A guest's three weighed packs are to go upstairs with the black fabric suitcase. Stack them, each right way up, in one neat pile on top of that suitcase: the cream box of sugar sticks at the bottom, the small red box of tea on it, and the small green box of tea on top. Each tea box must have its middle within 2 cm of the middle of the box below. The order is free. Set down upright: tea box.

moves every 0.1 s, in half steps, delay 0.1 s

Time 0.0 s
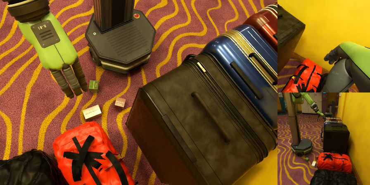C569 R475605300500600500554500416096t515488623i521606624m504606625r487607622e444507368

hold
R505504510497498501500
R512514526493498500500
R521520544487496501500
R529520559485494502500
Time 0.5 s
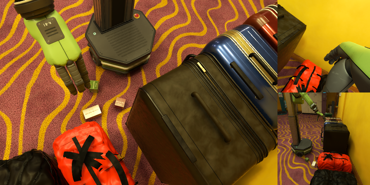C569 R477607303500600496555497417096t515488623i521606624m504606625r487607622e442507369

R536516570482492503500
R542508576482494503500
R545498578482494503500
R545488578483494504500
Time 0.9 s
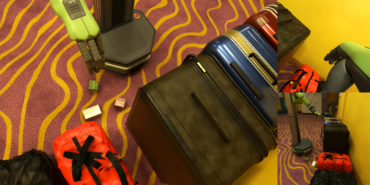C569 R485610318498598483559487421096t515488623i521606624m504606625r487607622e433511375

R540482571485494505500
R532482558488496504500
R521488537492498502500
hold
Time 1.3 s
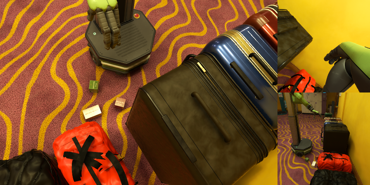C569 R492606332496596472563481424096t515488623i521606624m504606625r487607622e426515380

R502500501
hold
hold
R502500501
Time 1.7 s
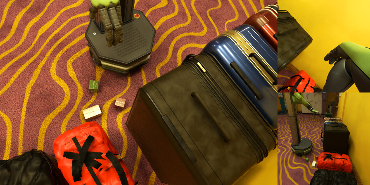C569 R493606332496596472563480425096t515488623i521606624m504606625r487607622e425517380

R501506503
R500514500e499516502
R500520500e499522502
R501526498e500526500
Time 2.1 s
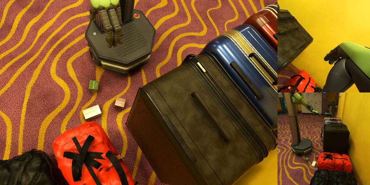C569 R493608333496596472563480425096t515488623i521606624m504606625r487607622e425518380

R502532501e500532500
R502538501e500538500
R500544500e500542500
R501552498e500544500
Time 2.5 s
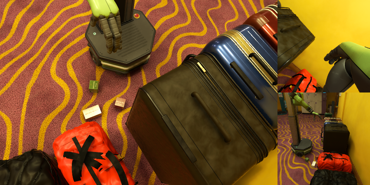C569 R493616333496596472563480425096t515488623i521606624m504606625r487607622e424525380

R501556498e500546500
R503552499e500546500
R504548500e500544500
R504548500e500544500
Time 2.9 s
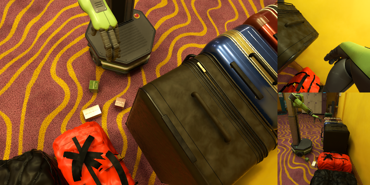C569 R492627333497596473563481425096t515488623i521606624m504606625r487607622e424535380

R506550499e500544500
R504550498e500544500
R504548498e500544500
R504548500e499546502
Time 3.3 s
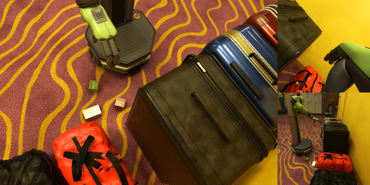C569 R492637333497596473563481425096t515488623i521606624m504606625r487607622e425545380

R504548500e499544502
R504548500e500544500
R504550498e500544500
R504550498e500544500
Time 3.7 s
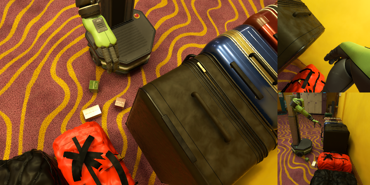C569 R492647333497596473563481425096t515488623i521606624m504606625r487607622e424555380

R504550498e500546500
R504548500e500544500
R504548500e499546502
R506548499e499546502
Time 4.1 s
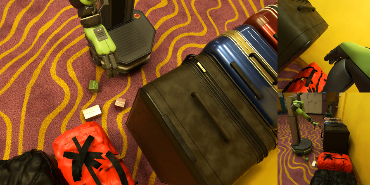C569 R492657333497596473563481425096t515488623i521606624m504606625r487607622e425565380

R504550498e500544500
R504550498e500544500
R504550500e499546502
R504548500e499546502
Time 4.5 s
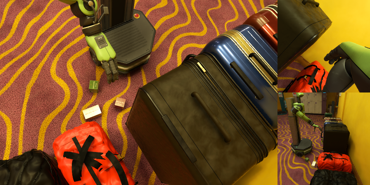C569 R492667333497596473563481425096t515488623i521606624m504606625r487607622e425575380

R506548499e500544500
R504548498e500544500
R504550498e500546500
R503550499e499546502
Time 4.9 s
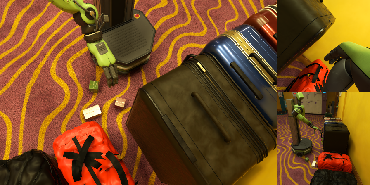C569 R492677333497596473563481425096t515488623i521606624m504606625r487607622e425585380

R504550500e499546502
R504548500e500544500
R506550499e500544500
R504548498e500544500
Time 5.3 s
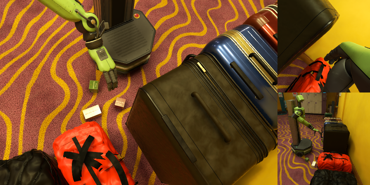C569 R492687333497596473563481425096t515488623i521606624m504606625r487607622e425595380

R504548498e499546502
R503548499e499546502
R504546500e500544500
R504542500e500542500
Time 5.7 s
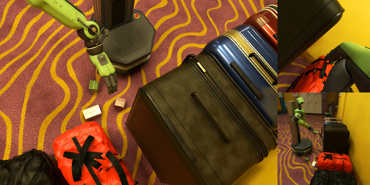C569 R492697333497596473563481425096t515488623i521606624m504606625r487607622e425605380

R503534499e500540500
R501526498e500530500
R500518500e500520500
R500510500e499512502
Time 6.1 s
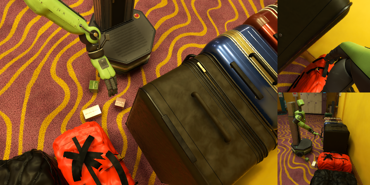C569 R493704332496596472563480425096t515488623i521606624m504606625r487607622e425613380

hold
R500502500
hold
hold
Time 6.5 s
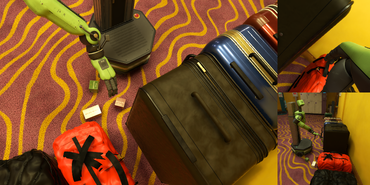C569 R493704332496596472563480425096t515488623i521606624m504606625r487607622e425615380

hold
R500504500
R500510500
R500516500e497518501
R500522500e499524502
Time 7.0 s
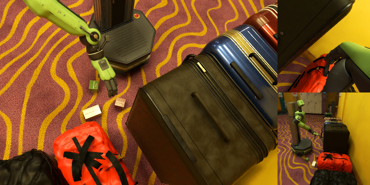C569 R493706332496596472563480425096t515488623i521606624m504606625r487607622e425616380

R500530500e499530502
R500536500e500536500
R502542501e500540500
R502546501e500544500
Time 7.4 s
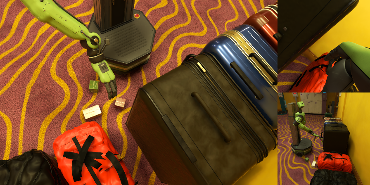C569 R493713332496596472563480425096t515488623i521606624m504606625r487607622e425622380

R502552501e500546500
R501556498e500546500
R501552498e500546500
R503550499e499546502
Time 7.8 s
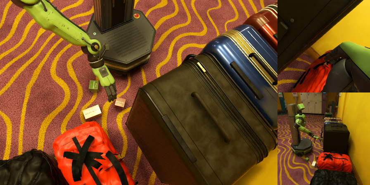C569 R492724333497596473563481425096t515488623i521606624m504606625r487607622e425632380

R504548500e499546502
R506548499e500544500
R504550498e500544500
R504550498e500546500
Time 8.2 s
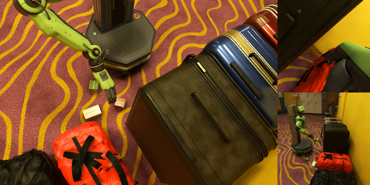C569 R492734333497596473563481425096t515488623i521606624m504606625r487607622e425642380

R504550500e499546502
R504548500e500544500
R504550498e500544500
R504550498e500544500
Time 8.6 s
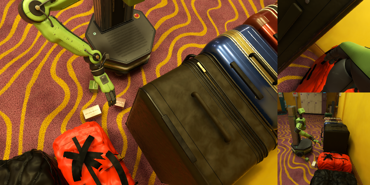C569 R492744333497596473563481425096t515488623i521606624m504606625r487607622e424652380

R506548499e499544502
R504548500e499546502
R503548499e499546502
R504550498e500546500
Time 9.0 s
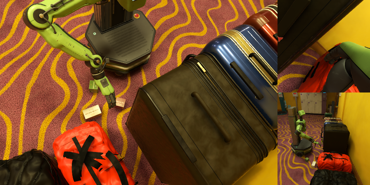C569 R492754333497596473563481425096t515488623i521606624m504606625r487607622e425662380

R504550498e500544500
R504548500e500544500
R504548500e500544500
R504548498e500544500
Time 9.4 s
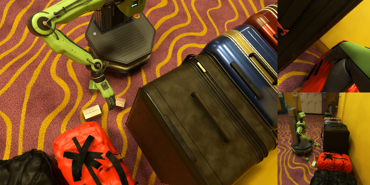C569 R492764333497596473563481425096t515488623i521606624m504606625r487607622e425672380

R504552498e499546502
R503550499e499546502
R503548499e499546502
R506548499e500544500
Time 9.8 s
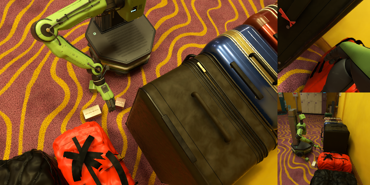C569 R492773333497596473563481425096t515488623i521606624m504606625r487607622e425682380

R506550499e500544500
R503550499e499546502
R503548499e499546502
R504548498e500544500
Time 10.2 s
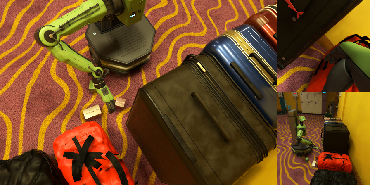C569 R492784333497596473563481425096t515488623i521606624m504606625r487607622e425692380

R504548498e500544500
R503550499e499546502
R504548500e499546502
R504544500e500544500
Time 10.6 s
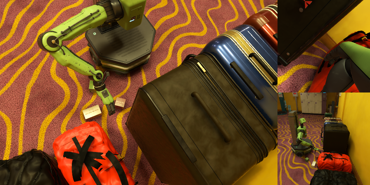C569 R492794333497596473563481425096t515488623i521606624m504606625r487607622e425702380

R504538498e500542500
R503532499e500536500
R500524500e500526500
R500516500e499518502
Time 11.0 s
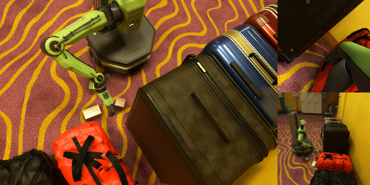C569 R493802333496596472563480425096t515488623i521606624m504606625r487607622e425711380

R500510500
hold
hold
R490516515499500502500
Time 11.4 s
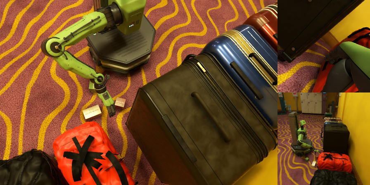C569 R493803333496596472563480425096t515488623i521606624m504606625r487607622e425713380

R481530530500498504500
R473544542501498506500
R467550545502500508500
R459560542501504510500
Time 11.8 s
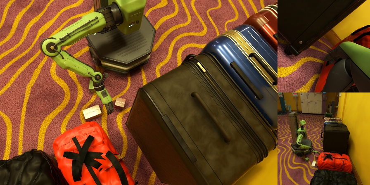C569 R488810339493596472564482425096t515488623i521606624m504606625r487607622e418723386

R451562533498510511500
R441562510497518512500
R435560490497524512500
R438556475495526511500
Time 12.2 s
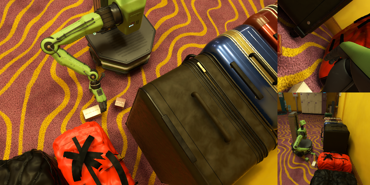C569 R477823344483594472558486420096t515488623i521606624m504606625r487607622e410745403

R448554467496526510500
R464546470498520506500
R478538479500514504500
R490520486501508503500
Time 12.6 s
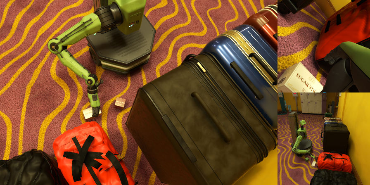C569 R466834338473593473544487411096t515488623i521606624m504606625r487607622e413764415

R497506493
hold
hold
R499516497
R500534496502502501500
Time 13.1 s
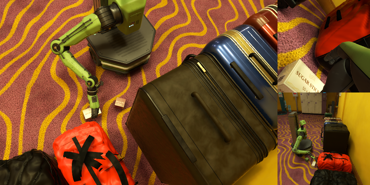C569 R465836337472592474542488410096t515488623i521606624m504606625r487607622e415769417

R500548496504502505500
R500554496506500506500
R499552497506500506500
R501544498505500503500
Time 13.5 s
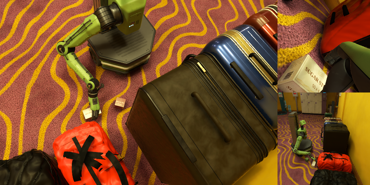C569 R465844336469592476542491410096t515488623i521606624m504606625r487607622e422780422

R501534498503500502500
R500526500503500502500
R500514500
hold
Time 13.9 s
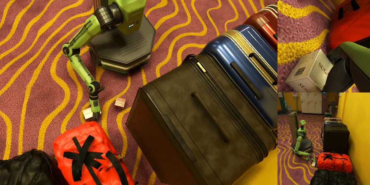C569 R465853336467592480542495409096t515488623i521606624m504606625r487607622e428786424

hold
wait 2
Rt500504501i500496501m500496500r500496500
Rm500495500r500495500
Rt500504501i500494501m500495500r500495500
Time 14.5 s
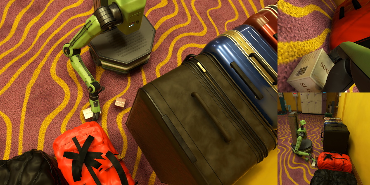C569 R465854336467592480542496409096t515490624i521603625m504604625r488604622e429786424

Rt500507500i500494500m500495500r500495500
Rt500506500i500495500m500495500r500495500
Rt500505500i500496500m500495500r500495500
Rt500505500i500495500m500495500r500495500
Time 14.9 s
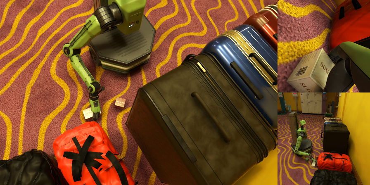C569 R465854336467592480542496409084t515498624i521596625m504597625r488597622e429786424

Rt500506500m500495500r500495500
Rt500505500i500496500m500495500r500495500
Rt500505500i500495500m500495500r500495500
Rt499500500m500495500r500495500
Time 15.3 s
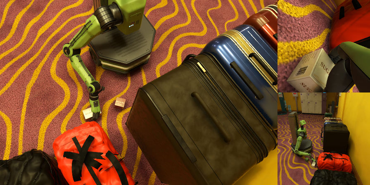C569 R465854336467592480542496409072t515503624i521590625m504591625r488591622e429786424

Ri500496500m500495500r500495500
Rt500499500i500495500m500495500r500495500
Rm500495500r499500500
Rt500504500i500499500m499500500r499500500
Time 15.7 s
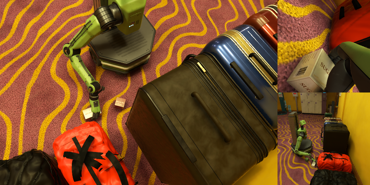C569 R465854336467592480542496409068t515502624i521585625m504585625r488586622e429786424

Rt500511501i500498500m500500499r500499500
Rt500516500i500495500m500498500
Rt501516500i500493500m500496500r501498500
Ri500491500m500495500
Rm500494499r500497500
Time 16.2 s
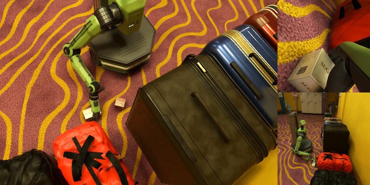C569 R465854336467592480542496409065t515505625i521585626m504585625r487586622e429786424

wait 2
R500486500
R497470501498502499500
R499452502496500500500t499515499
R501442506494498501500
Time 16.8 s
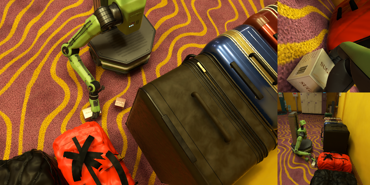C569 R465850336467592479541494409065t516505625i521585626m504585625r487585622e427785423

R503432514495496504500
R501428524497494508500
R501436536501494510500
R502454542502494508500
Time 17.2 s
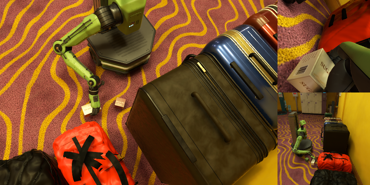C569 R465835340464590476545494411065t516505624i521585626m504585625r487585622e418773419

R501476529
R500492512502500501500
Rt498515500m501496500
hold
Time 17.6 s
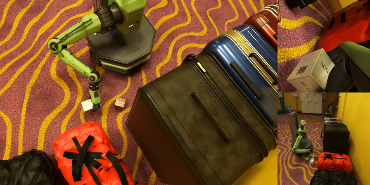C569 R465831345462589476546496411065t516505624i521585626m504585625r487585622e413764416

hold
R500494500
R500486500e500488500
R500478500e501482503
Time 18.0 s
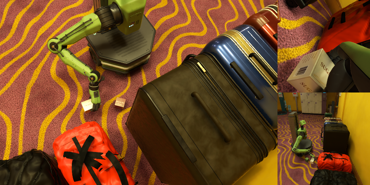C569 R465831345462589476546496411065t515505625i521585626m505585625r487586622e413764416

R500470500e501474503
R500464500e500466500
R500454500e499456497
R500448500e497446493
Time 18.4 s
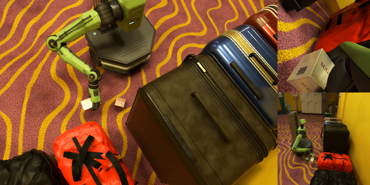C569 R465823345462589476546496411065t515505625i521585626m505585625r487586622e413758416

R500440500e495438490
R500444500e495444492
R500450500e498450496
R500454500502500501500e500458500
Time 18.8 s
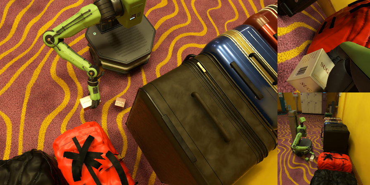C569 R465812345462589476546496411065t515505625i521585626m505585625r487586622e412745415

R500454500e502458501
R500452500e499454497
R500452500e499452497
R500452500e499454497
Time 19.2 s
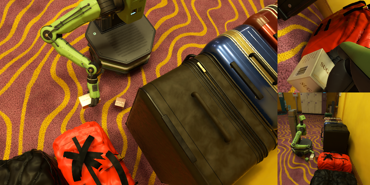C569 R465802345462589476546496411065t515505625i521585626m505585625r487586622e412735415

R500454500e500454500
R501452498e499454497
R503452499e499454497
R502456501e502460501
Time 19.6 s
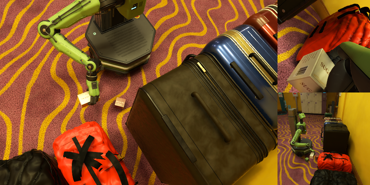C569 R465792345462589476546496412065t515505625i521585626m505585625r487586622e412725415

R500456500e501460503
R501452498e499452497
R501452498e499452497
R500452500e499452497
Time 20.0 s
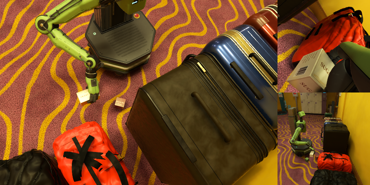C569 R465782345462589476546496412065t515505625i521585626m505585625r487586622e412716415

R500454500e498454499
R502454501e500456500
R502454501e500456500
R500452500e499452497
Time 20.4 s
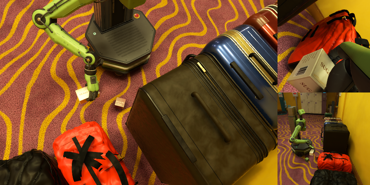C569 R465772345462589476546496412065t515505625i521585626m505585625r487586622e412706415

R500452500e499452497
R500456500e500458500
R500462500e503468507
R501470498e505476508
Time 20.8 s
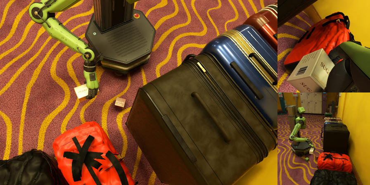C569 R465763345462589476546496411065t515505625i521585626m505585625r487586622e412696415

R503480499e504484505
R502488501e500492500
Re500494496
hold
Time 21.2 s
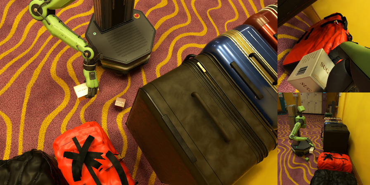C569 R465759345462589476546496411065t515505625i521585626m505585625r487586622e413693417

hold
R500496500
R500490500e499490497
R502482501e498482499
R502472501e500474500
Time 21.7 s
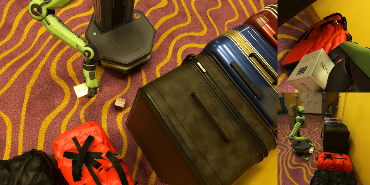C569 R465758345462589476546496411065t515505625i521585626m505585625r487586622e413692416

R500466500e500466500
R500458500e498458499
R500452500e496450495
R502444501e495440490
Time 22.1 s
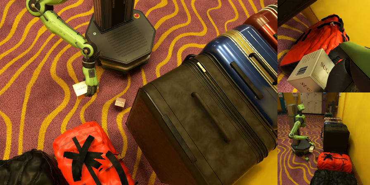C569 R465751345462589476546496411065t515505625i521585626m505585625r487586622e413685416

R502444501e495440490
R500450500e498450496
R500454500t500515499e500454500
R500454500e500456500
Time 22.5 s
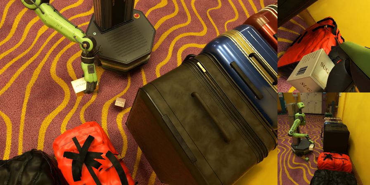C569 R465740345462589476546496412065t515505625i521585626m505585625r487586622e412673415

R500452500e499452497
R500452500e499452497
R500452500e499454497
R503452499e499454497
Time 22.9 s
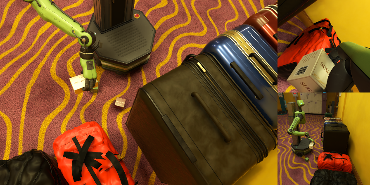C569 R465731345462589476546496411065t515505624i521585626m505585625r487586622e412662415

R503452499e499454497
R500452500e499454497
R500454500e498454499
R500454500e500454500
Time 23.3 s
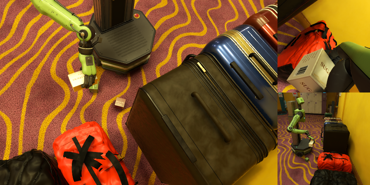C569 R465720345462589476546496412065t515505624i521585626m505585625r487586622e412652415

R502454501e500456500
R502454501e500456500
R501452498e499454497
R501450498e499452497
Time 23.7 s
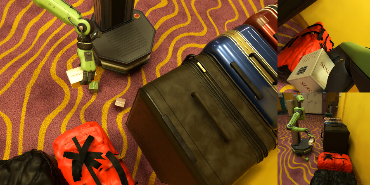C569 R465712345462589476546496412065t515505624i521585626m505585625r487586622e412643415

R500452500e499452497
R502454501e500456500
R502454501e498454499
R500454500e500456500
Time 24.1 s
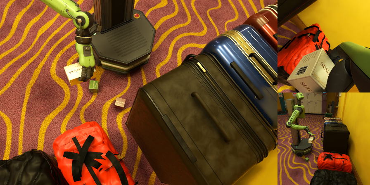C569 R465700345462589476546496412065t515505624i521585626m505585625r487586622e412633415

R500456500e500456500
R500458500e502462504
R502464501e505470508
R502474501e504478505
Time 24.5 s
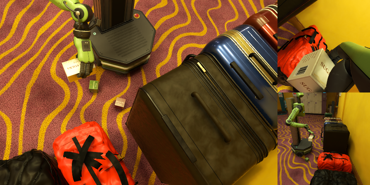C569 R465691345462589476546496411065t515505624i521585626m505585625r487586622e412624416

R500482500e501486498
hold
hold
hold
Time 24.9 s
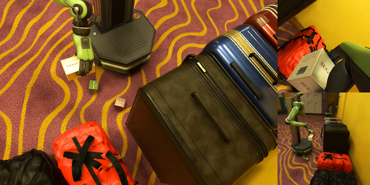C569 R465687345462589476546496411065t515505624i521585626m505585625r487586622e413621417

R502496501
hold
R503496499
R514484490496502500500
R529468476491504499500
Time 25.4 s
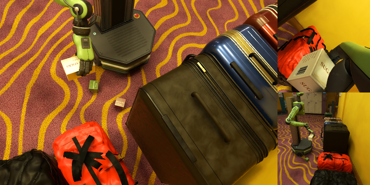C569 R465687344462589476546496411065t515505624i521585626m505585625r487586622e413621416

R545452462489504498500
R553440453488506497500
R559430448488506497500
R562426447488506497500
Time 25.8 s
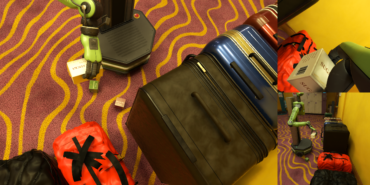C569 R475676336462588470542488410065t515505624i521585626m505585625r487586622e420631415

R564424451490504496500
R565424454492502495500
R568426456494498494500
R570430457496496495500
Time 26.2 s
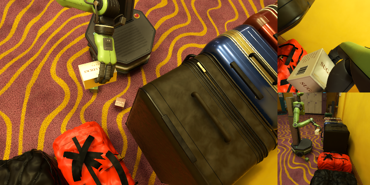C569 R490661325465587466540481410065t515505624i521585626m505585625r487586622e438644408

R579436462499490494500
R586444469500486493500
R595456477503482495500
R599468482507478497500
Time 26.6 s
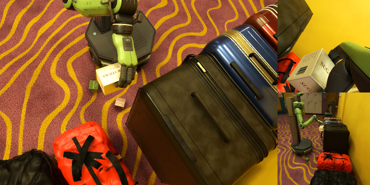C569 R507648317471588463546479414065t515505624i521585626m505585625r487586622e461650398

R603480487507474500500
R605488491507472500500
R608494495507472500500
R604498497506472502500
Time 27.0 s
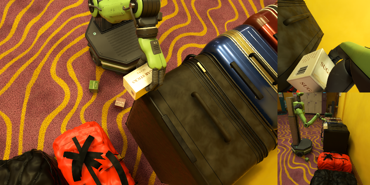C569 R530645315479591464562484423065t515505624i521585626m505585625r487586622e486650393

R587500501505474503500
R569500504503480502500
R543498504502488501500
hold
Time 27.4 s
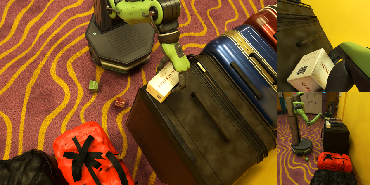C569 R547645315483592464574488434065t515505624i521585626m505585625r487586622e502648393

hold
hold
hold
R516508494500496500500
R532518487499490502500
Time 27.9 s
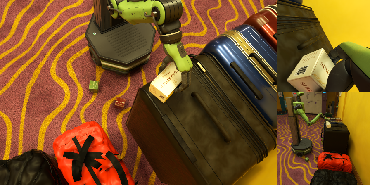C569 R548645315483592464575488435065t515505624i521585626m505585625r487586622e504647393

R540528485500488504500
R537534486500486507500
R525534490500488507500
R512530496502490508500
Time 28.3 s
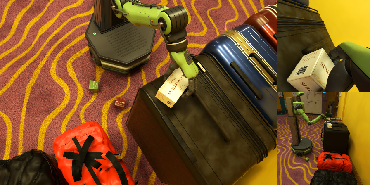C569 R556651312483591463580491441065t515505624i521585626m505585625r487586622e508646393

R504524500502494508500
R502516501501496506500
R502508501
hold
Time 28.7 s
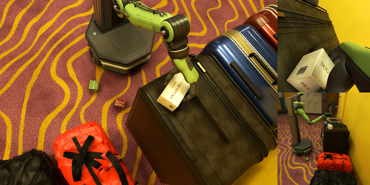C569 R557657311480591463584496445065t515505624i521585626m505585625r487586622e509646393

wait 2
R500502500t499508500i500496500m500498500r500499500
Rt501500500i500500501m500499500r500499500
R500502500502500501500t500499500i500502500m500502500r500502500
Rt500498500i500503500m500503500r500503500
Rt500497500i500504500m500504500r500505500
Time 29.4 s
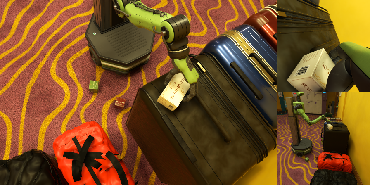C569 R557657311480591463584496446068t515503624i521586626m505586626r487586622e510646393

Rt500493500i500508500m500509500r500509500
Ri500509500m500509500r500509500
Ri500506499
hold
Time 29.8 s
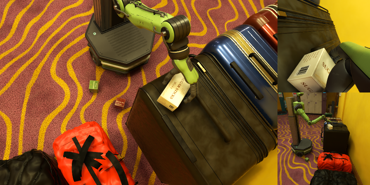C569 R557657311480591463584497446083t515497624i521595626m504595626r487596622e510646393

hold
R500492500498502496500t500493499i500506500m500509500r500508500
R500478500494506491500t500492499i500507500
R500464500494510484500i500507499r500507500
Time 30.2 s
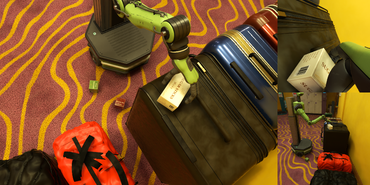C569 R557656311481591463583495445091t515494624i521599625m504600626r487600622e509646393

R497450501491514477500
R492442502490518475500
R486442503492520471500
R476448504493522470500
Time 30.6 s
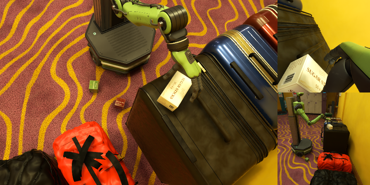C569 R557646311491591459576479438096t515488623i521606624m504606626r487607622e507647394

R465460504495524471500
R451474507498524473500
R437492510502526475500
R423506513503528476500
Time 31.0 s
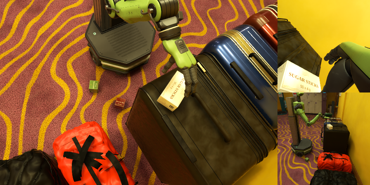C569 R550637312503590456557462427096t515488623i521606624m504606626r487607622e500650394

R412516515504530479500
R406524518506532483500
R400530519508532484500
R399532521507532485500
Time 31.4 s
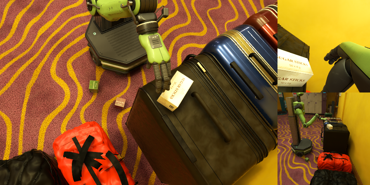C569 R532640315508590458533458416096t515488623i521606624m504606626r487607622e480653398

R401534522506530490500
R411530521504526493500
R426524519505520496500
R452516512504514498500
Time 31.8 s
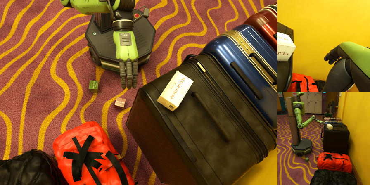C569 R511648320507591460510460409096t515488623i521606624m504606626r487607622e455650402

R480506506
hold
hold
hold
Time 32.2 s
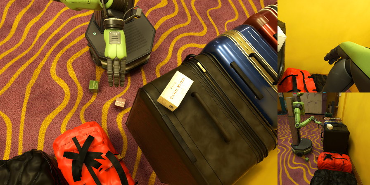C569 R505650322505592461504461408096t515488623i521606624m504606626r487607622e447647403

R500504500
R500512500e500510500
R500518500e500520500
R500524500e501528498
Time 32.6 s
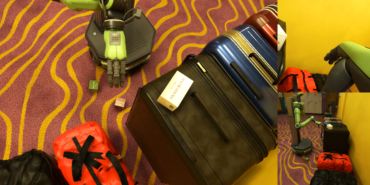C569 R505651322505592461504461408096t515488623i521606624m504606626r487607622e447648404

R501530498e501534498
R502538501e500538500
R502544501e499542502
R502550501e498544503
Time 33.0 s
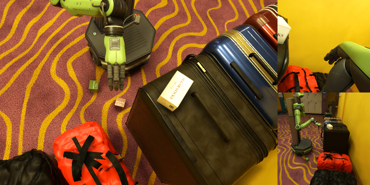C569 R505659322505592461504461408096t515488623i521606624m504606626r487607622e447655404

R500552500e498546503
R500550500e499544502
R502548501e499544502
R502544501e500544500
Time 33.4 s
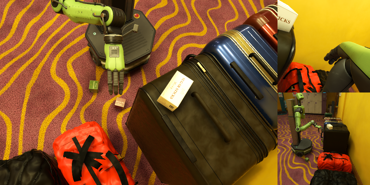C569 R505669322506592462505461408096t515488623i521606624m504606626r487607622e447664404

R503544499e500544500
R501544498e500544500
R500546500e500544500
R502544501e500544500
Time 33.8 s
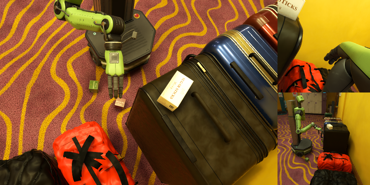C569 R505680322506592461505461408096t515488623i521606624m504606626r487607622e447674404

R502546501e500544500
R502546501e500544500
R500546500e499544502
R500542500e500544500
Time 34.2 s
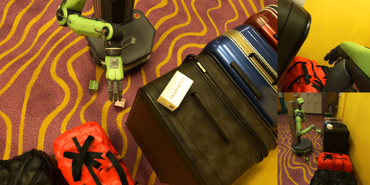C569 R505690322506592462505461408096t515488623i521606624m504606626r487607622e447685404

R500544500e500544500
R502546501e500544500
R502546501e499544502
R502546501e500544500
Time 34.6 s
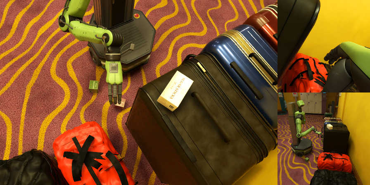C569 R505700322506592461505461408096t515488623i521606624m504606626r487607622e447694404

R500546500e500544500
R500546500e500544500
R500544500e500544500
R502546501e500544500
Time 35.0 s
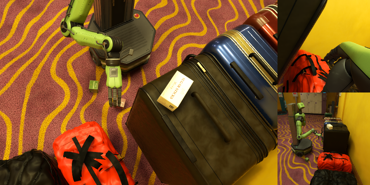C569 R505708322506592461505461408096t515488623i521606624m504606626r487607622e447704404

R503546499e502546501
R502546501e502544501
R500544500e500544500
R500546500e499544502
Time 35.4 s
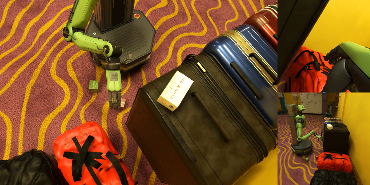C569 R505720322506592462505461408096t515488623i521606624m504606626r487607622e447714404

R500546500e500544500
R502544501e500544500
R502542501e500544500
R500540500e501544498
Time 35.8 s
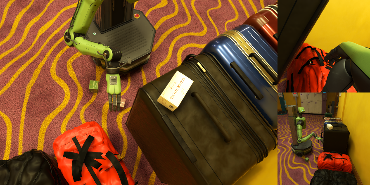C569 R505729322506592461505461408096t515488623i521606624m504606626r487607622e447724404

R500534500e502542497
R500528500e502534497
R500520500e501524498
R500512500e500512500
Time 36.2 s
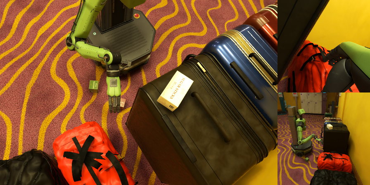C569 R505736322505592461504461408096t515488623i521606624m504606626r487607622e447733403

R500506500e500504500
hold
hold
hold
R501524506504500498500
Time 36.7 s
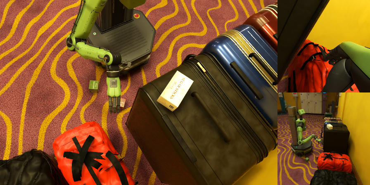C569 R505737322505592461504461408096t515488623i521606624m504606626r487607622e447735403

R503552514506498494500
R506574520510498492500
R504586527513498491500
R502596530514500490500
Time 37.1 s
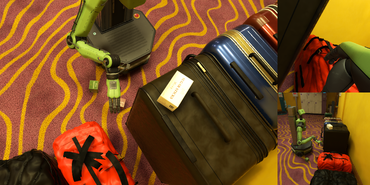C569 R506749325510594467504466406096t515488623i521606624m504606626r487607622e446737409

R501598532513500487500
R503598533513502487500
R502598534513502487500
R502598534513504487500
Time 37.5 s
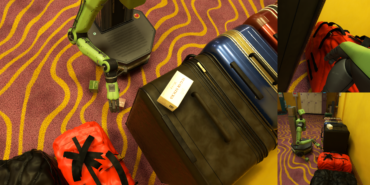C569 R506770332518596477501476403096t515488623i521606624m504606626r487607622e446741419

R502598537514504485500
R502596537514506485500
R502596537513506487500
R503596540511506486500
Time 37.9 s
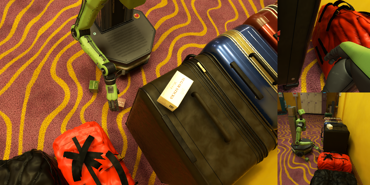C569 R507791340527595485495486401096t515488623i521606624m504606626r487607622e448744429

R503596540511508486500
R504596538511508486500
R506596535510508488500
R510594530510508488500
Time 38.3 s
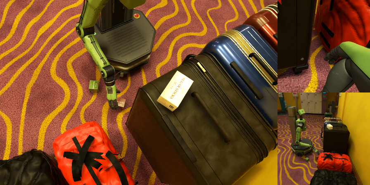C569 R508812349537593492489495401096t515488623i521606624m504606626r487607622e454747437

R513588525509510489500
R512572519506508490500
R509554513504506493500
R506530506502504497500
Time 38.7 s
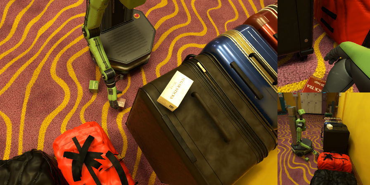C569 R511830354544590495483503402096t515488623i521606624m504606626r487607622e462750438

hold
R500500500500500500500
hold
hold
R504510498498500499500
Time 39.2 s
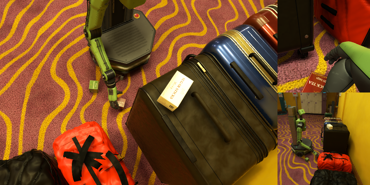C569 R512832355545589495482504402096t515488623i521606624m504606626r487607622e465750437

R508520495496500495500
R509532496494500494500
R508538498496500495500
R507538497
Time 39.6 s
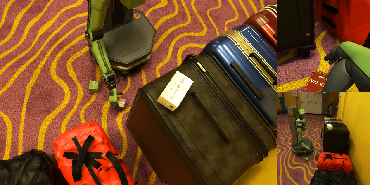C569 R513837354548588493482501402096t515488623i521606624m504606626r487607622e468751435

R504536498
R500532500502500501500
R498528499503502502500
R497520498503502502500
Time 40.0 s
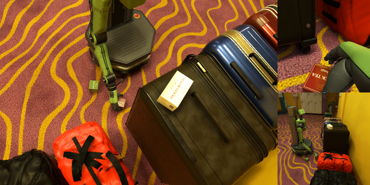C569 R514845354548587493482502402096t515488623i521606624m504606626r487607622e474751429

R497514501503500502500
hold
R500502500
hold
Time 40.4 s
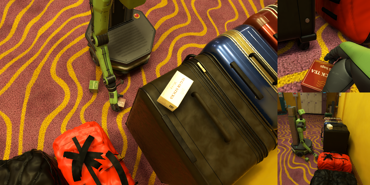C569 R514847354547588494481503402096t515488623i521606624m504606626r487607622e476751426

hold
Rt500504501i500492501m500496499r501496500
Rt500505501i500491501r501495500
Rt500506501i500493501m500495500
Rt500507500i500494500m500494500r500496500
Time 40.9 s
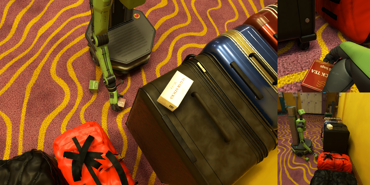C569 R514847354547588494481503402093t515492624i521598625m504602625r488603622e476751426

Rt500506500i500494500m500494500r500496500
Rt500506500i500495500m500495500r500496500
Rt500506500i500495500m500494500r500496500
Rt500506500i500495500m500494500r500496500
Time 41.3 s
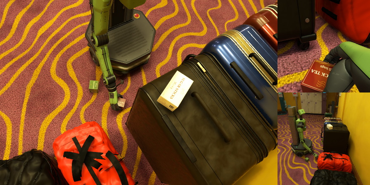C569 R514847354547588494481503402078t515500624i521591625m504595625r488598622e476751426

Rt500506500i500495500m500495500r500496500
Rt500506500i500495500m499495500r500496500
Rt500506500i500495500m499495500r500496500
Rt500501500i500495500m500495500r500496500
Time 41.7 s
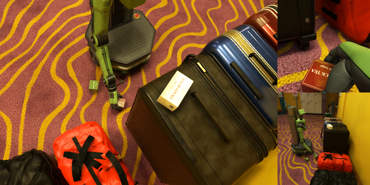C569 R514847354547588494481503402064t515507624i521585625m504588625r488593622e476751426

Ri499500500m500495500r500496500
Rm500495500r499496500
Ri500499500m500500501r499495500
Rt500507500i500497500r500491500
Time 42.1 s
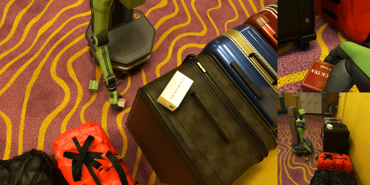C569 R514847354547588494481503402063t515506624i520584625m504583625r487587622e476751426

Rt500512500i500494500m500499500
Rt500514500i500493500m500496499
Rr500498499
Ri500493499
hold
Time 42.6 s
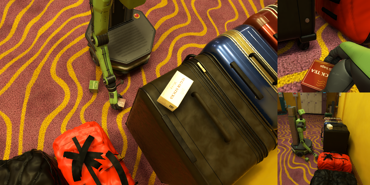C569 R514847354547588494481503402060t516508624i521583625m504583625r487583622e476751426

hold
R500498500i500493500
R500494500e499494502
R498486499e500486500
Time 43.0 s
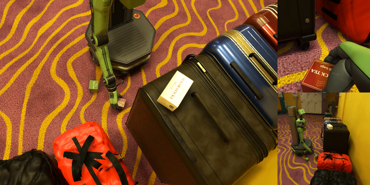C569 R514847354547588494481503402060t515508625i521583625m504583625r487583621e476751426

R498478499e500476500
R500470500e500470500
R500464500e500462500
R500456500e499460502
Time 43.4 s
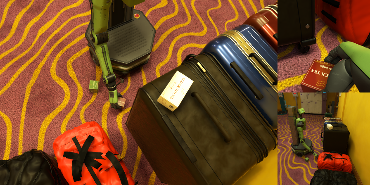C569 R514842354547588494481503402060t515508625i521583625m504583625r487583621e476747426

R500450500e494458506
R500448500e492458509
R500452500e494458506
R500458500e500458500
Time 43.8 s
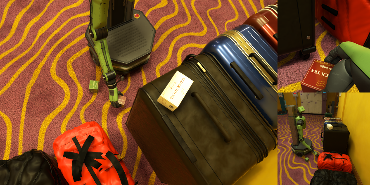C569 R514831354547588494481503402060t515508625i521583625m504583625r487583621e475738428

R500458500e499458502
R500458500e500460500
R500460500e500458500
R500458500e500458500
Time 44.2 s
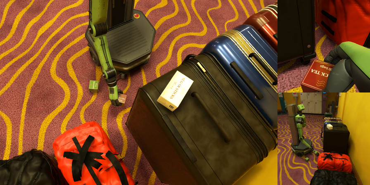C569 R513822354547588494481503402060t515508625i521583625m504583625r487583621e474729428

R500458500e501458498
R500458500e500458500
R500460500e500460500
R500460500e500460500
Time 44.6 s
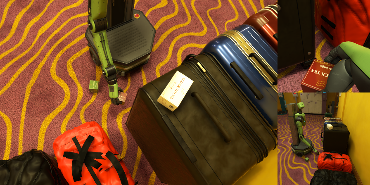C569 R514813354547588494481503402060t515508625i521583625m504583625r487583621e474720428

R500458500e499460502
R500458500e499460502
R500460500e500460500
R500460500e501460498
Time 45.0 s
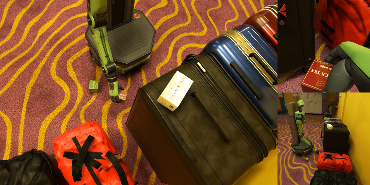C569 R514805354547588494481503402060t515508625i521583625m504583625r487583621e474711428

R500460500e501458498
R502458501e500458500
R502458501e500458500
R500458500e500458500
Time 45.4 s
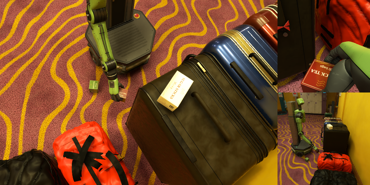C569 R514795354547588494481503402060t515508625i521583625m504583625r487583621e474702428

R500460500e501458498
R500458500e500458500
R500458500e500458500
R500458500e500458500
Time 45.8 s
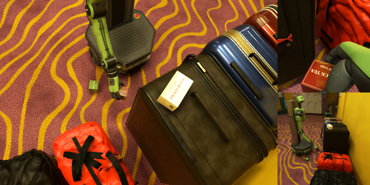C569 R514786354547588494481503402060t515508625i521583625m504583625r487583621e475693428

R500456500t499513499e499458502
R500458500e501458498
R500458500e500458500
R500458500e500458500
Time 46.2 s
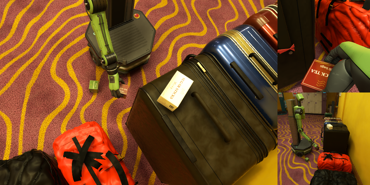C569 R514777354547588494481503402060t515508624i521583625m504583625r487583621e475684428

R500458500e499458502
R500460500e501458498
R500460500e502458497
R500464500e506456494
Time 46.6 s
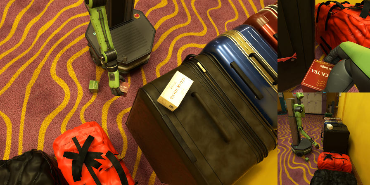C569 R514768354547588494481503402060t515508624i521583625m504583625r487583621e475675428

R500470500e509460489
R501478498e507470493
R500486500e501484498
Re499494502
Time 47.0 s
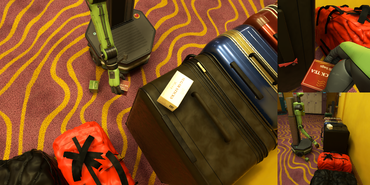C569 R514763354547588494481503402060t515508624i521583625m504583625r487583621e476666426

hold
hold
hold
R492478483500502500500
R485456464499506502500
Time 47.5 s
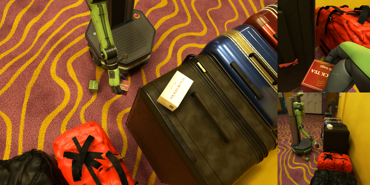C569 R514762354547588494481503402060t515508624i521583625m504583625r487583621e476666426

R477438450499508502500
R476426444499508502500
R474414443498510503500
R473410445498510503500
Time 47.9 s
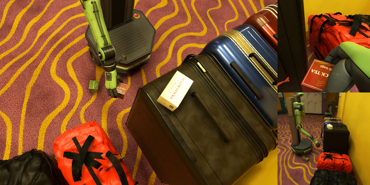C569 R509748343545589491476502403060t515508624i521583625m504583625r487583621e468665427

R474408448498510503500
R477406450498510506500
R480404454498510506500
R482404458497510508500t501512499r500498501
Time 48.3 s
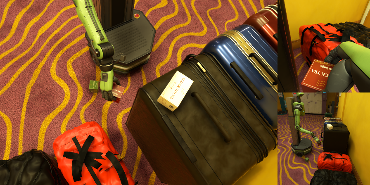C569 R504730333541590487469500405060t515508624i521583625m504583625r487583621e459662424

R483402460497510508500
R484400461496510507500
R488398464496510507500
R491398466495510508500
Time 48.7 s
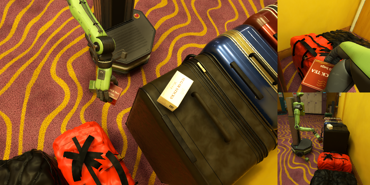C569 R499707323535592481461496408060t515508624i521583625m504583625r487583622e452658418

R496396469496510507500
R500396469494510506500
R506396473495510504500
R508396477493510503500
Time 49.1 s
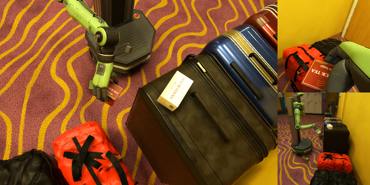C569 R498684316528592475454490412060t515508624i521583625m504583625r487583622e450654410

R514396478494508501500
R520396480494508498500
R530398483493506496500
R536400488495504492500
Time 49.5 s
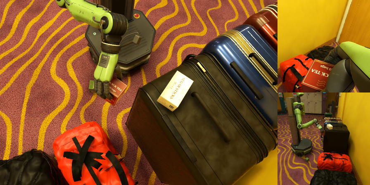C569 R502662311527591469448486415060t515508624i521583625m504583625r487583622e454651400

R546404491496502491500
R552408493498500489500
R562414496499496487500
R571422500501492487500
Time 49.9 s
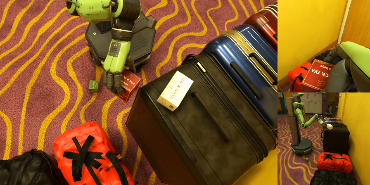C569 R512641309534588467447489416060t515508624i521583625m504583625r487583622e466648390

R579432503504488486500
R588440504504486486500
R593454507508484488500
R591466510509482489500
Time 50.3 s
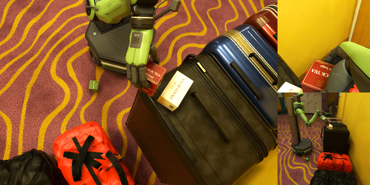C569 R530627310545585473454496411060t515508624i521583625m504583625r487583622e485644382

R581480511509482494500
R563490509508486495500
R535496505
R511498502501498498500
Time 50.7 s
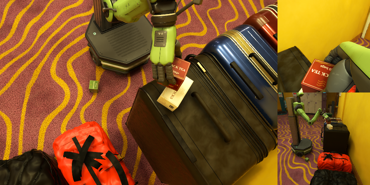C569 R546623312551584484464504407060t515508624i521583625m504583625r487583622e501640380

hold
hold
R518508495498494499500
R534520488497490501500
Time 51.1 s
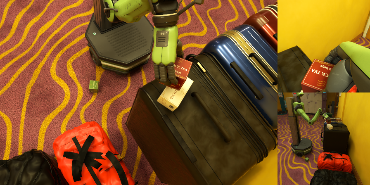C569 R547623312552584484465504407060t515508624i521583625m504583625r487583622e502640380

R540532485499486502500
R538536489500486504500
R527536491500486507500
R515532495502490508500
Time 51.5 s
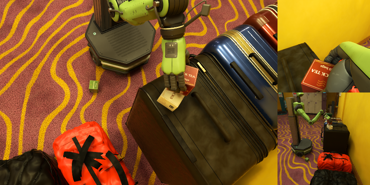C569 R555630310551585489474503403060t515508624i521583625m504583625r487583622e505640383

R506524499503492507500
R503516499501494506500
hold
R500502500
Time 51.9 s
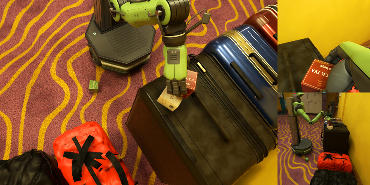C569 R556635309547588492479503402060t516508624i521583625m504583625r487583622e506641384

hold
Rt499512499m501498500r501498499
Rt499509500i500495500
Rt500503500i500498500m500499500r500499500
Rt500499500i500501500m499501500r499501501
Rt500498500i500502500m499502500r499502501
Rt500497500i500503500m500504500r500504500
Rt500496500i500504500m500504500r500505500
Rt500492500i500509500m500509500r500510499
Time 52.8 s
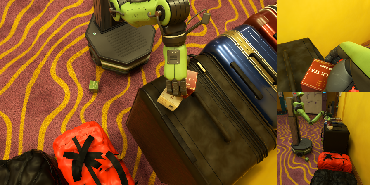C569 R556635309547588492479503402067t516505624i521586625m504587625r487586622e506641384

Rt500494500i500508500
hold
Rt499500500
R500496500t499497500i500504500m500504500r501504500
R500480500497500498500t500490499i500511499m500512500r501508500
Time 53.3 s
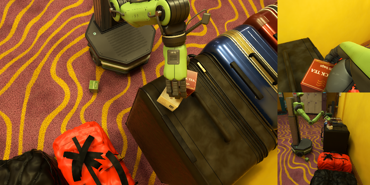C569 R556635309547588492479503402081t515498624i521594625m504595625r487595622e506641384

R499460502490500496500t500490499r500508500
R495438504484498495500r500507500
R486426508480500494500
R461432516479504496500
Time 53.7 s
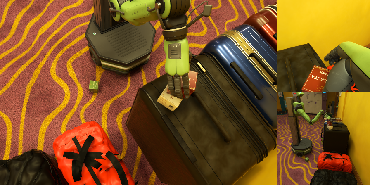C569 R556627310549586487480497402096t515488623i521605624m504606626r487604622e506640382

R437450521478506500500r500501500
R419480527483510508500
R411508529488512511500
R410526530492512516500
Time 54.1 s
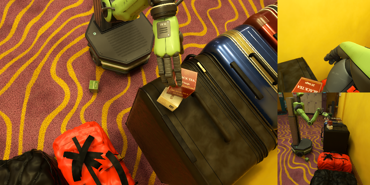C569 R543616313548583472476482405096t515487623i521605624m504606625r488607622e497642382

R411530531494512517500
R416532532495510518500
R421532531495510518500
R432526528496508517500
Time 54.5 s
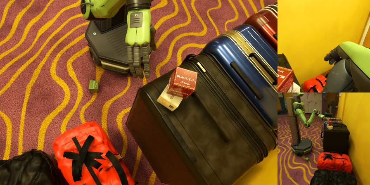C569 R523623319535586463470473408096t515487623i521605624m504606625r488607622e477647386

R447520523498506515500
R473512513
hold
R500500500502500501500
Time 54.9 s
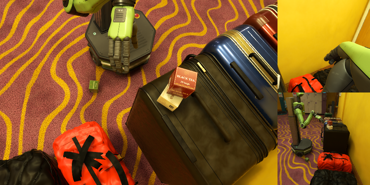C569 R512627324525588460469468410096t515487623i521605624m504606625r488607622e463647390

hold
hold
hold
R501504498
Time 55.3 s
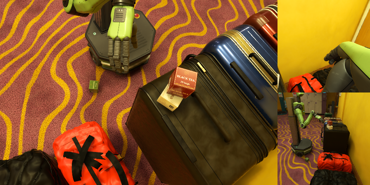C569 R512627324524589460469468410096t515487623i521605624m504606625r488607622e463647390

R501512498e500512500
R500522500e501524498
R500532500e501532498
R502538501e500538500
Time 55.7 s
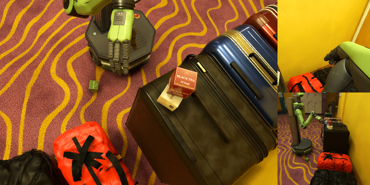C569 R512631324524589461469468410096t515487623i521605624m504606625r488607622e463650390

R502546501e498542503
R500552500e496546507
R500550500e495544504
R500542500e500542500
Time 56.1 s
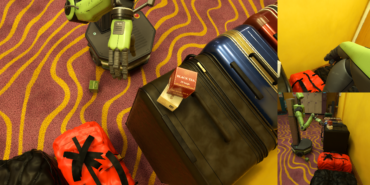C569 R512641324524589461469469410096t515487623i521605624m504606625r488607622e463659391

R502538501e501540498
R502540501e501540498
R502542501e500542500
R500542500e500542500
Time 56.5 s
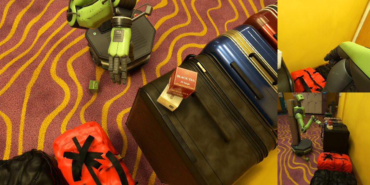C569 R512650324524589461469469410096t515487623i521605624m504606625r488607622e462668391

R500540500e501542498
R500542500e501542498
R502544501e500544500
R500546500e500544500
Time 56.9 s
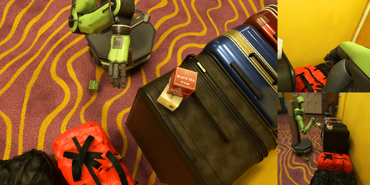C569 R512660324524589461469469410096t515487623i521605624m504606625r488607622e462677391

R500544500e500544500
R500544500e500544500
R502544501e500544500
R502544501e500544500
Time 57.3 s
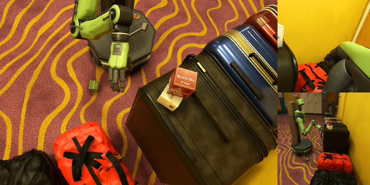C569 R512669324524589461469469410096t515487623i521605624m504606625r488607622e462687391

R500542500e501542498
R500542500e500542500
R500540500e501542498
R502544501e500544500
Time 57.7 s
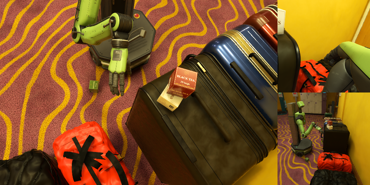C569 R512679324524589461469469410096t515487623i521605624m504606625r488607622e462696391

R502544501e500544500
R500542500e501542498
R500540500e501542498
R500538500e502542497
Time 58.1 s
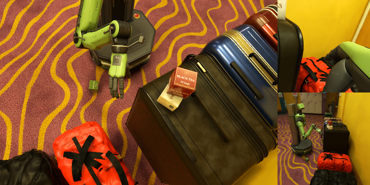C569 R512688324524589461469469410096t515487623i521605624m504606625r488607622e462706391

R500532500e507540493
R500522500e506528494
R500514500e503516499
hold
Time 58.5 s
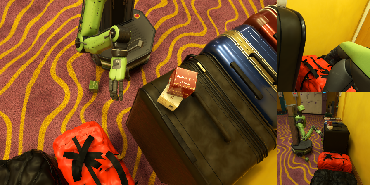C569 R512694324524589461469468410096t515487623i521605624m504606625r488607622e463714390

R500502500
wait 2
R500502500
R500506500
R500514500e500514500
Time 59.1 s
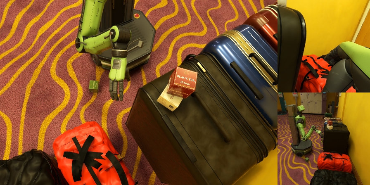C569 R512695324524589460469468410096t515487623i521605624m504606625r488607622e463715390

R500524500e501526498
R500534500e502536497
R500540500e501540498
R500546500e498544503
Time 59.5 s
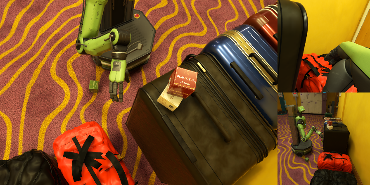C569 R512700324524589461469468410096t515487623i521605624m504606625r488607622e463719390

R500554500e493546507
R500552500e496546507
R500544500e500544500
R502542501e500542500
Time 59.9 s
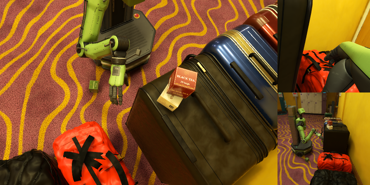C569 R512711324524589461469469410096t515487623i521605624m504606625r488607622e462729391

R502540501e501542498
R500542500e501542498
R500542500e500544500
R500544500e500544500
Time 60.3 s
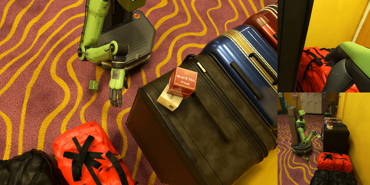C569 R512720324524589461469469410096t515487623i521605624m504606625r488607622e462739391

R502544501e500544500
R500546500e499544502
R500542500e500542500
R500542500e500542500
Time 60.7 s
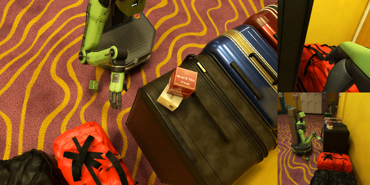C569 R512729324524589461469469410096t515487623i521605624m504606625r488607622e462748391

R502544501e500542500
R502542501e503542499
R500542500e500542500
R500542500e500542500
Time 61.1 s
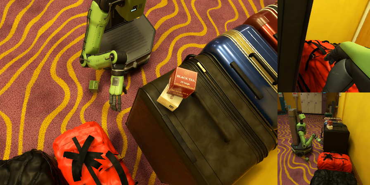C569 R512738324524589461469469410096t515487623i521605624m504606625r488607622e462758391

R500542500e500542500
R500542500e500542500
R500542500e500542500
R500542500e500542500
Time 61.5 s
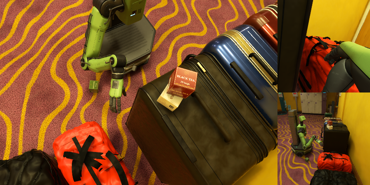C569 R512748324524589461469469410096t515487623i521605624m504606625r488607622e462767391

R500540500e503542499
R500540500e503542499
R502538501e504540498
R502530501e507538493
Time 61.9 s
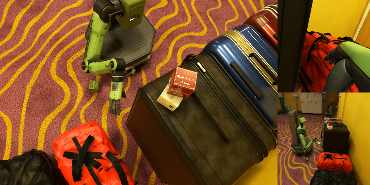C569 R512757324524589461469468410096t515487623i521605624m504606625r488607622e462776391

R500522500e506528494
R500512500e502514497
R500504500
hold
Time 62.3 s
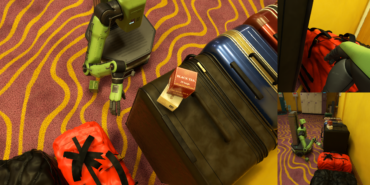C569 R512762324524589461469468410096t515487623i521605624m504606625r488607622e464782390

hold
hold
R496522500497494505500
R492544502492488512500
R488562504492480516500
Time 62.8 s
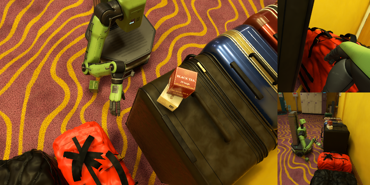C569 R511765324523589460473466410096t515487623i521605624m504606625r488607622e462782391

R487570509490476520500
R484576511490472520500
R483574513491472518500
R483572513493470519500
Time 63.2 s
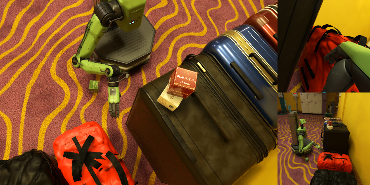C569 R508778325518589457492458410096t515487623i521605624m504606625r488607622e446783402

R481570514494470517500
R479566515494470517500
R479562515495468516500
R478558517495468516500
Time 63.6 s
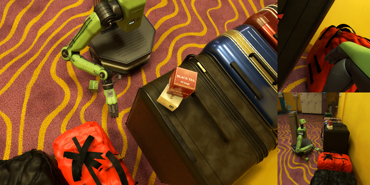C569 R504793328516589456518454413096t515487623i521605624m504606625r488607622e430776411

R477556518498468515500
R475552520499468513500
R474550519499466513500
R473546521500466512500
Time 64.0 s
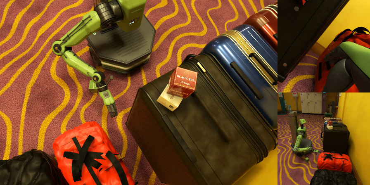C569 R498806332516589458546456423096t515487623i521605624m504606625r488607622e419765413

R470544521500466512500
R469540523501466510500
R468538525501466510500
R466534528499464509500
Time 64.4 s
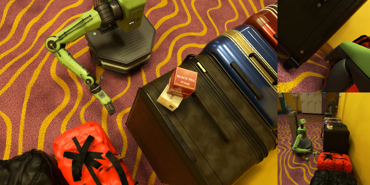C569 R492816337519591462568460438096t515487623i521605624m504606625r488607622e413755412

R465532530500464507500
R461528532501464506500
R460526534501464506500
R458522537502464504500
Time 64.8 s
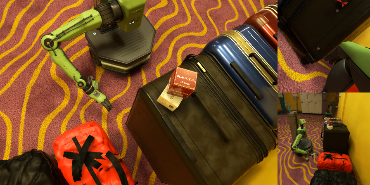C569 R484823344524592468584464459096t515487623i521605624m504606625r488607622e410745409

R456520543502466504500
R453518548503464502500
R450516553503464499500
R447514561502464497500
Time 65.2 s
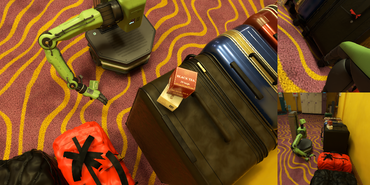C569 R475827352529592475592466480096t515487623i521605624m504606625r488607622e409738407

R447512573502466494500
R449510584504470490500
R455510593504478486500
R470514595501490484500
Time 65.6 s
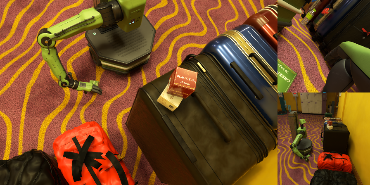C569 R463830370540591486592460505096t515487623i521605624m504606625r488607622e407735408

R486518593496500483500
R501518577494508487500
R508516555493510488500
R508510529496508495500
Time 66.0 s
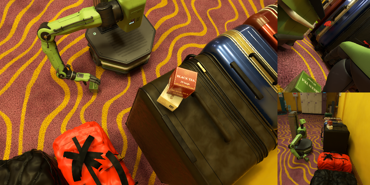C569 R461834388550585482587450505096t515487623i521605624m504606625r488607622e404740421

hold
R502500501500500500500
hold
hold
R502504497498500506500
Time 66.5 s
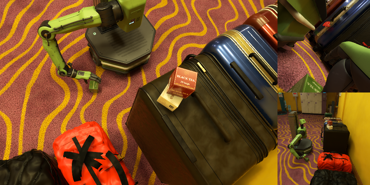C569 R462834390551584480586449504096t515487623i521605624m504606625r488607622e404743426

R503512495494498513500
R504518493490498520500
R507524493485500524500
R507528493486502526500
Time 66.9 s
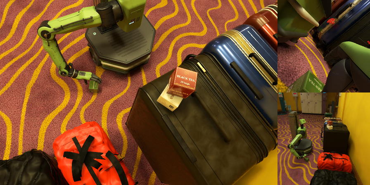C569 R462837389544587477590457506096t515487623i521605624m504606625r488607622e404741424

R508530495486506529500
R507530497487510527500
R504526500488512526500
R503522502492512523500
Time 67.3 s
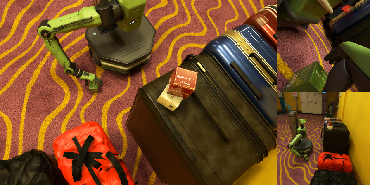C569 R463843388524591466597476506096t515487623i521605624m504606625r488607622e404742427

R505518503493512522500
R503516502494510517500
R502512504496508514500
R501508503498506511500
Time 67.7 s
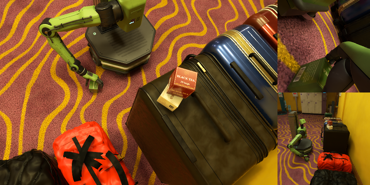C569 R463847388508591460600491499096t515487623i521605624m504606625r488607622e404745433

R501504503500504507500
R499502502500502504500
hold
hold
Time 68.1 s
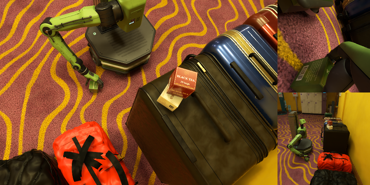C569 R463849389499591458600499495096t515487623i521605624m504606625r488607622e404746435

Rt500509502i500496501m500496500r500496500
Ri500495501m500495500r500495500
Rt500508501i500493501r500495500
Rt500504500i500495500m500495500r500495500
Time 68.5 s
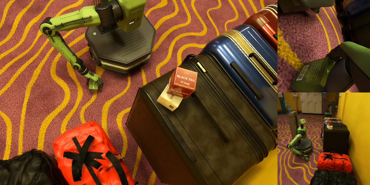C569 R463849389499591458600499495091t515495625i521600625m504602625r488602622e404747435

Rt500503500i500496500m500495500r500495500
Rt500503500i500496500m500495500r500495500
Rt500504500i500496500m500495500r500495500
Ri500496500m500495500r500495500
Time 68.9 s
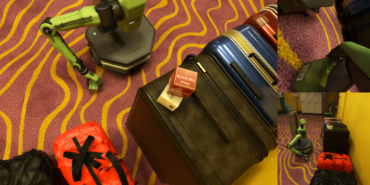C569 R463849389499591458600499495080t515500625i521594626m504596625r488596622e404746435

Rt500503500i500496500m500495500r500495500
Rt500503500i500496500m500495500r500495500
Rt500503500i500496500m500495500r500495500
Rt500503500i500496500m500495500r500495500
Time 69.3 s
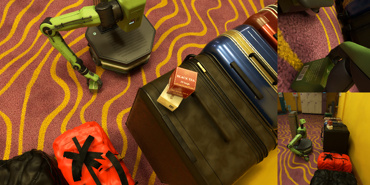C569 R463849389499591458600499495070t515504625i521589626m504590625r488590622e404746435

Rt500503500i500496500m500495500r500495500
Rt500503500i500496500m500495500r500495500
Rt500503500i500496500m500495500r500495500
Rt500499500i500496500m500499500r499500500
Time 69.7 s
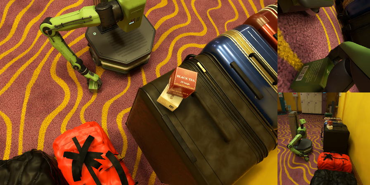C569 R463849389499591458600499495063t515506625i521584626m504584626r488584622e404746435

Rt500501500i501500500r499500500
Rt500506500i500499500m500499500
Rt500511500i500496500m500497500r501499500
Rt500512500i500495500r501498500
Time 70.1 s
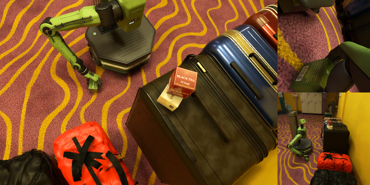C569 R463849389499591458600499495062t515506625i521583626m504584626r487584622e404746435

Ri500494500m500496499
Rt500511499i500493499m500495499
hold
Rr500498500
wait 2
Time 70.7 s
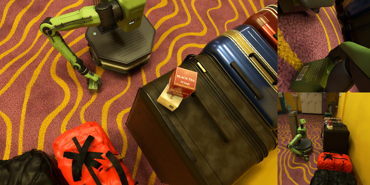C569 R463849389499591458600499495060t516507624i521582625m504583625r488583622e404746435

R500496500
R500488500e500490500
R502480501e500480500
R500472500e500472500
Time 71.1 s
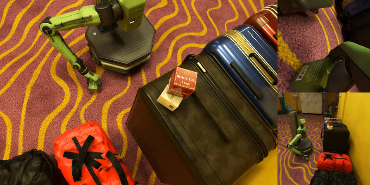C569 R463847389499591458600499495060t516507624i521582625m504583625r488583622e404745435

R500464500e500464500
R500456500e499458497
R500450500e499452494
R499444502e499446487
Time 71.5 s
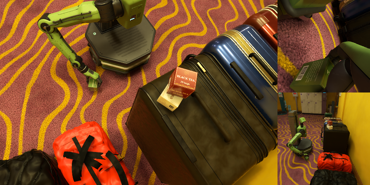C569 R463839389499591458600499495060t516507624i521582625m504583625r488583622e404738434

R499444502e499448487
R497446501e500452493
R497450501e500456500
R497450501e500456500
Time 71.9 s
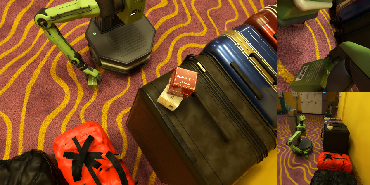C569 R463828389499591459600499496060t516507624i521582625m504583625r488583622e404727433

R497450501e500456500
R497450501e501456498
R497450501e500456500
R497450501e499454497
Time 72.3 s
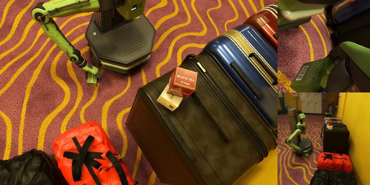C569 R463818389499591459600499496060t516507624i521582625m504583625r488583622e404717433

R496450502e499454497
R496448502e499454497
R497448501e499454497
R499448502e499456497
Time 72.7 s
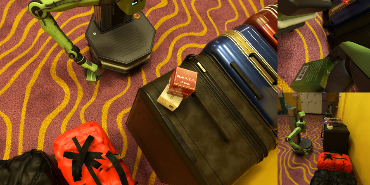C569 R463808389499591459600499496060t516507624i521582625m504583625r488583622e404707433

R499448502e500456500
R497450501e500456500
R497450501e500456500
R497448501e499454497
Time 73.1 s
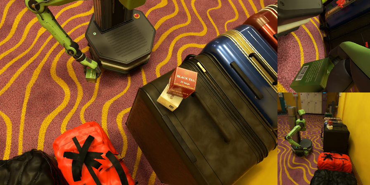C569 R463798389499591459600499496060t516507624i521582625m504583625r488583622e404697433

R497450501e500456500
R496450502e500456500
R498450503e500456500
R499448502e499454497
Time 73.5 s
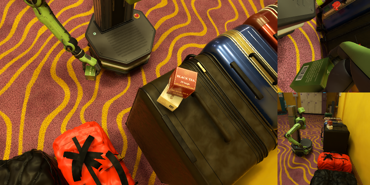C569 R463788389499591459600499496060t516507624i521582625m504583625r488583622e404687433

R497450501e499456497
R497450501e501456498
R497450501e500456500
R499454502e500460504
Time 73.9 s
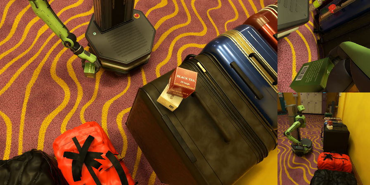C569 R463778389499591459600499496060t516507624i521582625m504583625r488583622e404677433

R499462502e501464513
R499470502e501474510
R500480500e501482503
R500490500e500490500
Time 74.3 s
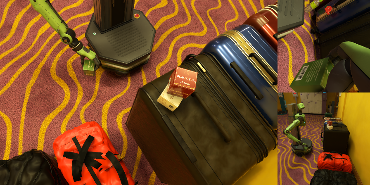C569 R463771389499591458600499495060t516507624i521582625m504583625r488583622e404669435

hold
hold
hold
R503498499t501512500i499495500m501496499r499498499
R501492498e500494500
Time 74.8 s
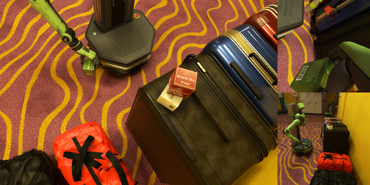C569 R463770389499591458600499495060t516507624i521582625m504582625r487583622e404668435

R500484500e500486500
R500476500e500476500
R500468500e500470500
R500462500t498512500i500494500e500462500
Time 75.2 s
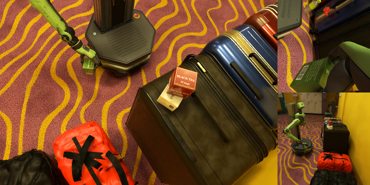C569 R463767389499591458600499495060t517508624i521583625m504582625r487582621e404665435

R500454500e500456496
R500448500e498450492
R499442502e498444485
R499444502e498448489
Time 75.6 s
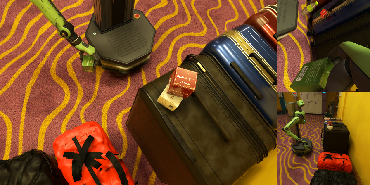C569 R463756389499591459600499496060t516507625i521582625m504582625r487583621e404655434

R497450501e500456500
R497450501e500456500
R497450501e500456500
R499448502e499454497
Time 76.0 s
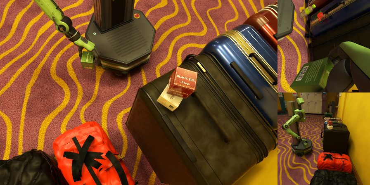C569 R463746389499591459600499496060t516507625i521582625m504582625r487583621e404645433

R499448502e499454497
R497448501e499454497
R496448502e499454497
R496452502e501456503
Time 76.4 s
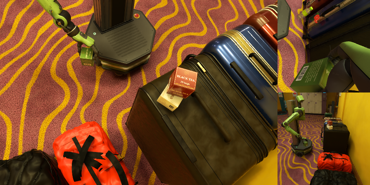C569 R463736389499591459600499496060t516507625i521582625m504582625r487583621e404635433

R497450501e501458503
R497450501e500456500
R499448502e499454497
R499450502e500456500
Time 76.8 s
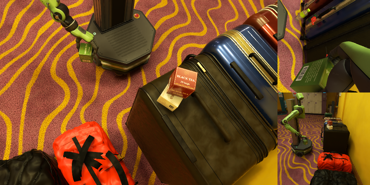C569 R463726389499591459600499496060t516507625i521582625m504582625r487583621e404625433

R499446502e500454496
R497448501e500454496
R497450501e500456500
R497450501e500456500
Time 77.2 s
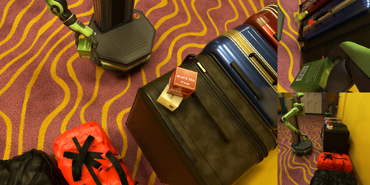C569 R463716389499591459600499496060t516507625i521582625m504582625r487583621e404615433

R497448501e501456498
R497450501e500456500
R499450502e500456500
R499448502e499454497
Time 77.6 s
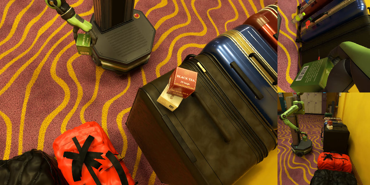C569 R463706388499591459600499496060t516507625i521582625m504582625r487583621e404605433

R499450502e500456500
R496452502t499512499r501498500e501458503
R497458501e502462508
R499464502e501468513
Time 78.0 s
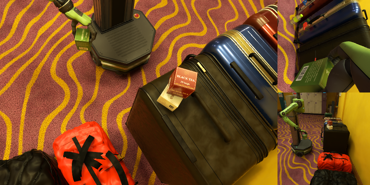C569 R463698389499591459600499496060t516507625i521582625m504582625r487583621e404595433

R499474502e500476507
R500484500e501486503
hold
hold
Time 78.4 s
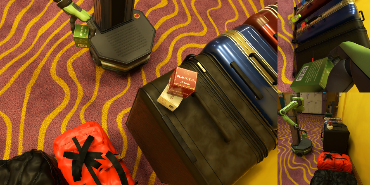C569 R463692389499591458600499495060t515507624i521582625m504582625r487583621e404589435

hold
hold
R521494490500508500500
R543486477497518501500
R561478468494526501500
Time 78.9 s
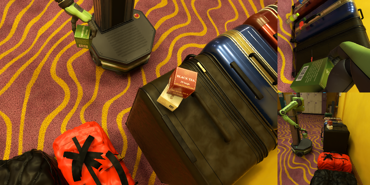C569 R465691387497591458600498491060t515507624i521582625m504582625r487583621e404590435

R569470463494530501500
R572462458494532498500
R571456455494534498500
R569450454495534497500
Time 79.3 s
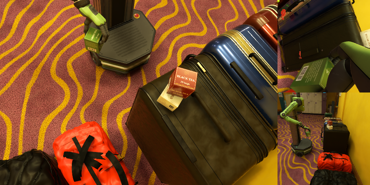C569 R479684379487589456595498469060t515507624i521582625m504582625r487583621e409601441

R569444451495532497500
R565440449496530495500
R565434449496528495500
R564430448497526493500
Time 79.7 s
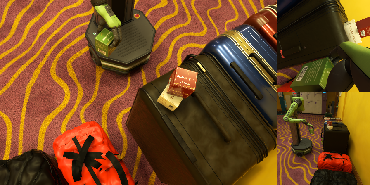C569 R493672369480588457585494447060t515507624i521582625m504582625r487583621e422618444

R562428447497522493500
R558426447497518493500
R554424449496514495500
R551424450498510496500
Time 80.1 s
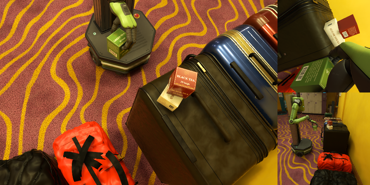C569 R507656357477588459575489435060t515507624i521582625m504582625r487583621e442634438

R553422451499508494500
R553422451497506493500
R551422450496504495500
R548422450496502495500
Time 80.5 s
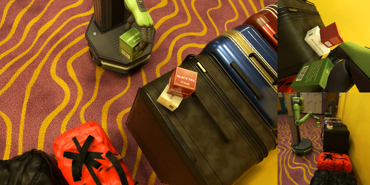C569 R518639347479589459571485431060t515507624i521582625m504582625r487583621e463641424

R548420450496500495500
R551422450498498496500
R552424448497496498500
R552426445497494498500
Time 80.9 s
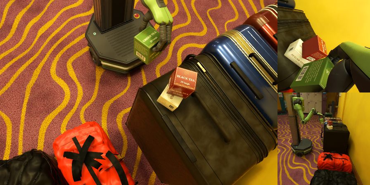C569 R529623336482589457571481432060t515507624i521582625m504582625r487583621e483638407

R551430442497494498500
R553438439500494500500
R553450439501492503500
R549464446502492504500
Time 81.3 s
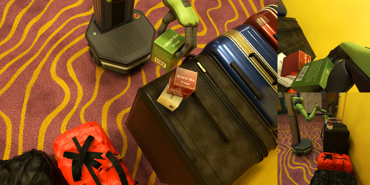C569 R539610324484588456573480435060t515507624i521582625m504582625r487583621e499628393

R538478455504494505500
R521488475502496504500t500512500i501494500m499496500r500498501
hold
R501500503
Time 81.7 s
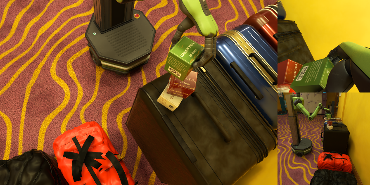C569 R547604315483589457577485438060t515507625i521582626m504583625r487583622e508620385

hold
hold
hold
R519510493502496501500
R536520488503490502500
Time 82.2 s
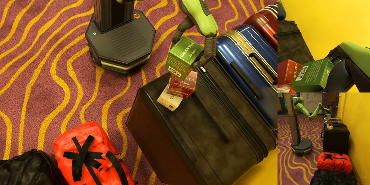C569 R547605315483589457577484438060t516507625i522582626m503582626r487583622e508620386

R545532486506488506500
R540538485508488510500
R526536488508490510500
R513530494508492510500
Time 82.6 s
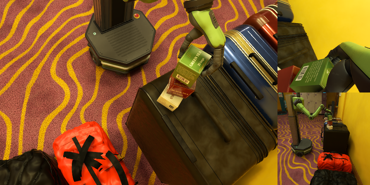C569 R555611312482590460582491444060t516507625i522582626m503582626r487583622e513618386

R507522497506494509500
R504514498506496506500
hold
hold
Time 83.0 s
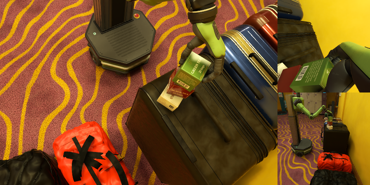C569 R557616311478590463585499447060t516507625i522582626m503582626r487583622e514617386

hold
Rt500506500i500497500m500498500r500499500
Rt500499500i500499500m500499500r500499500
Rt500499500i500502500m500502500r500502500
Rt500498500i500503500m500503500r500503500
Rt500497500i500504500m500504500r500505500
Rt500493500i500510500m500510500r500510500
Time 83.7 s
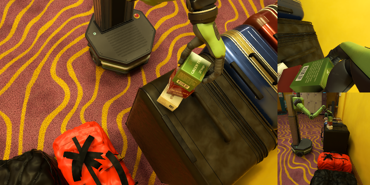C569 R557616311478591464585499447065t516505625i522585626m503585626r487585622e514617386

Ri500510500m500510500r500510500
R500500500t499497500
hold
Ri499500500m501500500
R500490500497500498500t500491499i499509499m501509500r500510499
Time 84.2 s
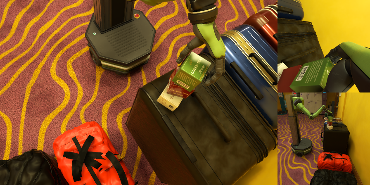C569 R557616311478591464585499447082t515498625i522595626m503595626r487596622e514617386

R500472500492500495500t500489498i500511498m500511499r500511499
R496450507488502490500m500509499
R491430518483502487500
R481426538483502487500i500501500m500501500
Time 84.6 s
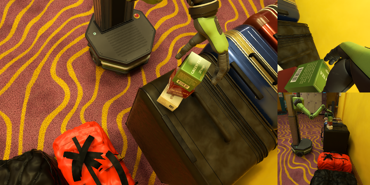C569 R557611312482589459584493447096t515489623i521605624m504605625r487606621e514617386

R470432559487502487500
R464444572489504488500
R461456577492502490500
R464468572495502492500
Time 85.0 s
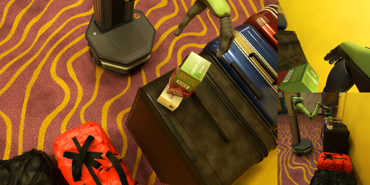C569 R552596323490585449582478447096t515488623i521606624m504606625r487606621e513620388

R471480557497502493500
R481490538
R492498516500500500500
hold
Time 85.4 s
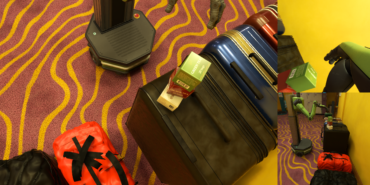C569 R545591335494584446580472447096t515488623i521606624m504606625r487606621e511623391

hold
hold
hold
hold
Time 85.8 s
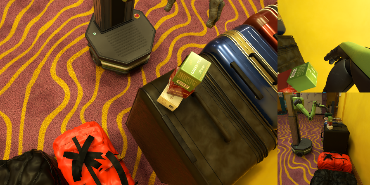C569 R545591335494584446580472447096t515488623i521606624m504606625r487606621e511623391

hold
hold
hold
hold
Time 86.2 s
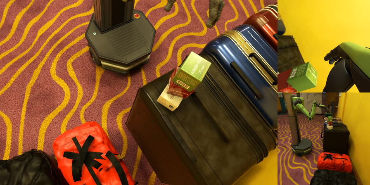C569 R545591335493584446580472447096t515488623i521606624m504606625r487606621e511623391

hold
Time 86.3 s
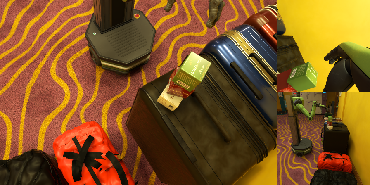C569 R545591335493584446580472447096t515488623i521606624m504606625r487606621e511623391

hold
hold
hold
hold
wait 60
done
